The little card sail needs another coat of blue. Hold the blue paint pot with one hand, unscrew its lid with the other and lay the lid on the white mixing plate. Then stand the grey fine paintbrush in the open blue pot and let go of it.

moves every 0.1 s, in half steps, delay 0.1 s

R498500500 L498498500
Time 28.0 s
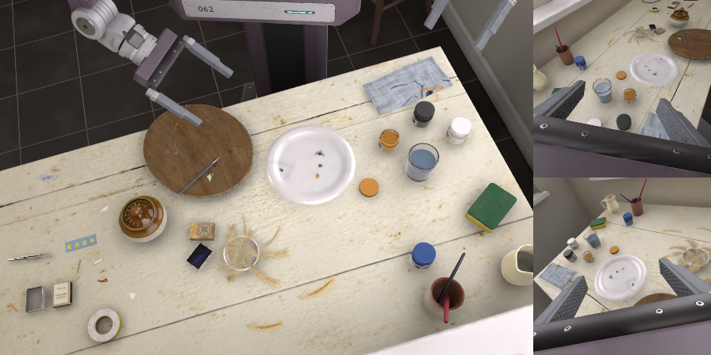C563 R456705401576553463450511414110e413609444 L576704430449557436437526573110e575612473

L497502492502500500500
L495508480504498500495
L493518455508494499500
L488530429512492499492
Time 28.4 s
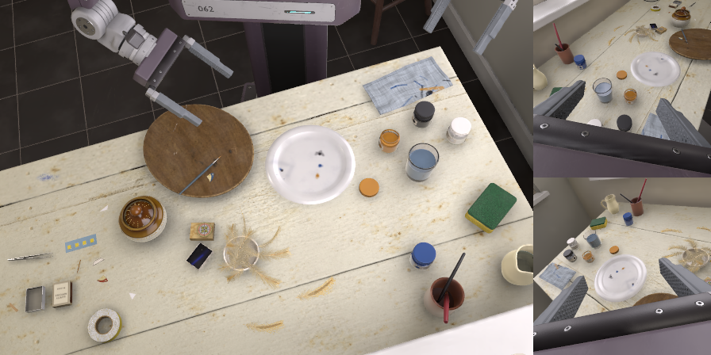C563 R456705401576553463450511414110e413609444 L575705427450558436436524573110e575612471

L484538411516490499500
L482542403518488499496
L482542399518488499500
L484544399518488499496
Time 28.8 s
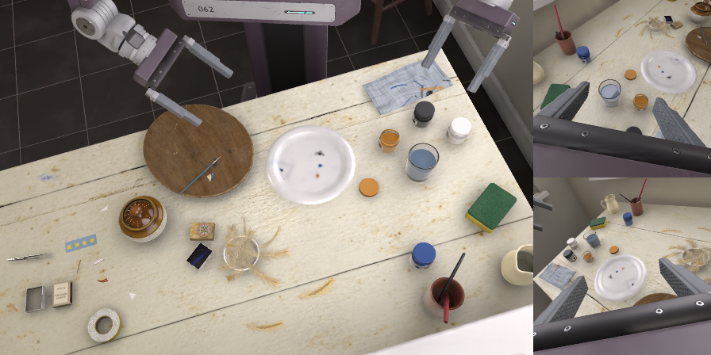C563 R456705401576553463450511414110e413609444 L572713408454566441431516571098e575612459

L484544399518486499500
L484542399518484499497
L484542399518482497500
L484544399518478495496
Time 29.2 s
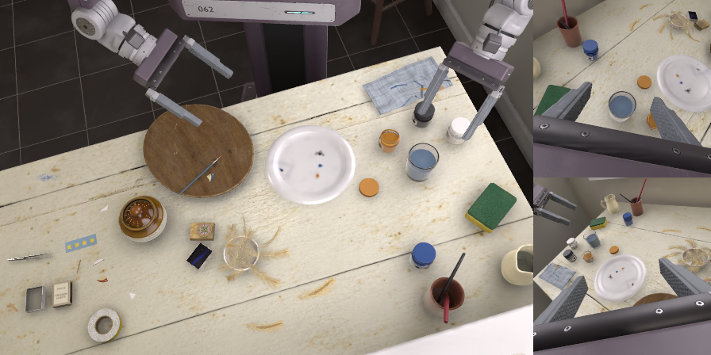C563 R456705401576553463450511414110e413609444 L569723387459574447425506566091e572616443

L482544399516474493500
L482544401516472493496
L484544401516470493500
R500498502 L484544401517470491496
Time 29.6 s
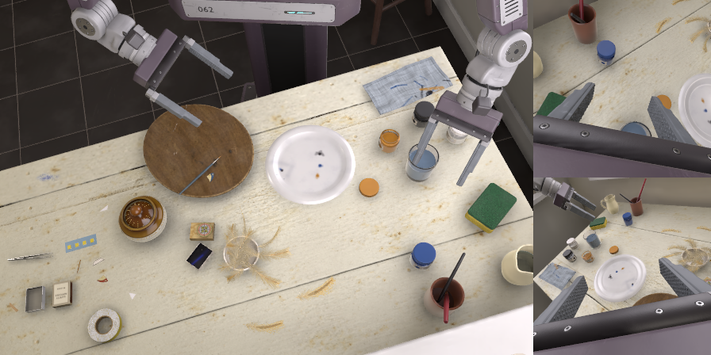C563 R456705401576553463450511414110e413609444 L565733365470582451415500552083e565622427

L484542403517470491500
L486538407515472491500
L489530423512476493500
L493520447508484495500
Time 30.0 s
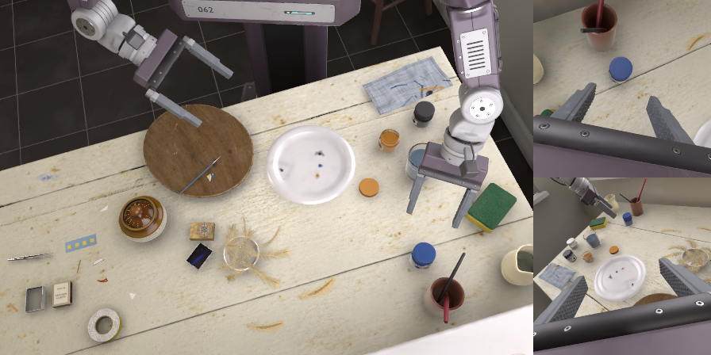C563 R456705401576553463450511414110e413609444 L562742346484589458406499535079e556632414

L496508472502490498500
hold
L500498500
L500498502500500498500
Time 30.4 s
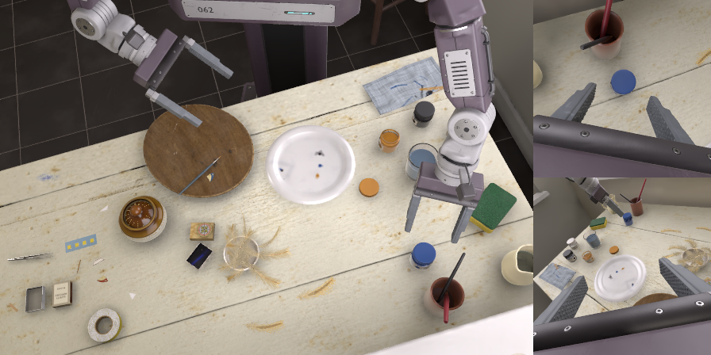C563 R456705401576553463450511414110e413609444 L561744340488591459404500529079e552638410

hold
L500498500
hold
hold
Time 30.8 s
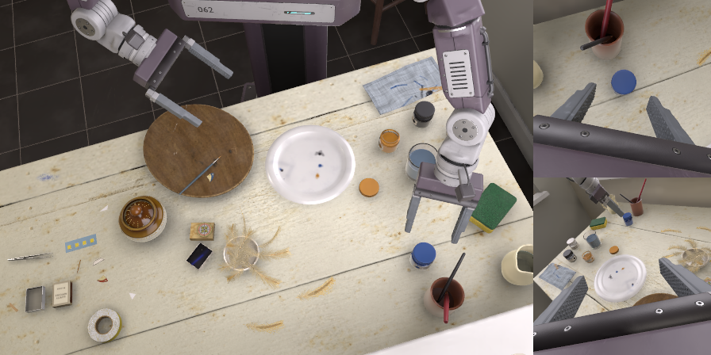C563 R456705401576553463450512414110e413609444 L561745340488591460404500529079e552638410

hold
hold
L500496504
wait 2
L498498502500500500497
L496506500
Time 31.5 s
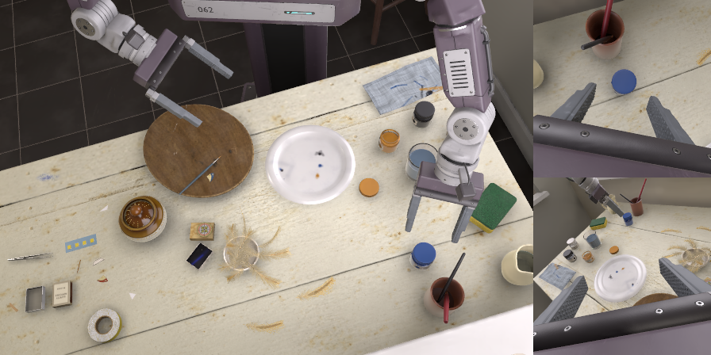C563 R456705401576553463450512414110e413609444 L561744340488591460404500529079e552637410

L496516494
L495532486500500502495
L491546479500500502491
L491552477498500500500
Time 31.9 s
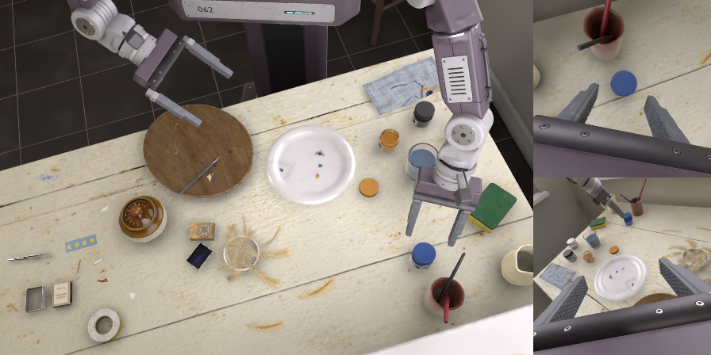C563 R456705401576553463450512414110e413609444 L561748339488591460404500529071e552641408

L491550477498500498496
L493542482
L495534488
L497520492
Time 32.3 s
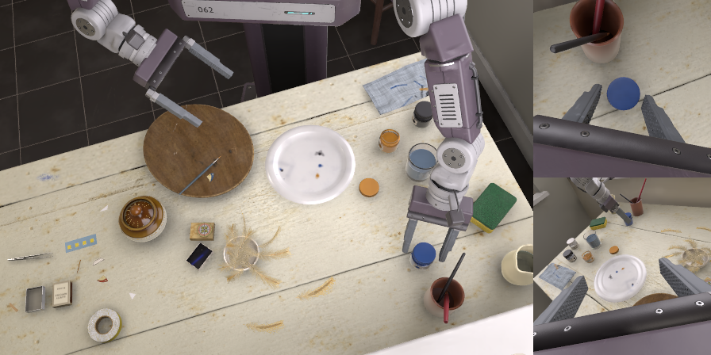C563 R456705401576553463450512414110e413609444 L559759334488591460404500529063e551653405

L496510496
hold
hold
hold
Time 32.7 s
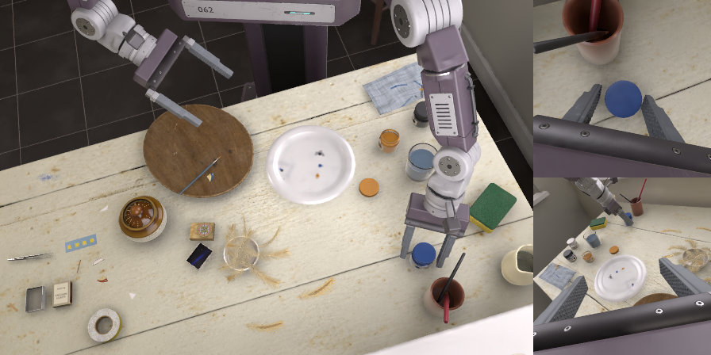C563 R456705401576553463450511414110e413609444 L558762333488591460404500529063e551657404

L500498502500500500460
L500498502500500500460
L500498502500500500460
L500498502500500500490
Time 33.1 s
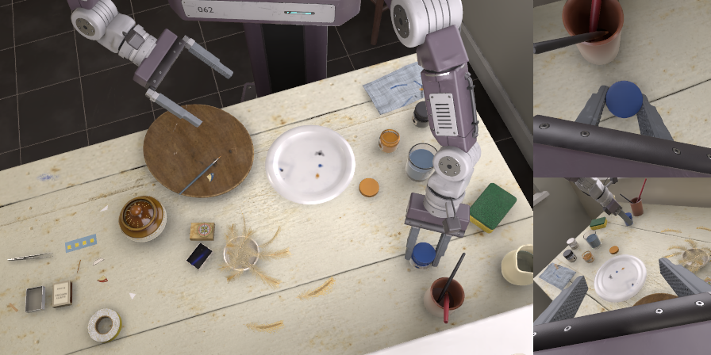C563 R456705401576553463450512414110e413609444 L558762333488591460404500529044e551657404

L500496502500500500490
L500492502498500500490
L500484500
L500472502
L498464502
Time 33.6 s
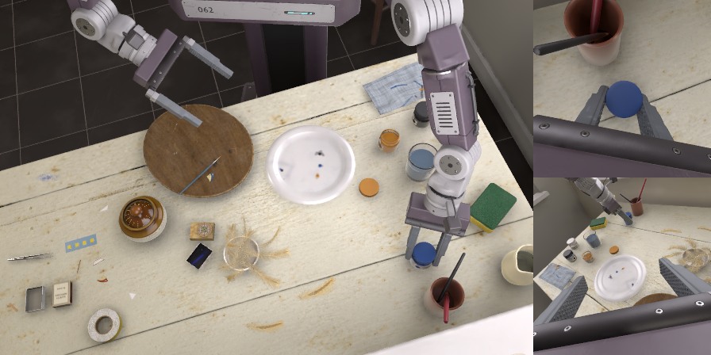C563 R456705401576553463450512414110e413609444 L558761332488590459404500529044e551656404

L498466502
L500476502
L500488504
hold
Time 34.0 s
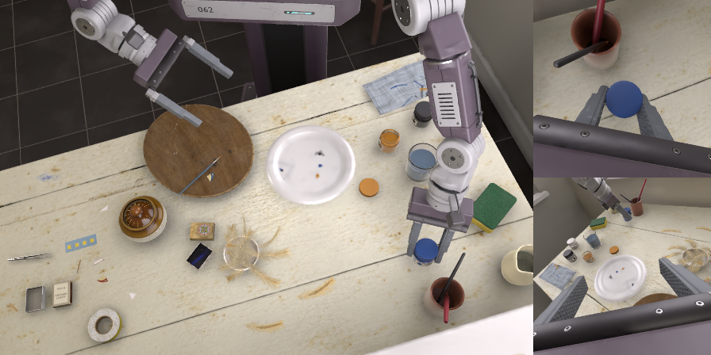C563 R456705401576553463450512414110e413609444 L558755332488590459404500529044e551651405

hold
hold
R508506497 L487498509500502500500
R521516489498500498495 L473498520500506500500
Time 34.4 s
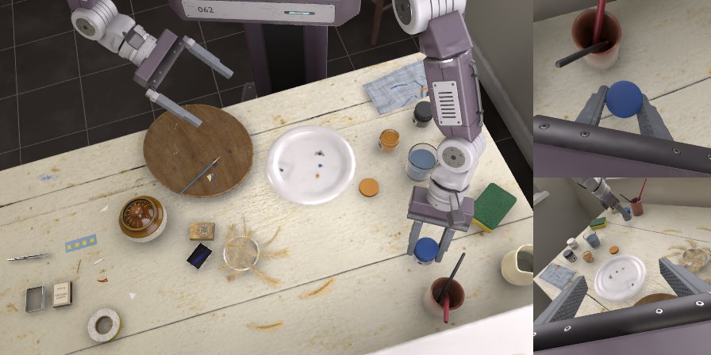C563 R456705401576553463450511414110e413609444 L558755333488591459404500529044e551650405

R539532478496502498500 L450498537500510500500
R556544467494502498492 L431498552500512502500
R567552460492502497500 L418500563502514502500
R571554456492502497496 L416504567502518500500
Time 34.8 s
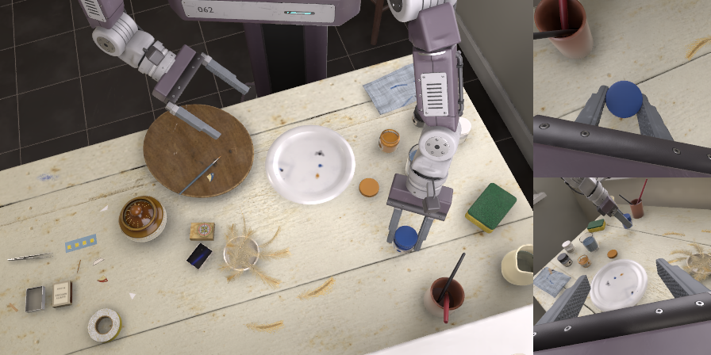C563 R466713395577551461450510414102e416615435 L547755341485590460406500535044e547644406

R573556457492504498500 L422514561500518500500
R573556457492504496496 L434524554500514502500
R573556457492504496500 L453528539500510502500
R573556457492502498496 L472528524500508500500
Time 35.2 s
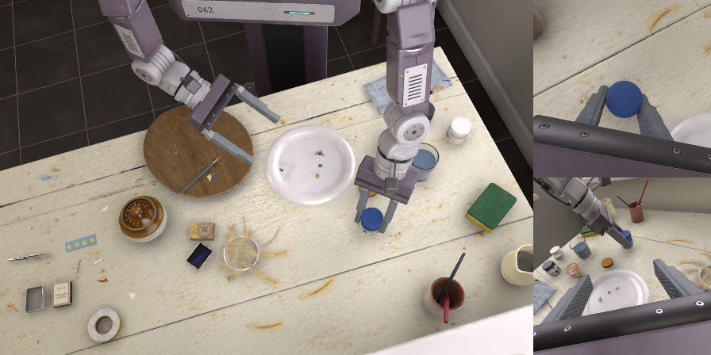C563 R482725385578547457449507414094e427628422 L532758352481591462411500545044e540639406

R573556457492502497500 L485520513
R573556457490504497497 L494510506500500500524
R573556457490504497500 L498502502
R571556456492504497496 L500500502500500500500
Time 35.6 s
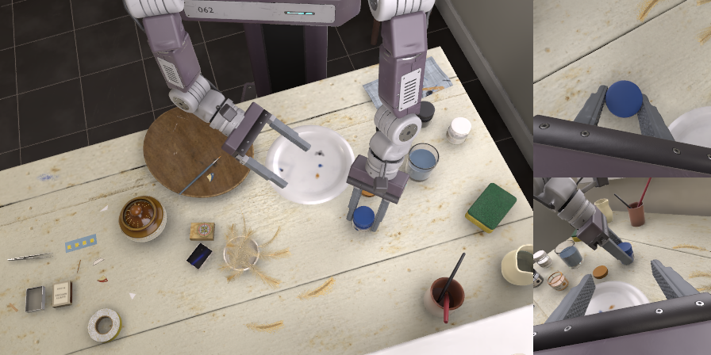C563 R497738376578542454448503415087e441644416 L529762354480591463412500547062e539642404

R569554458494504496500
R563548462494504496500
R546534471494502498500
R527522482496502500500 L498494504
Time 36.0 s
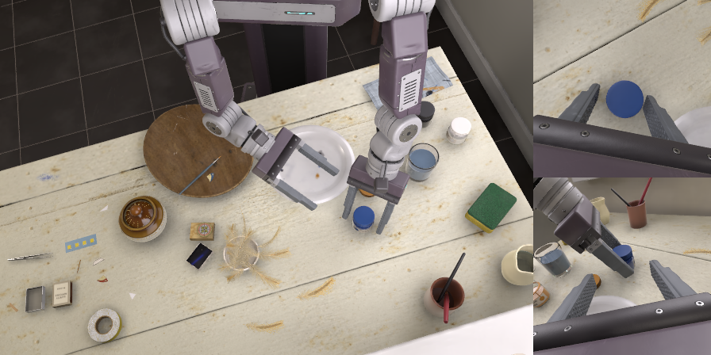C563 R511749367578538451447501415083e453659415 L530763354480591463412500547068e539642404

R510508493 L499484508
L503472512500502500504
R500498502 L507460518500506498500
L507454520502512496500
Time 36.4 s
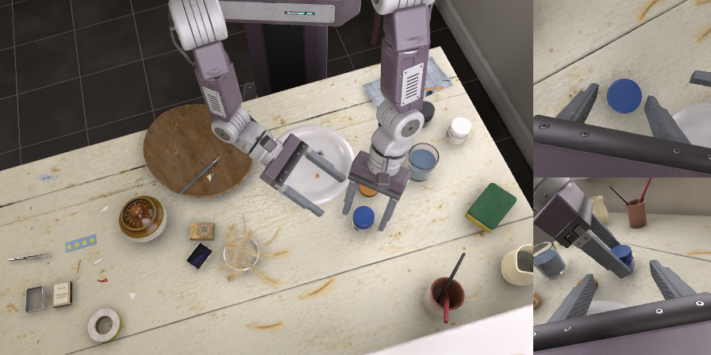C563 R514751365578538450446500416083e455664415 L530759355480591463412500548072e539639405

L501464514504522492500
L498478506507530490500
L496486502507534488500
L498490502507534486500
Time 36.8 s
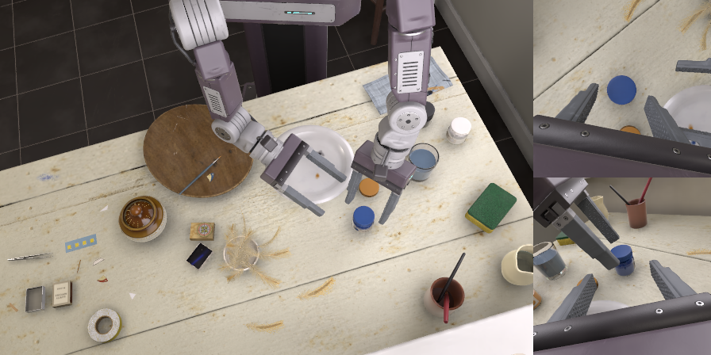C563 R514751365578538450446500416083e456664416 L531752357479593469422503562072e539633408

L498492502509536487500
R498496502 L496492500509536487500
L498490502507536486500
L498490502507536486500
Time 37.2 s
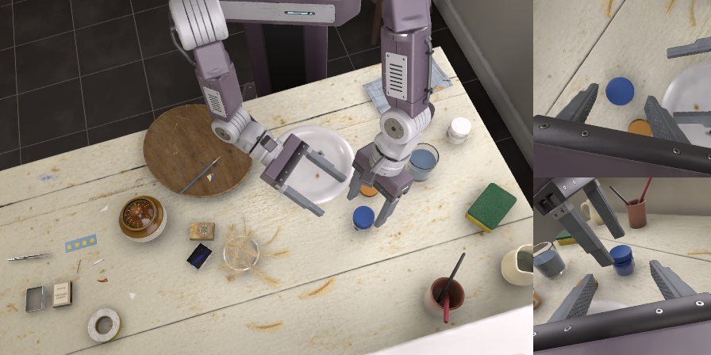C563 R514751365578538450446500416083e456664416 L530751357482596480441506581072e537633408

L498490500507536486500
L498490500507536486500
L498490500507536486500
L498490500507534486500
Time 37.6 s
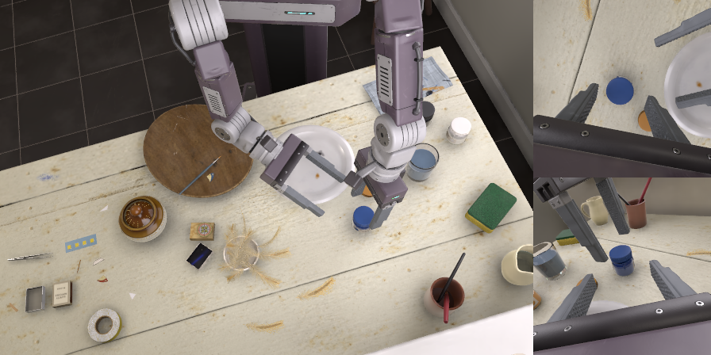C563 R514751365578538450446500416083e456664416 L530749356487599489465506593072e535634407

L498490498507534486500
L498490498507536486500
L498490498507534488500
L500490500507530488500
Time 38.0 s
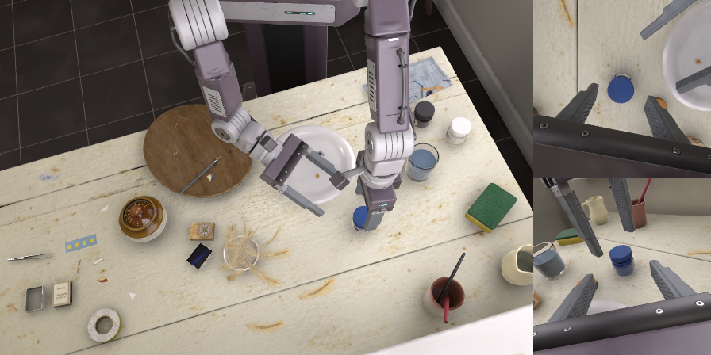C563 R514751365578538450446500416083e456664416 L530747355495600496490503599072e531636406

L498492500504522492500
L498494500502514494500
L498496502500508496500
hold
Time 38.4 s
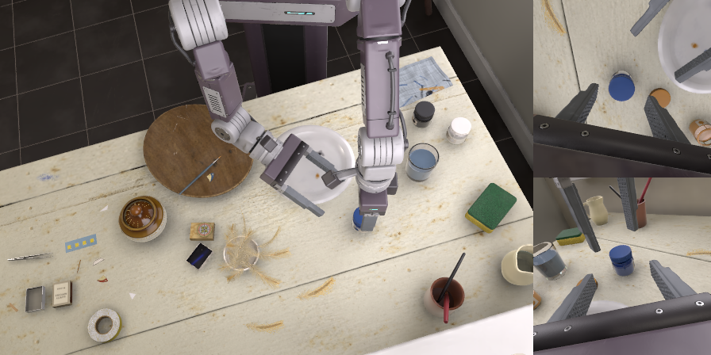C563 R514751365578538450446500416083e456664416 L530746355500600500505500600072e529637405

hold
L500498502
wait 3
R498496504
hold
hold
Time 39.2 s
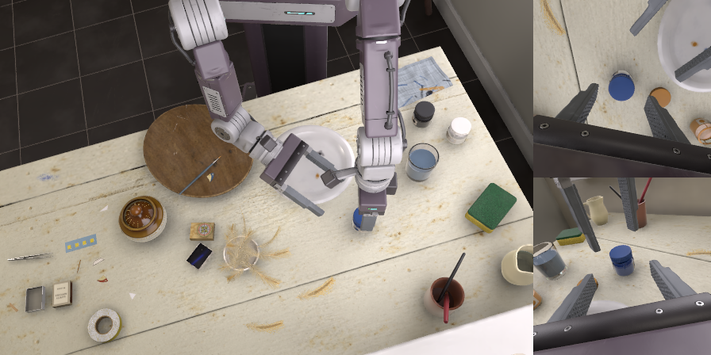C563 R514751365578538450446500416083e456663416 L530746355500600500506500600072e528637405

hold
R510504495 L498498502500524500500
R523510487498500500494 L498500502500552500500
R538522476 L498502502500580500500
R548530469500500500487 L500502502500596500500
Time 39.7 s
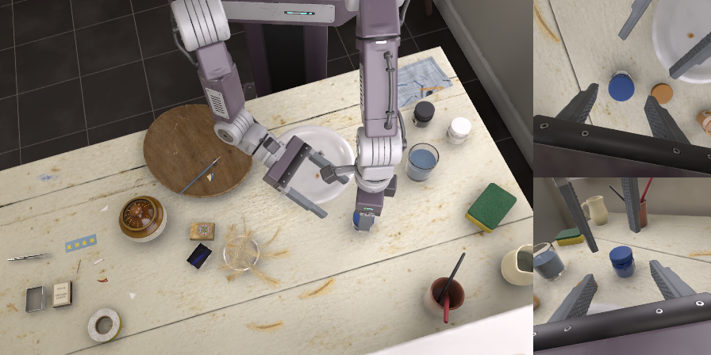C563 R516752364578538450446500416083e457665416 L530746355500600500523500597072e528637405

R550534469 L500500502500604500500
R544532473500502500496 L498500502500604500500
R538528476 L498500502500604500500
R531522480 L498502502500606500497
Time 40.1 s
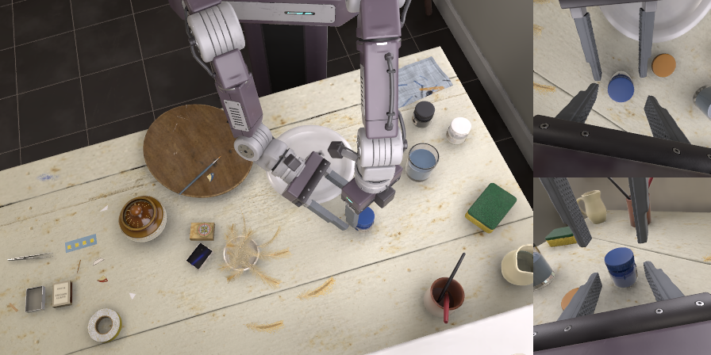C563 R527759357578538450446500416066e461677419 L530747355500600500582500557072e529638405

R523514485 L498502502500606500500
R514508493500500500460 L498500502500604500500
R506502498500500500460 L498500502500604500500
R500500502500500500460 L498500502500606500500
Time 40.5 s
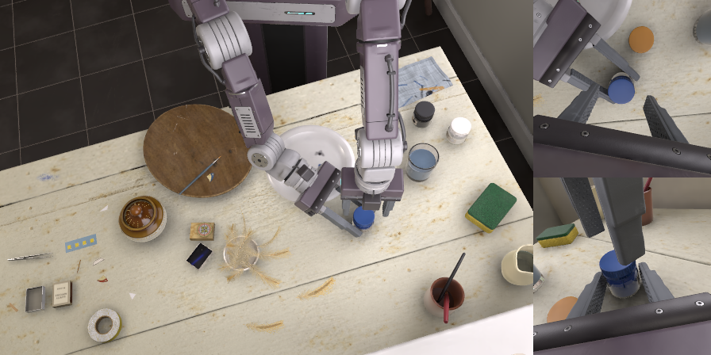C563 R532763353578537450446500416044e463685422 L530747355500600500599500484069e529638404

R498500502500500500490 L498502502500606500500
R498500502500500500490 L500502502500606500497
R498500502500500500490 L500502502500604500500
L498500502498604500500
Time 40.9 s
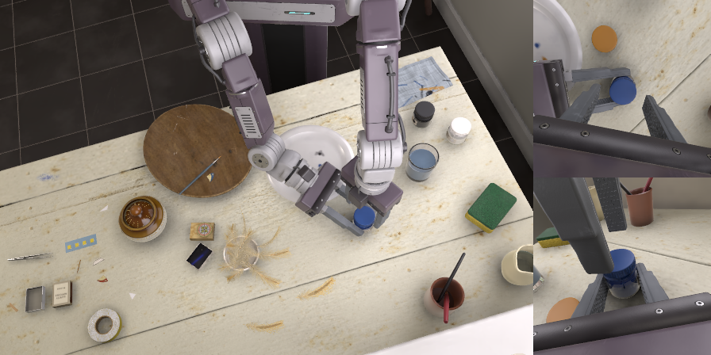C563 R532763353578537450446500416044e463686422 L530748355499600500560501420066e529639404

L498500500498606500500
L498500500500606500500
L500502502500604500500
L498502502498602500497
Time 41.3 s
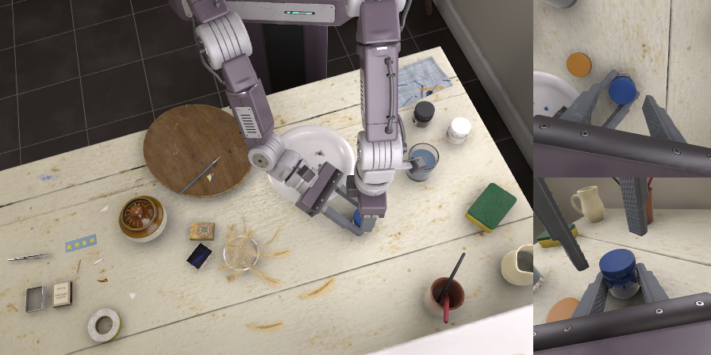C563 R532763353578537450446500416044e463686422 L530749355499600500487500401066e529640404

L498502502498590500500
L498502502500572500500
L498506500500542500500
L500510500500514500496
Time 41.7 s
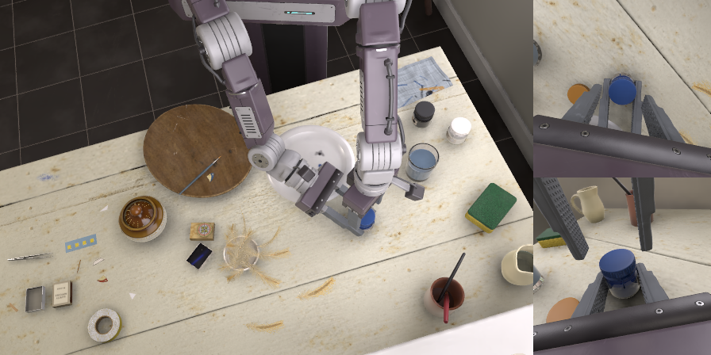C563 R532763353578537450446500416044e463686422 L530750355499600500430500429063e529640404

L500518502
L498522502
L498518502
L498510502
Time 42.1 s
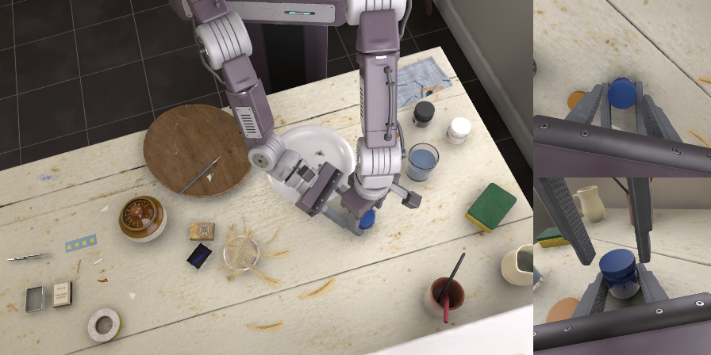C563 R532763353578537450446500416044e463686422 L530753355499600501425500433059e529643403

hold
hold
L500498502498500500460
L500498502498500500460
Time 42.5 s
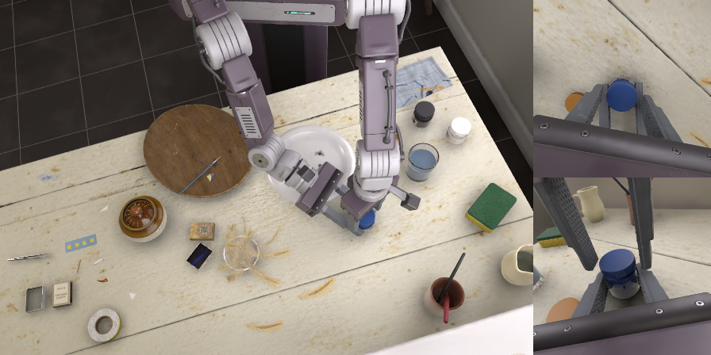C563 R532763353578537450446500416044e463686422 L530755355499600500425500433059e529644402

L498498502500500500460
L498498502500500500490
L498498502500500500490
L498498502500500500490
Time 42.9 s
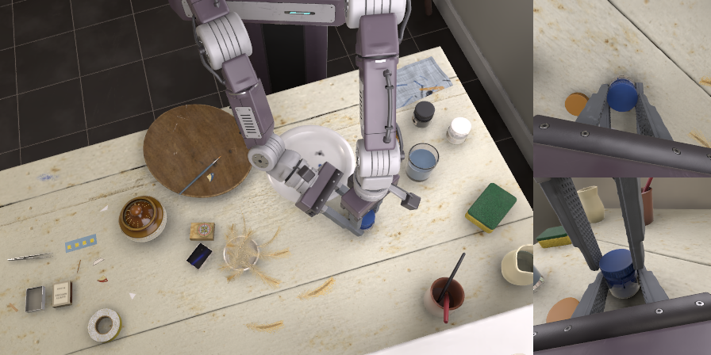C563 R532763353578537450446500416044e463686422 L530755355499600500425499433043e529644403

hold
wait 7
L496498502500476500500
L496498502500446500500
L498498502500418500500
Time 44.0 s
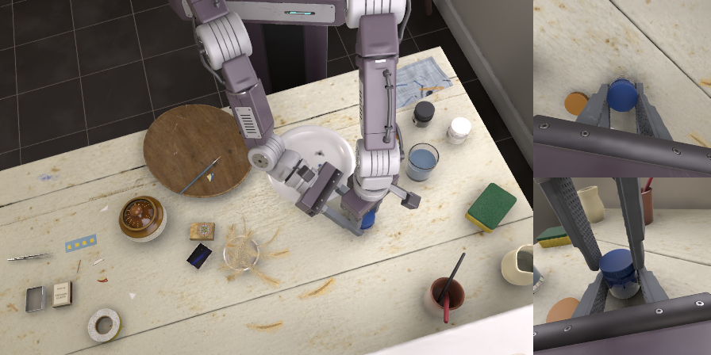C563 R532763353578537450446500416044e463686422 L530755355499600500429500429043e529644403

L498498502500400500500
L498498502500390500500
L498498502502388500500
L498498502502388500500
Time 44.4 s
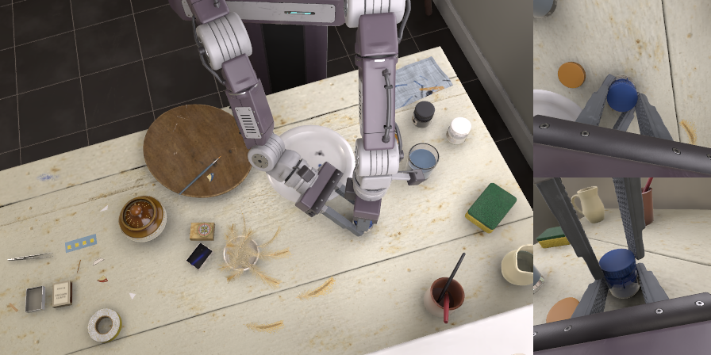C563 R532763353578537450446500416044e463686422 L530755355500600499490499401043e528644403

L498498502500390500500
L498498504500390500500
L498498504502390500500
L498498504502390502500
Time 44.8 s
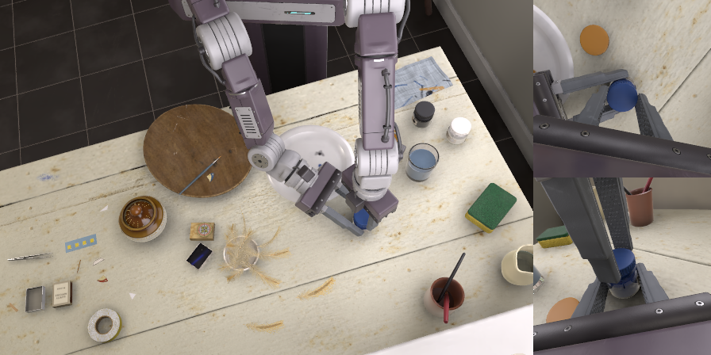C563 R532763353578537450446500416044e463686422 L530755354500600499565499424043e528644403

L498498504500388502500
L496498504500388500500
L496498504502390502500
L496498504502390502500
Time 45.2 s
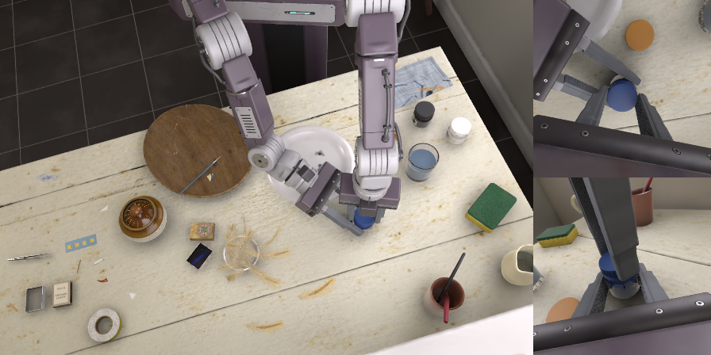C563 R532763353578537450446500416044e463686422 L530755354501600499600499495043e528644403

L498498504500388502500
L496498504500388502500
L496498504500390502500
L496498504500390502500
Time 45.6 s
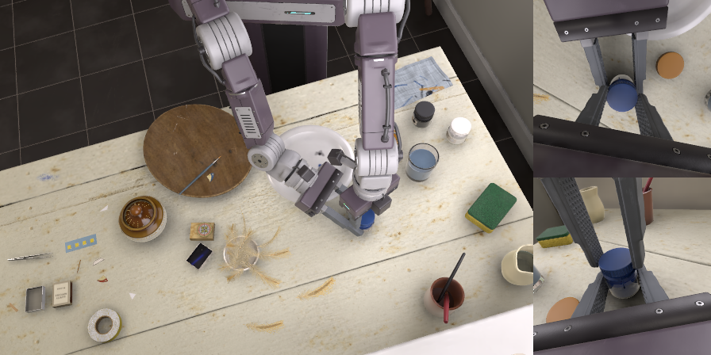C563 R532763353578537450446500416044e463686422 L530754355501600500573500568043e528644403

L496498504500388502500
L496498502500388502500
L496498502500390502500
L496498502500390502500
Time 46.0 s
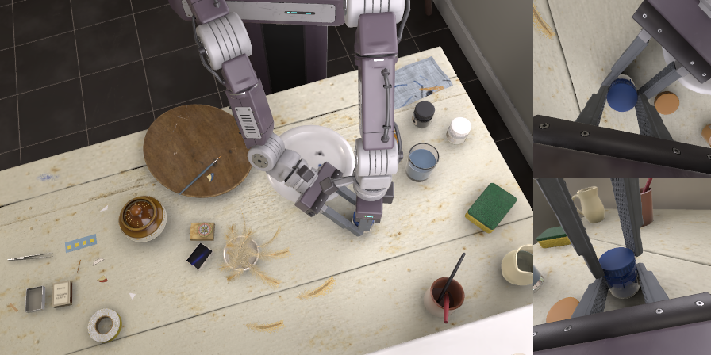C563 R532763353578537450446500416044e463686422 L530754355501600500501500600043e528644403

L496498502500388502500
L496498502500388500500
L496498502500392500500
L496498502498408500500
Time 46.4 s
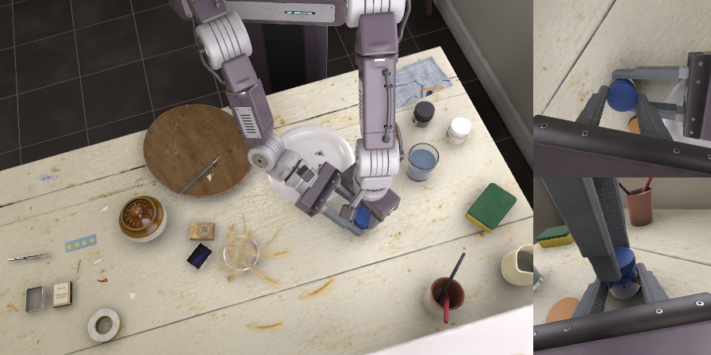C563 R532763353578537450446500416044e463686422 L530754355500600500428500570043e528644403

L498498502498428500500
L498494500500458500500
L498488500
L498480502
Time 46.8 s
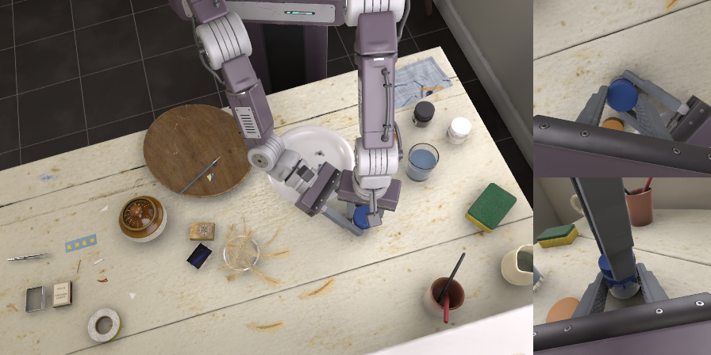C563 R532763353578537450446500416044e463686422 L530754355500600500403500524043e528643403

R500500502500500500524 L498476502
L500478502
L500484502
L500492502
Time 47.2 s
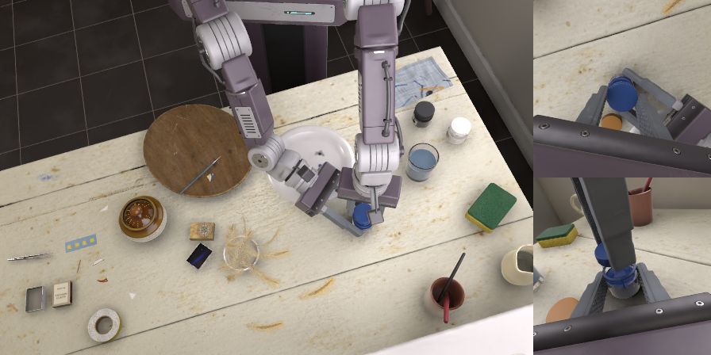C563 R532763353578538450446500416061e463686422 L529750355500600500403500523043e528640404

hold
hold
hold
hold
R492494507 L496498508
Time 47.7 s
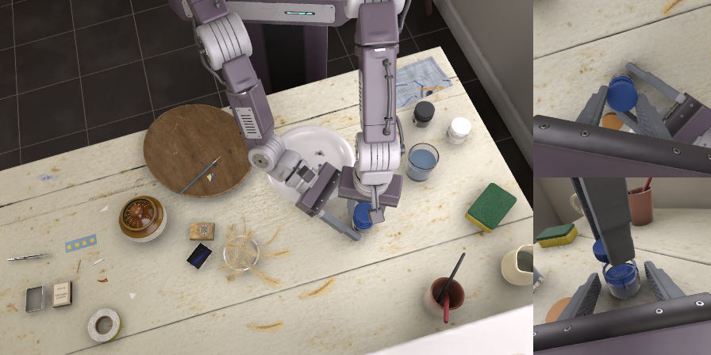C563 R532763353578537450446500416068e463686422 L530749355500600500403500523043e528640404

R481488515 L491498511500502500500
R462476524498496504500 L489496513
R444466533498490506500 L489496515500502500500
R429462538499482510500 L485498523500504500500
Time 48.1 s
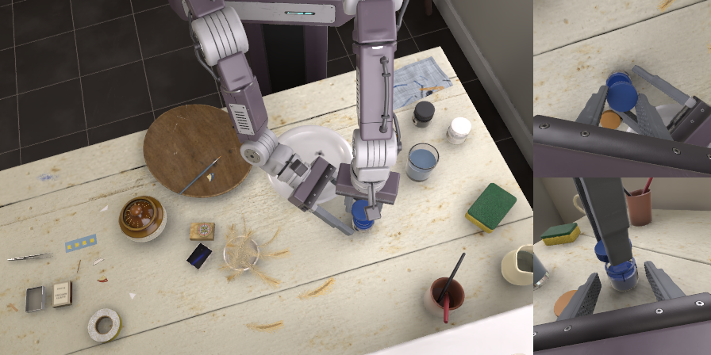C563 R527760357578538451447498415068e462680420 L528749357500600500403500524043e528639404

R423464537499474516500 L480500529500506500500
R420468531499468520500 L478500533500508500500
R418474525499464520500 L476500537500508500500
R416476523499464520500 L474500538500508502500
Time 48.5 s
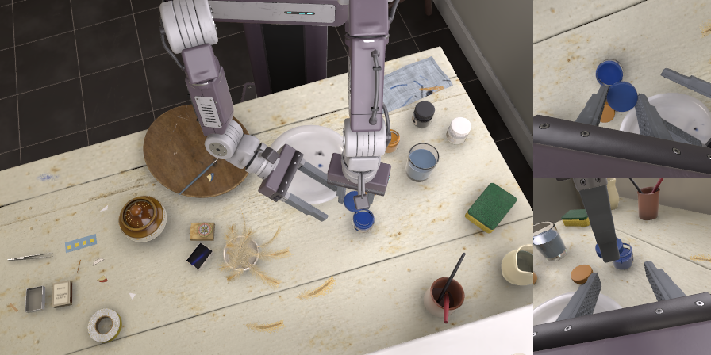C563 R511753363581547465464492407068e451664414 L524749362500600500404500529043e526635406

R414478523499464522500 L471502540500508502500
R414478525499464522500 L471502542500510500500
R414480523499464522495 L469502546500510500500
R414486523499466522500 L465504550500512500500
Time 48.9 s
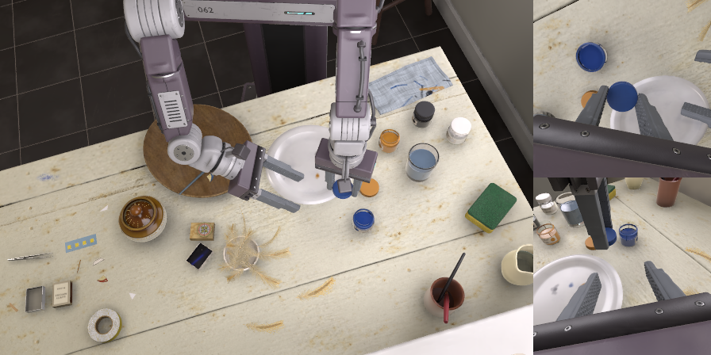C563 R494748368580559485490488401068e439655413 L518750371500600500406500535043e522631408

R412494523496466524491 L463506552500514500500
R412502523496464524500 L463508554502516500500
R413504521499464522494 L460510558502516500500
R411508520499466522500 L460518558500516502500
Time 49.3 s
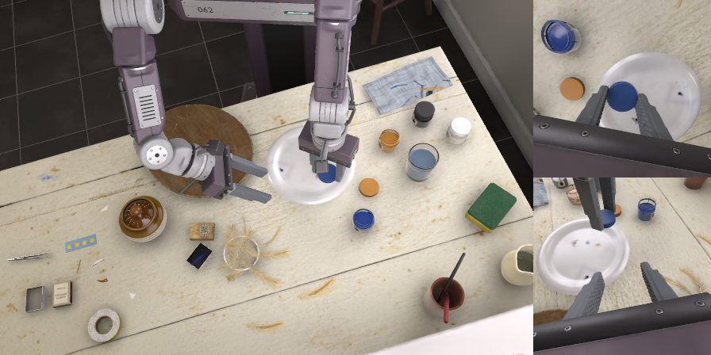C563 R476747372571570502517486402051e431652413 L511752381500600500411500545043e517627411

R409508520498466524496 L462528556500518502500
R409506520498466524500 L469538548500516500500
R411506520498466524496 L478544539500512500500
R411506520498466524500 L486540525
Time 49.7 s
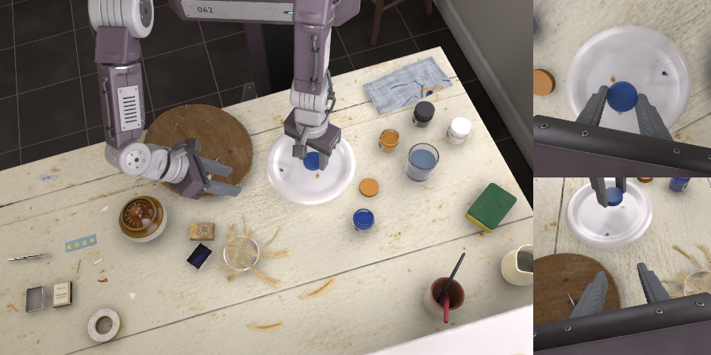C563 R457749376557581517542489410043e425653414 L503759392500600500416500555043e510629411

R411506518498464524496 L493530516
R413506519497466522500 L497518508500502500500
R421504517497470520500 L500510502500502500518
R441502512499476516500
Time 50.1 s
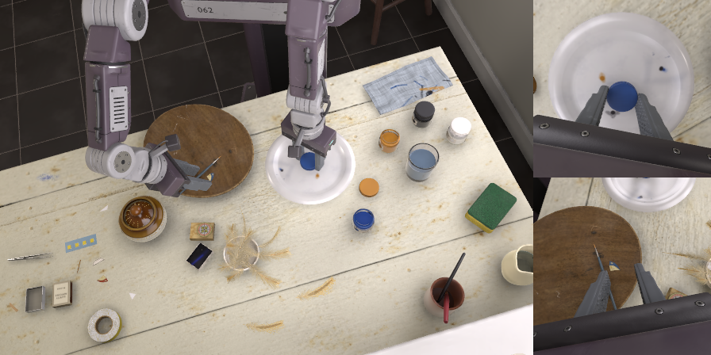C563 R439750380539588527563495422039e422654414 L502765395500600500418500557043e507634409

R461502508499484512500
R480500505
hold
hold
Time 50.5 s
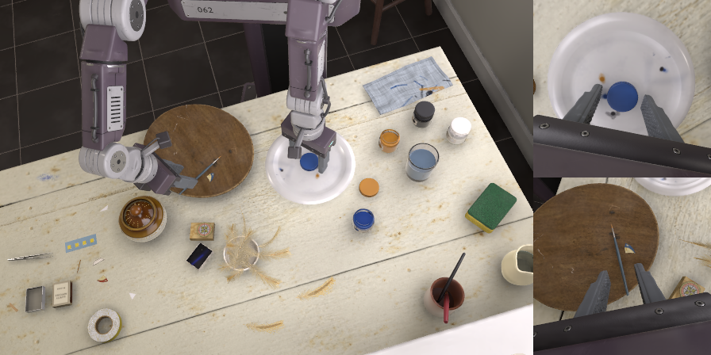C563 R432751381531590529570499429039e421655414 L502765394500600500418500557061e507635409

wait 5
R504500502 L504500502
hold
hold
hold
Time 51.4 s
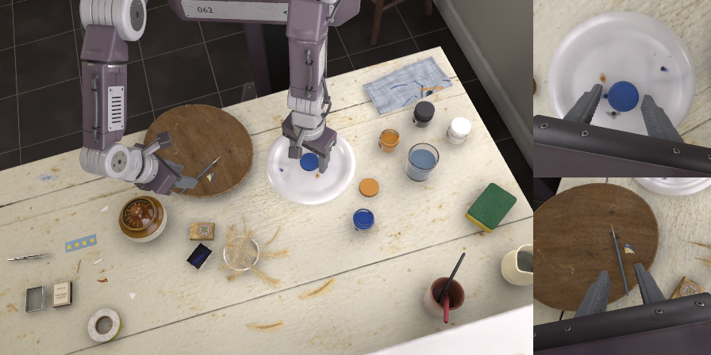C563 R432751381530591529570500429039e421655414 L502765394500600500418500557061e507635409

R504504506500498500495 L502488500
R507512510500498500486 L504476498500498500500
R513524517500498502500 L515462491498494502500
R515532519500498502490 L527452484496490504500
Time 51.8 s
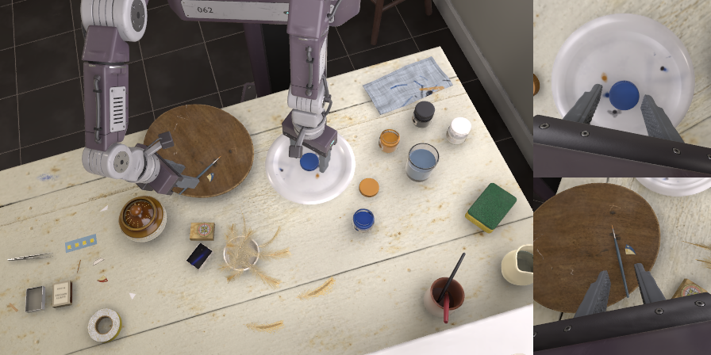C563 R433752382530590530571500429031e421655414 L503763394500600500417500556061e507633410

R515532517 L544452471494486504500
R511526515 L555456461494480504500
R507516508 L561460458492478503500
R504508504498500500479 L565462460492478503500
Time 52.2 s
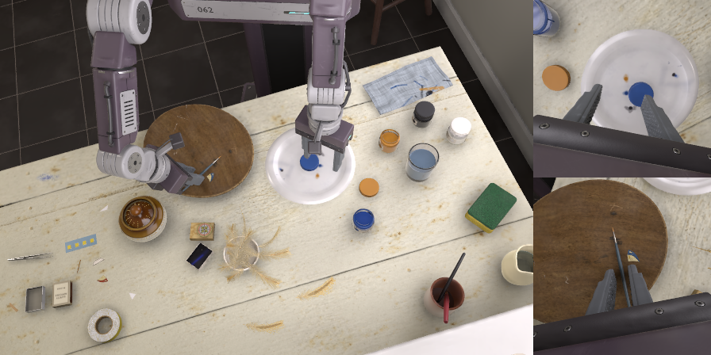C563 R436759385529591531572500430021e423657413 L511753388497600496412499548061e516625412

L568462464490478503500
L570464468490478503500
L572464470490478501500
L574466473490478501500
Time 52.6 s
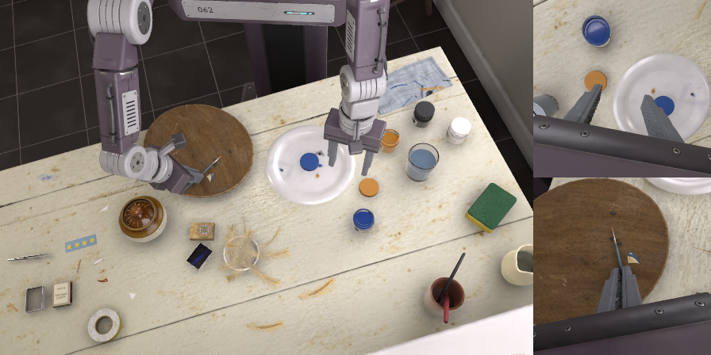C563 R436760385529591530572500430004e423657413 L525745380495599489406499533061e528620415

L578468477490480501500
L579470481488480501500
L579472483488478501500
L579474483488480499500
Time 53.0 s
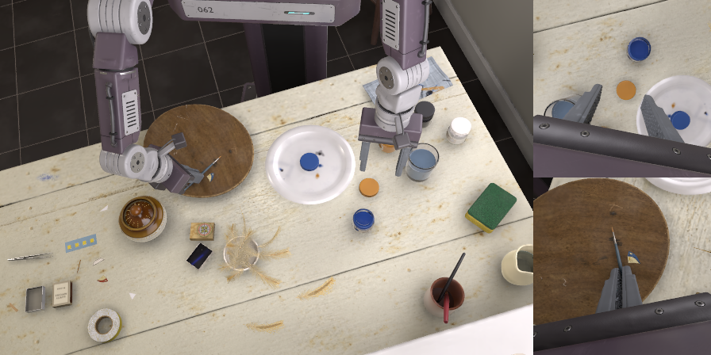C563 R436760385529591530572500430004e423657413 L541739374495598480402499518061e538616419

R500494502 L579476479488482499500
R500486502 L578480477488482499500
R500472502 L576482473488484499500
R500464502 L570484474490486499500
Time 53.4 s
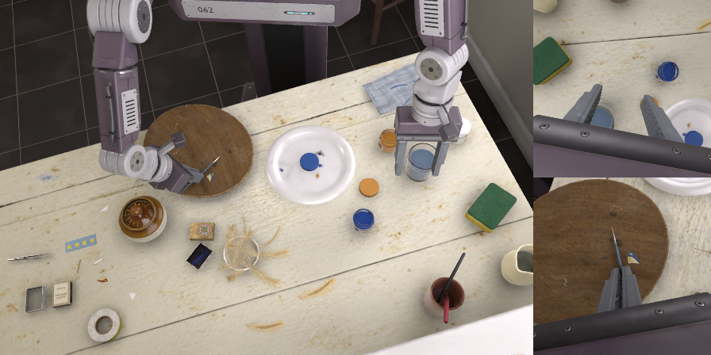C563 R436759385529591530571500430004e423656414 L558734369498596472400499504061e546615422

R500468502 L551488481492490499500
R500480504 L531492488494492498500
R498490504 L514494495
hold
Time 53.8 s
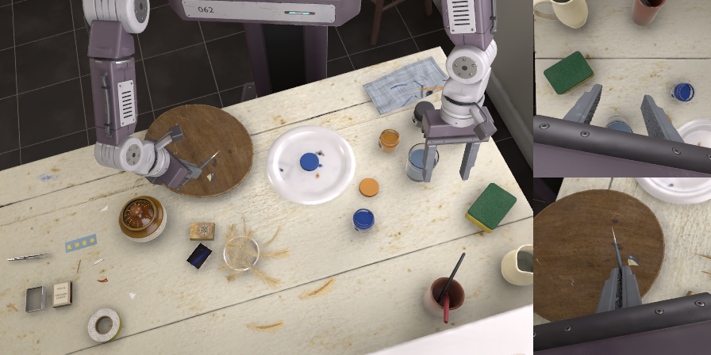C563 R436753385529591530571500430004e423651414 L569732365500594466400499496061e551617423

hold
R500498502
hold
hold
L498498502
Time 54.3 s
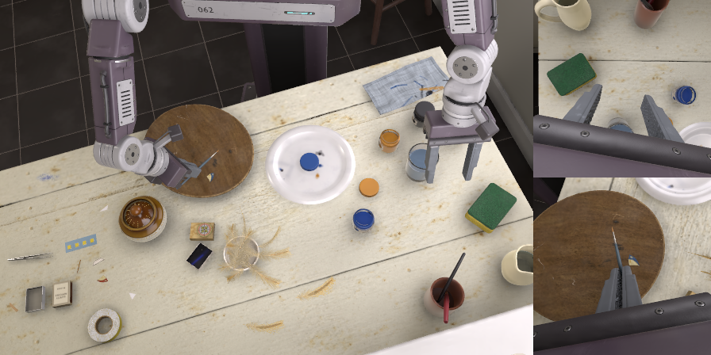C563 R436752385529591530572500430004e423650414 L570731365501594466400500495061e551617423

L496498502
hold
hold
hold
R510496497496498502500
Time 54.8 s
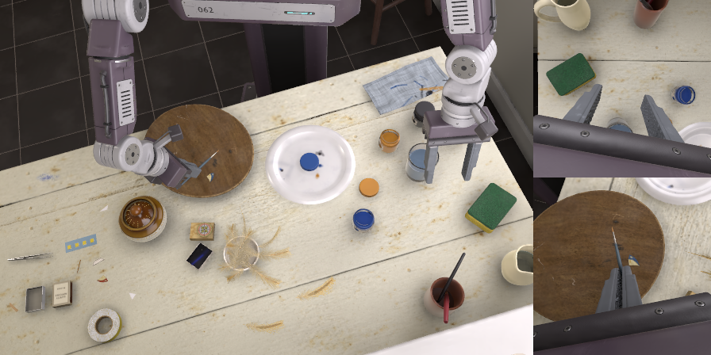C563 R436752385529591530572500430004e423650414 L570731364501594466400500495061e551617423

R525490490490496503500
R547484481482492505500
R566478474474490506500
R580472467469488508500
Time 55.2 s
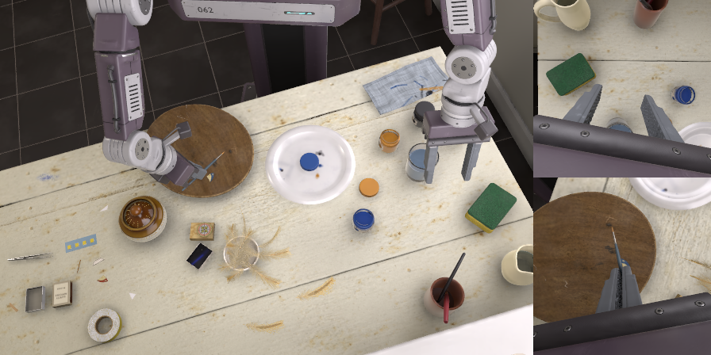C563 R441751383526593524574497432004e428646415 L569731364501594466400500495061e551617423

R584470465467488510500
R586472463465488510500
R586472463465488508500
R586472463465488508500
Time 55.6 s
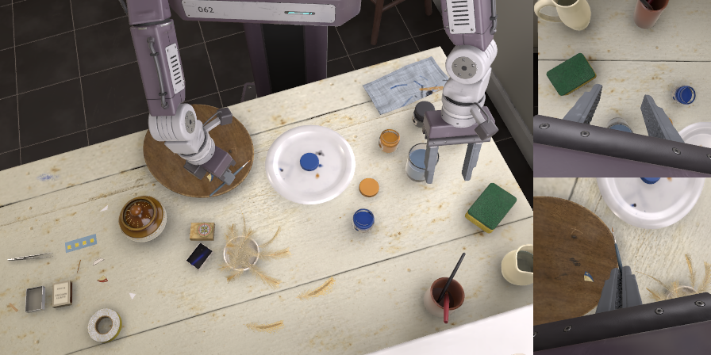C563 R459745375518598504580488441004e441635419 L570731365501594466400500495061e551617423

R586474463465488508500
R586476465465488508500
R586476463465488510500
R586478463465488510500
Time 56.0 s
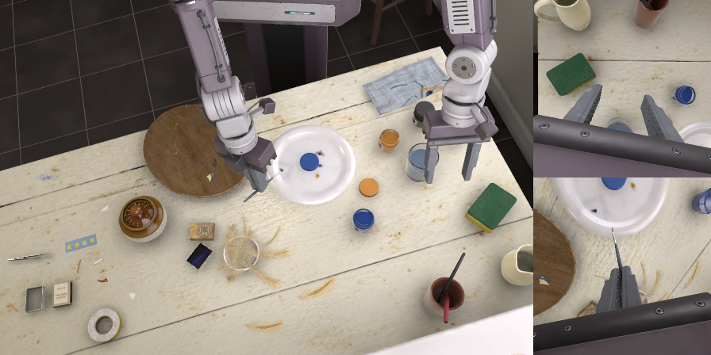C563 R478740367512597481586480453004e454630424 L570731365501594466400500495061e551617423

R588478464465488508500
R588480466465488508500
R588480466463488508500
R588480464463488510500
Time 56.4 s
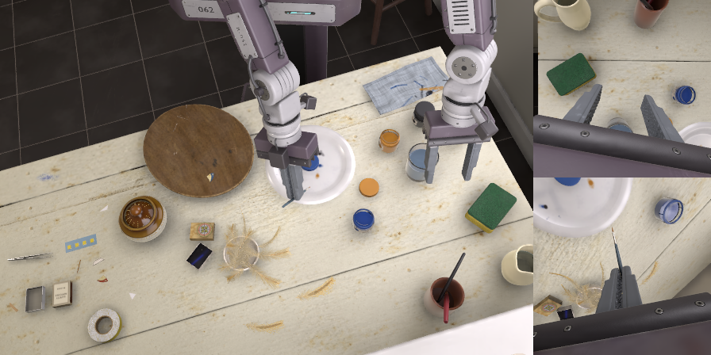C563 R496736359508591459591477466004e467632429 L570731365501594466400500495061e551617423

R586480463463488510500
R582482463465490508500
R574482467467490508500
R556486473476492506500
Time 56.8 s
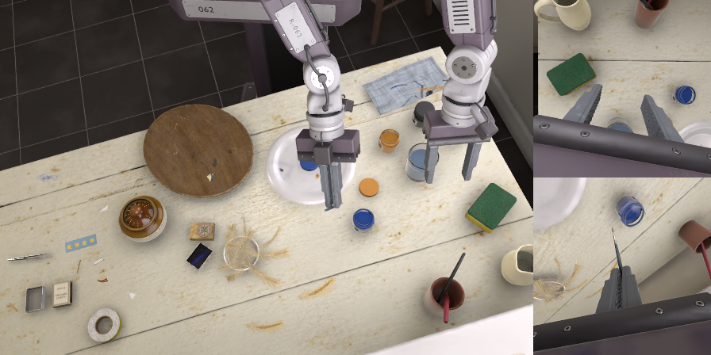C563 R516733352507578438595476480004e478640433 L570731365501594466400500495061e551617423

R533490484484496503500
R512494493492498501500
hold
hold
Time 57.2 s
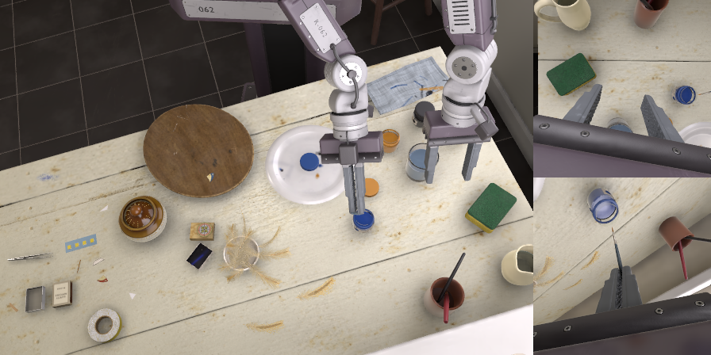C563 R525731348507570429596477487004e483647434 L570731365501594466400500495061e551617423

hold
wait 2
R494498502
hold
hold
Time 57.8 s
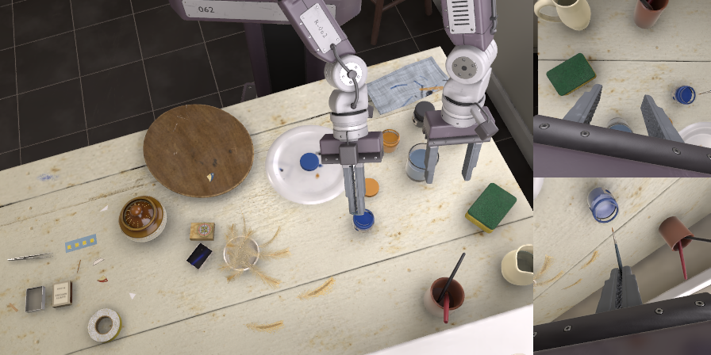C563 R524731348507570429597477487004e482647434 L570731365501594466400500495061e551617423

hold
R498506504
R500516506
R503530508
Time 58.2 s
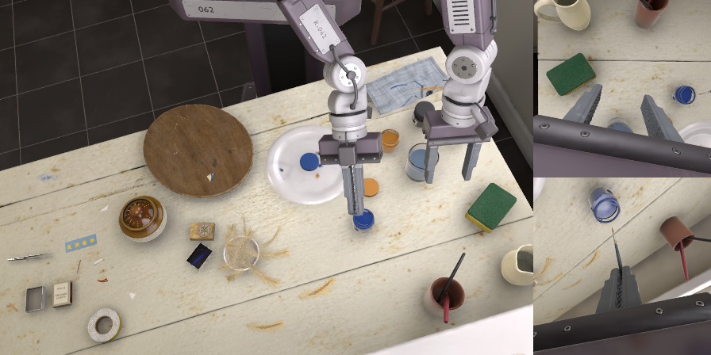C563 R524732348507570429597477487004e482647434 L570731365501594466400500495061e551617423

R507542510
R507548512
R507548512
R505540512
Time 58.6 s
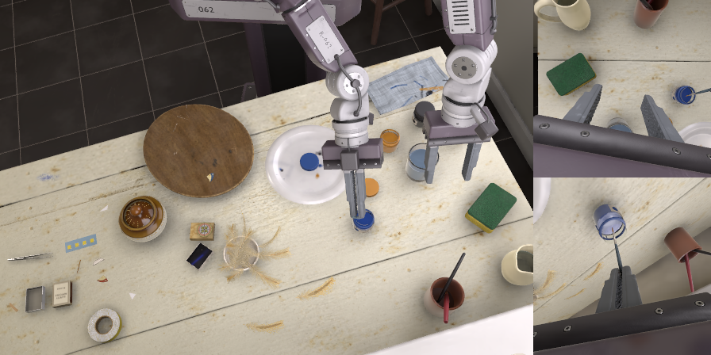C563 R526741350507570429597477487004e484654434 L570731365501594466400500495061e551617423

R503530510
R501518508
R502510504498500500532
hold
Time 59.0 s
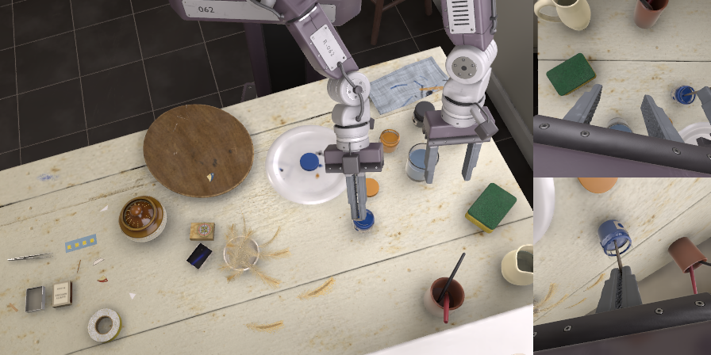C563 R527747351507570429597477487004e486660434 L570731365501594466400500495061e551617423

R498500504500500500500
hold
hold
hold
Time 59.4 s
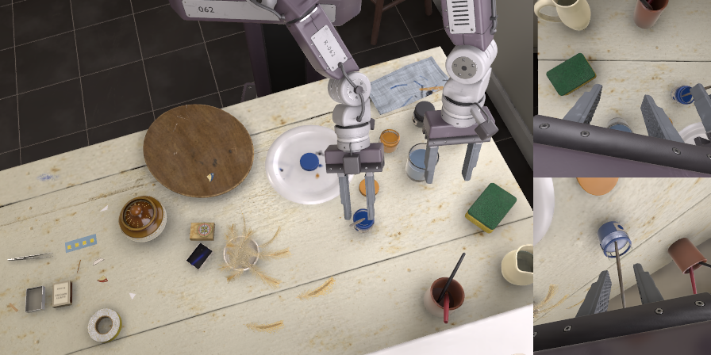C563 R527748351507570429597477487036e486660435 L570731365501594466400500495061e551617423

R497488512 L492500501500502500500
R495476522500500500509 L486502501500504500503
R482462529500502500500 L480504501500506500500
R464452530500508500514 L476504500500506500505
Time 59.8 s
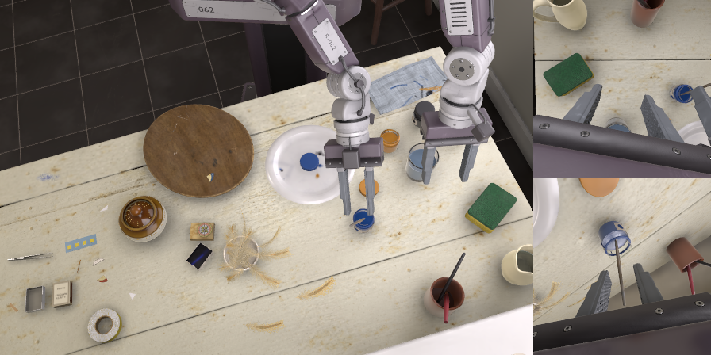C563 R526745354507570429597477487036e486657435 L568732364501594466400500497062e550617423

R439452514500514500500 L462510498500510500500
R416458493500518500504 L448514495498512500500
R401464476500520500500 L438518494498516500500
R398464469500522500504 L432518494500518500506
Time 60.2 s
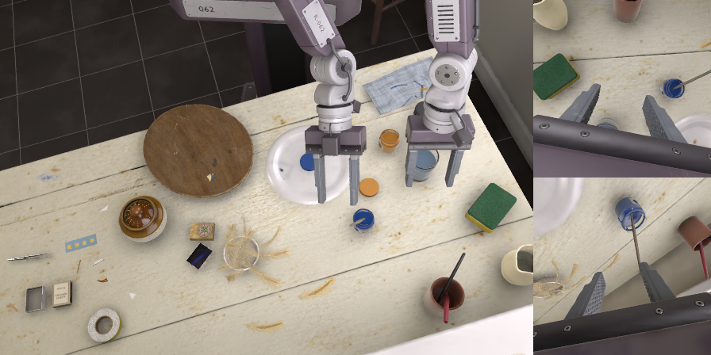C563 R513736355500570428595477478054e483643436 L559735363498594466400500505066e548618421

R402466472500522500500 L426522493500520500500
R409470474500522502500 L420524493500522500504
R431476482500516502500 L416524493500524502500
R455484489500510500500 L418522491498524502500
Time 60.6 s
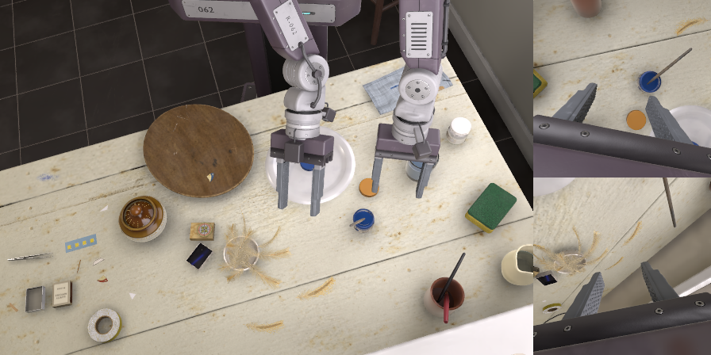C563 R494729349490570429590477464058e475636432 L544740362494594467402500520076e541620416

R478492497500506500500 L436518494498518502500
L458510497500512500500
L478502501
L492498501
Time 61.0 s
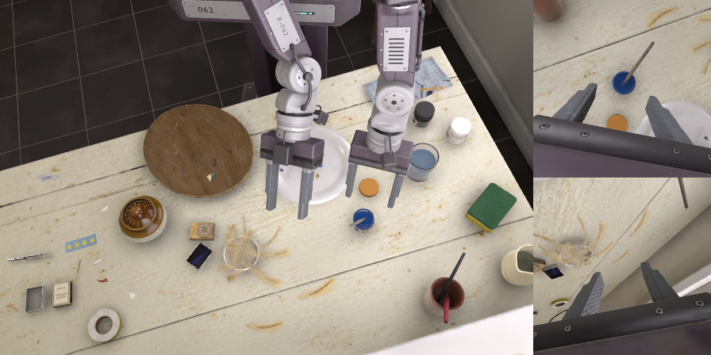C563 R490728348487570430589477461058e472634431 L532744360489594468405500531076e535624413

hold
R498498502
L498500502
L498508498
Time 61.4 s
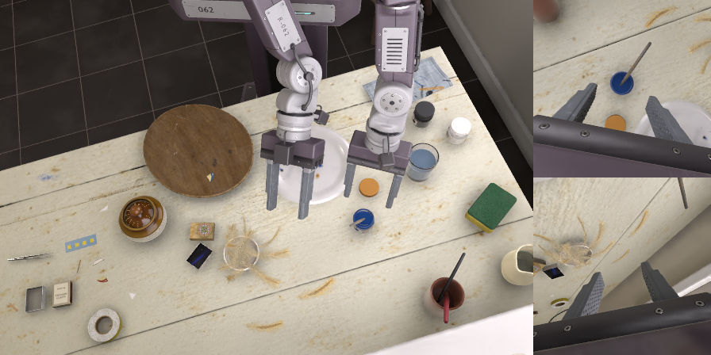C563 R490728348487570430589477461058e472634431 L532744360489594468405500531076e535624413

L496518496498500500495
L495534490
L493546484500500500490
L493554482
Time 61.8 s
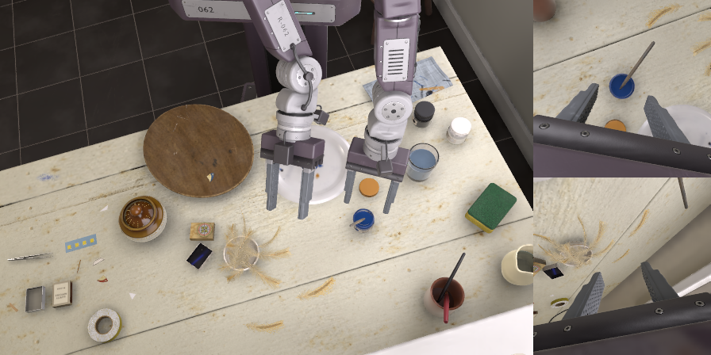C563 R490728348487570430589477461058e472634431 L531750358489594468405500531066e535627410

L493552482498500500497
L493544486
L495532490
L497520492
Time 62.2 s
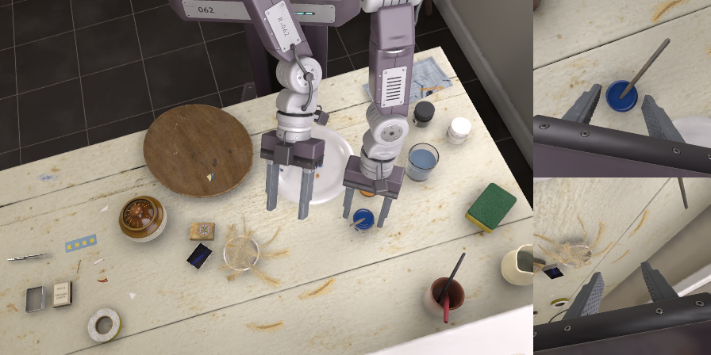C563 R490728347487570430589477461058e472634431 L530760355489594467405500532063e534638405

L498510496
L498502500500500500500
hold
L498498502
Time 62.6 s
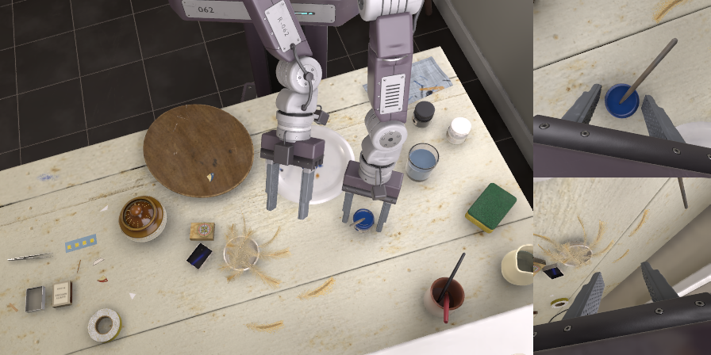C563 R490728348487570430589477461058e472634431 L529763354489594467405500532063e534641404

L498498502500500500460
L500498502500500500460
L500498502500500500460
L498498502500500500460
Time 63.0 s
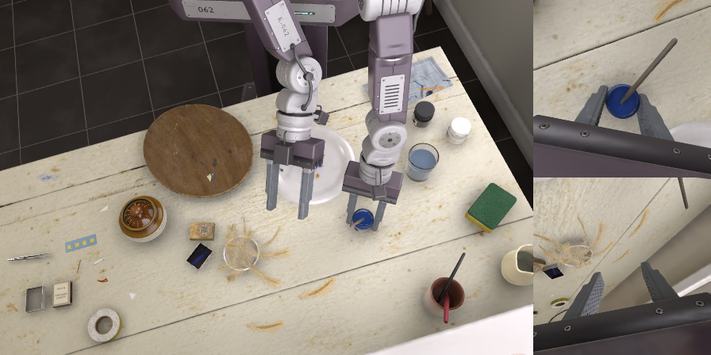C563 R490728348487570430589477461058e472634431 L529763353489594468405500532045e534641404

L498496502500500500490
L498492502498500500490
L500484504498500500490
L500472504
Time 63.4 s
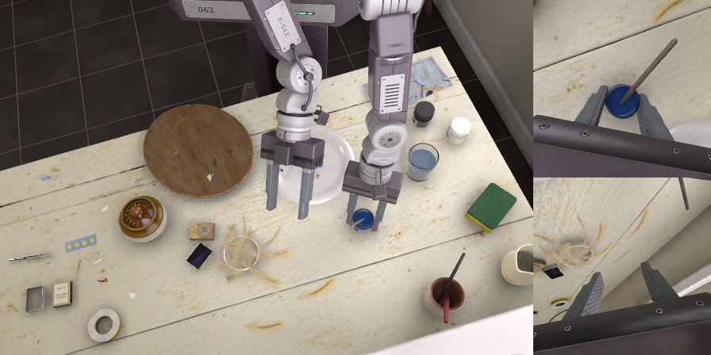C563 R490728347487570430589477461058e472634431 L529762353489594467405500532045e534641404

L498464504
L498468504
L498480504
L500490504
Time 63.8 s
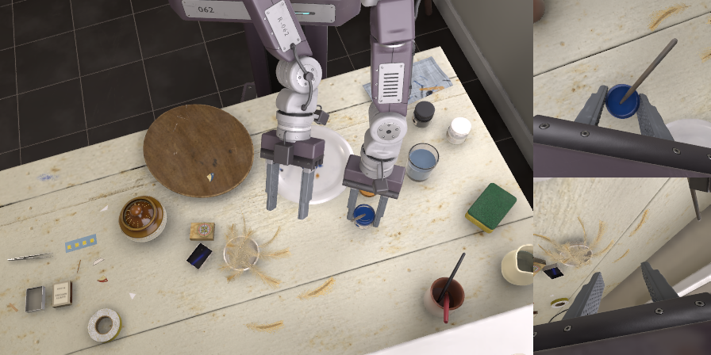C563 R490728348487570430589477461058e472634431 L529756354489594467405500532045e534636406

hold
hold
hold
L508498495500498500500
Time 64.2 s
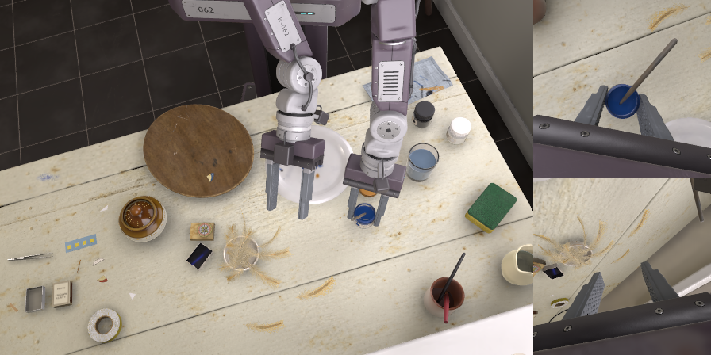C563 R490728348487570430589477461058e472634431 L530755354489594467405500532045e534635406

L523498483500494500500
L548498465500490500500
L567498450500486500500
L582500443500484498500
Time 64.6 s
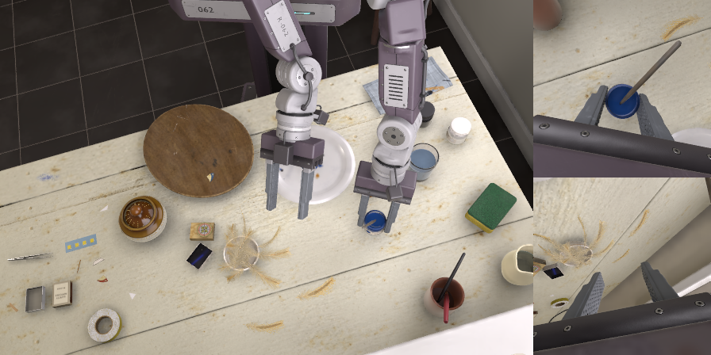C563 R490728348487570430589477461058e472634431 L537755348490594467404499527045e537637406

L584504441498482498500
L578512447498484498500
L565520456498488498500
L544524469498492498500
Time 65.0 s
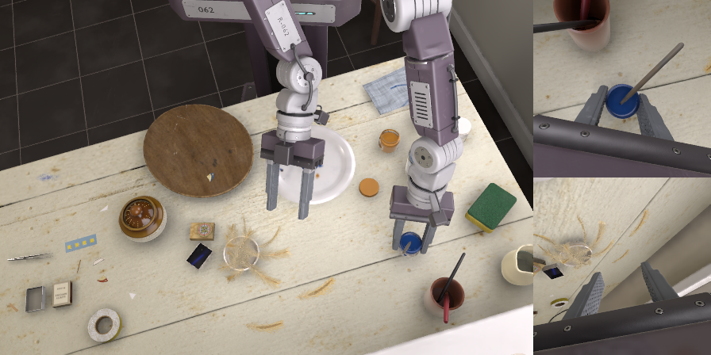C563 R490728348487570430589477461058e472634431 L554758336494594466401499516045e545647404

L525526482498494500500
L508518493
L502510498500500500523
hold
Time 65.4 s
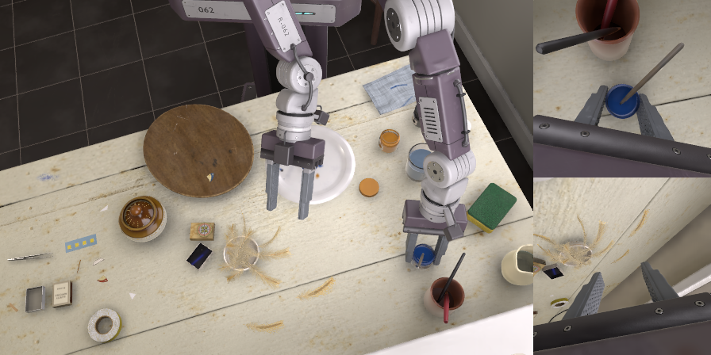C563 R490728347487570430589477461058e472634431 L559763332495594466401499512045e548657403

L498500502
hold
hold
hold
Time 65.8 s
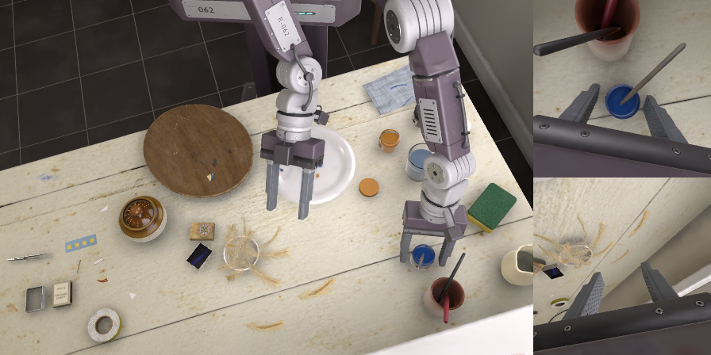C563 R490728347487570430589477461058e472634431 L559763332495594466401499513068e548659403

hold
hold
L500488506
L499474512
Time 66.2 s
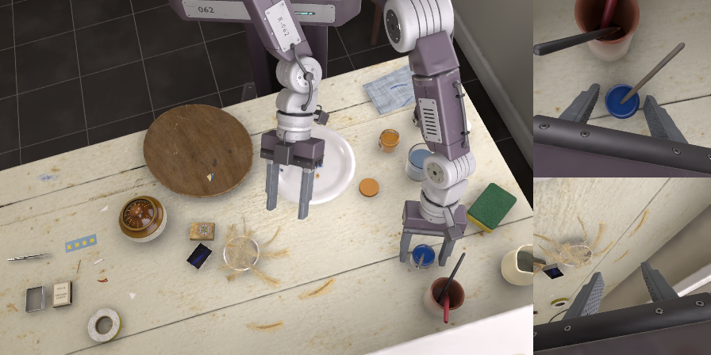C563 R490728348487570430589477461058e472634431 L559763332495594466401499513068e548658403

L501452520
L500434528
L500424538
L497424546500500500503
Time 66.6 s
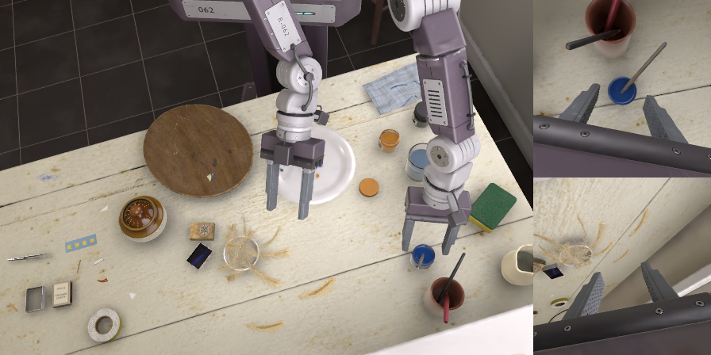C563 R490728347487570430589477461058e472634431 L559752337495594466401500513068e548648405

L497428550
L495436548500500500504
L496452538
L496470526502500500500
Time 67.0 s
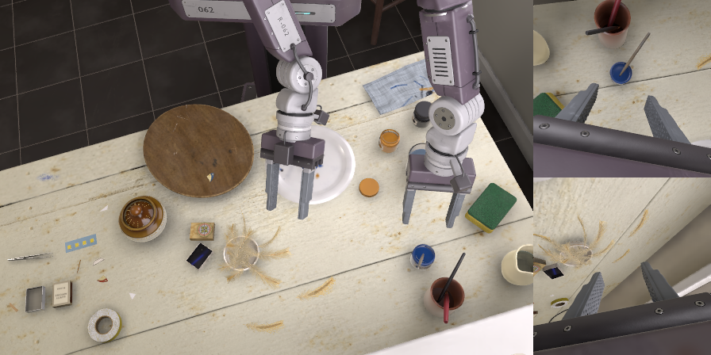C563 R490728348487570430589477461058e472634431 L559739346496593465401500512072e547630412

L497486514
L498494506
hold
hold
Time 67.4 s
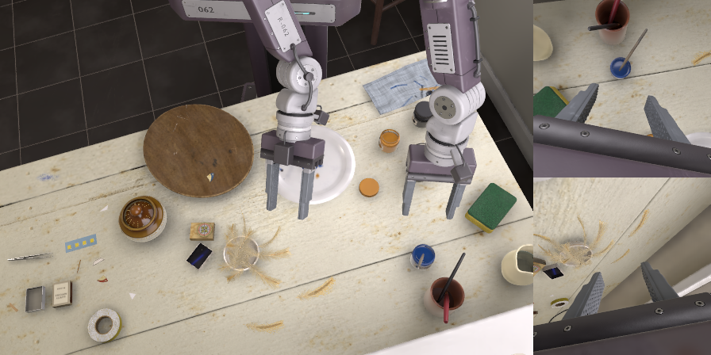C563 R490728347487570430589477461058e472634431 L559736348495594466401500512072e547626414

hold
hold
hold
hold
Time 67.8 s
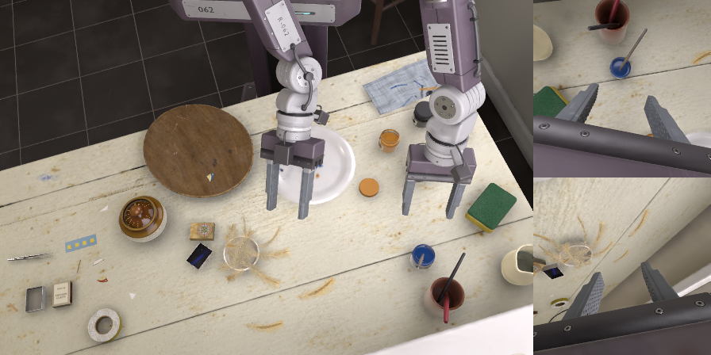C563 R490728348487570430589477461058e472634431 L559736348495594466401500512072e547626414

hold
hold
hold
hold
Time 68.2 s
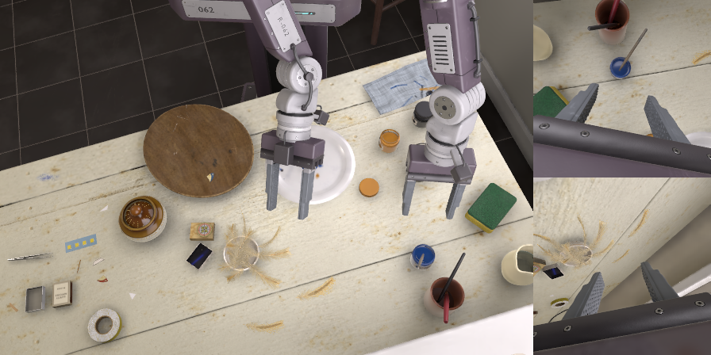C563 R490728348487570430589477461058e472634431 L559736348495594466401500512072e547626414

hold
hold
hold
hold
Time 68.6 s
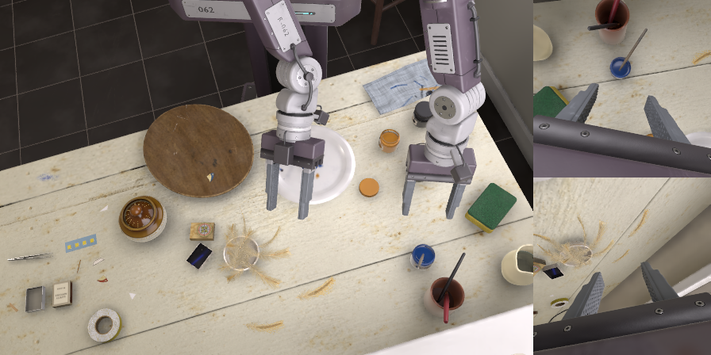C563 R490728348487570430589477461058e472634431 L559736348495594466401500512072e547626414

hold
hold
hold
hold
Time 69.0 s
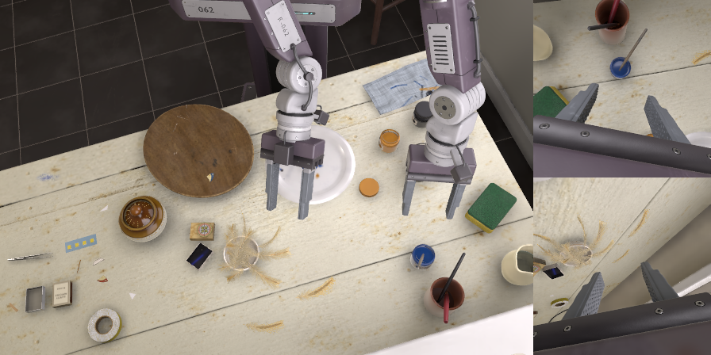C563 R490728348487570430589477461058e472634431 L559736348495594466401500512072e547626414

done
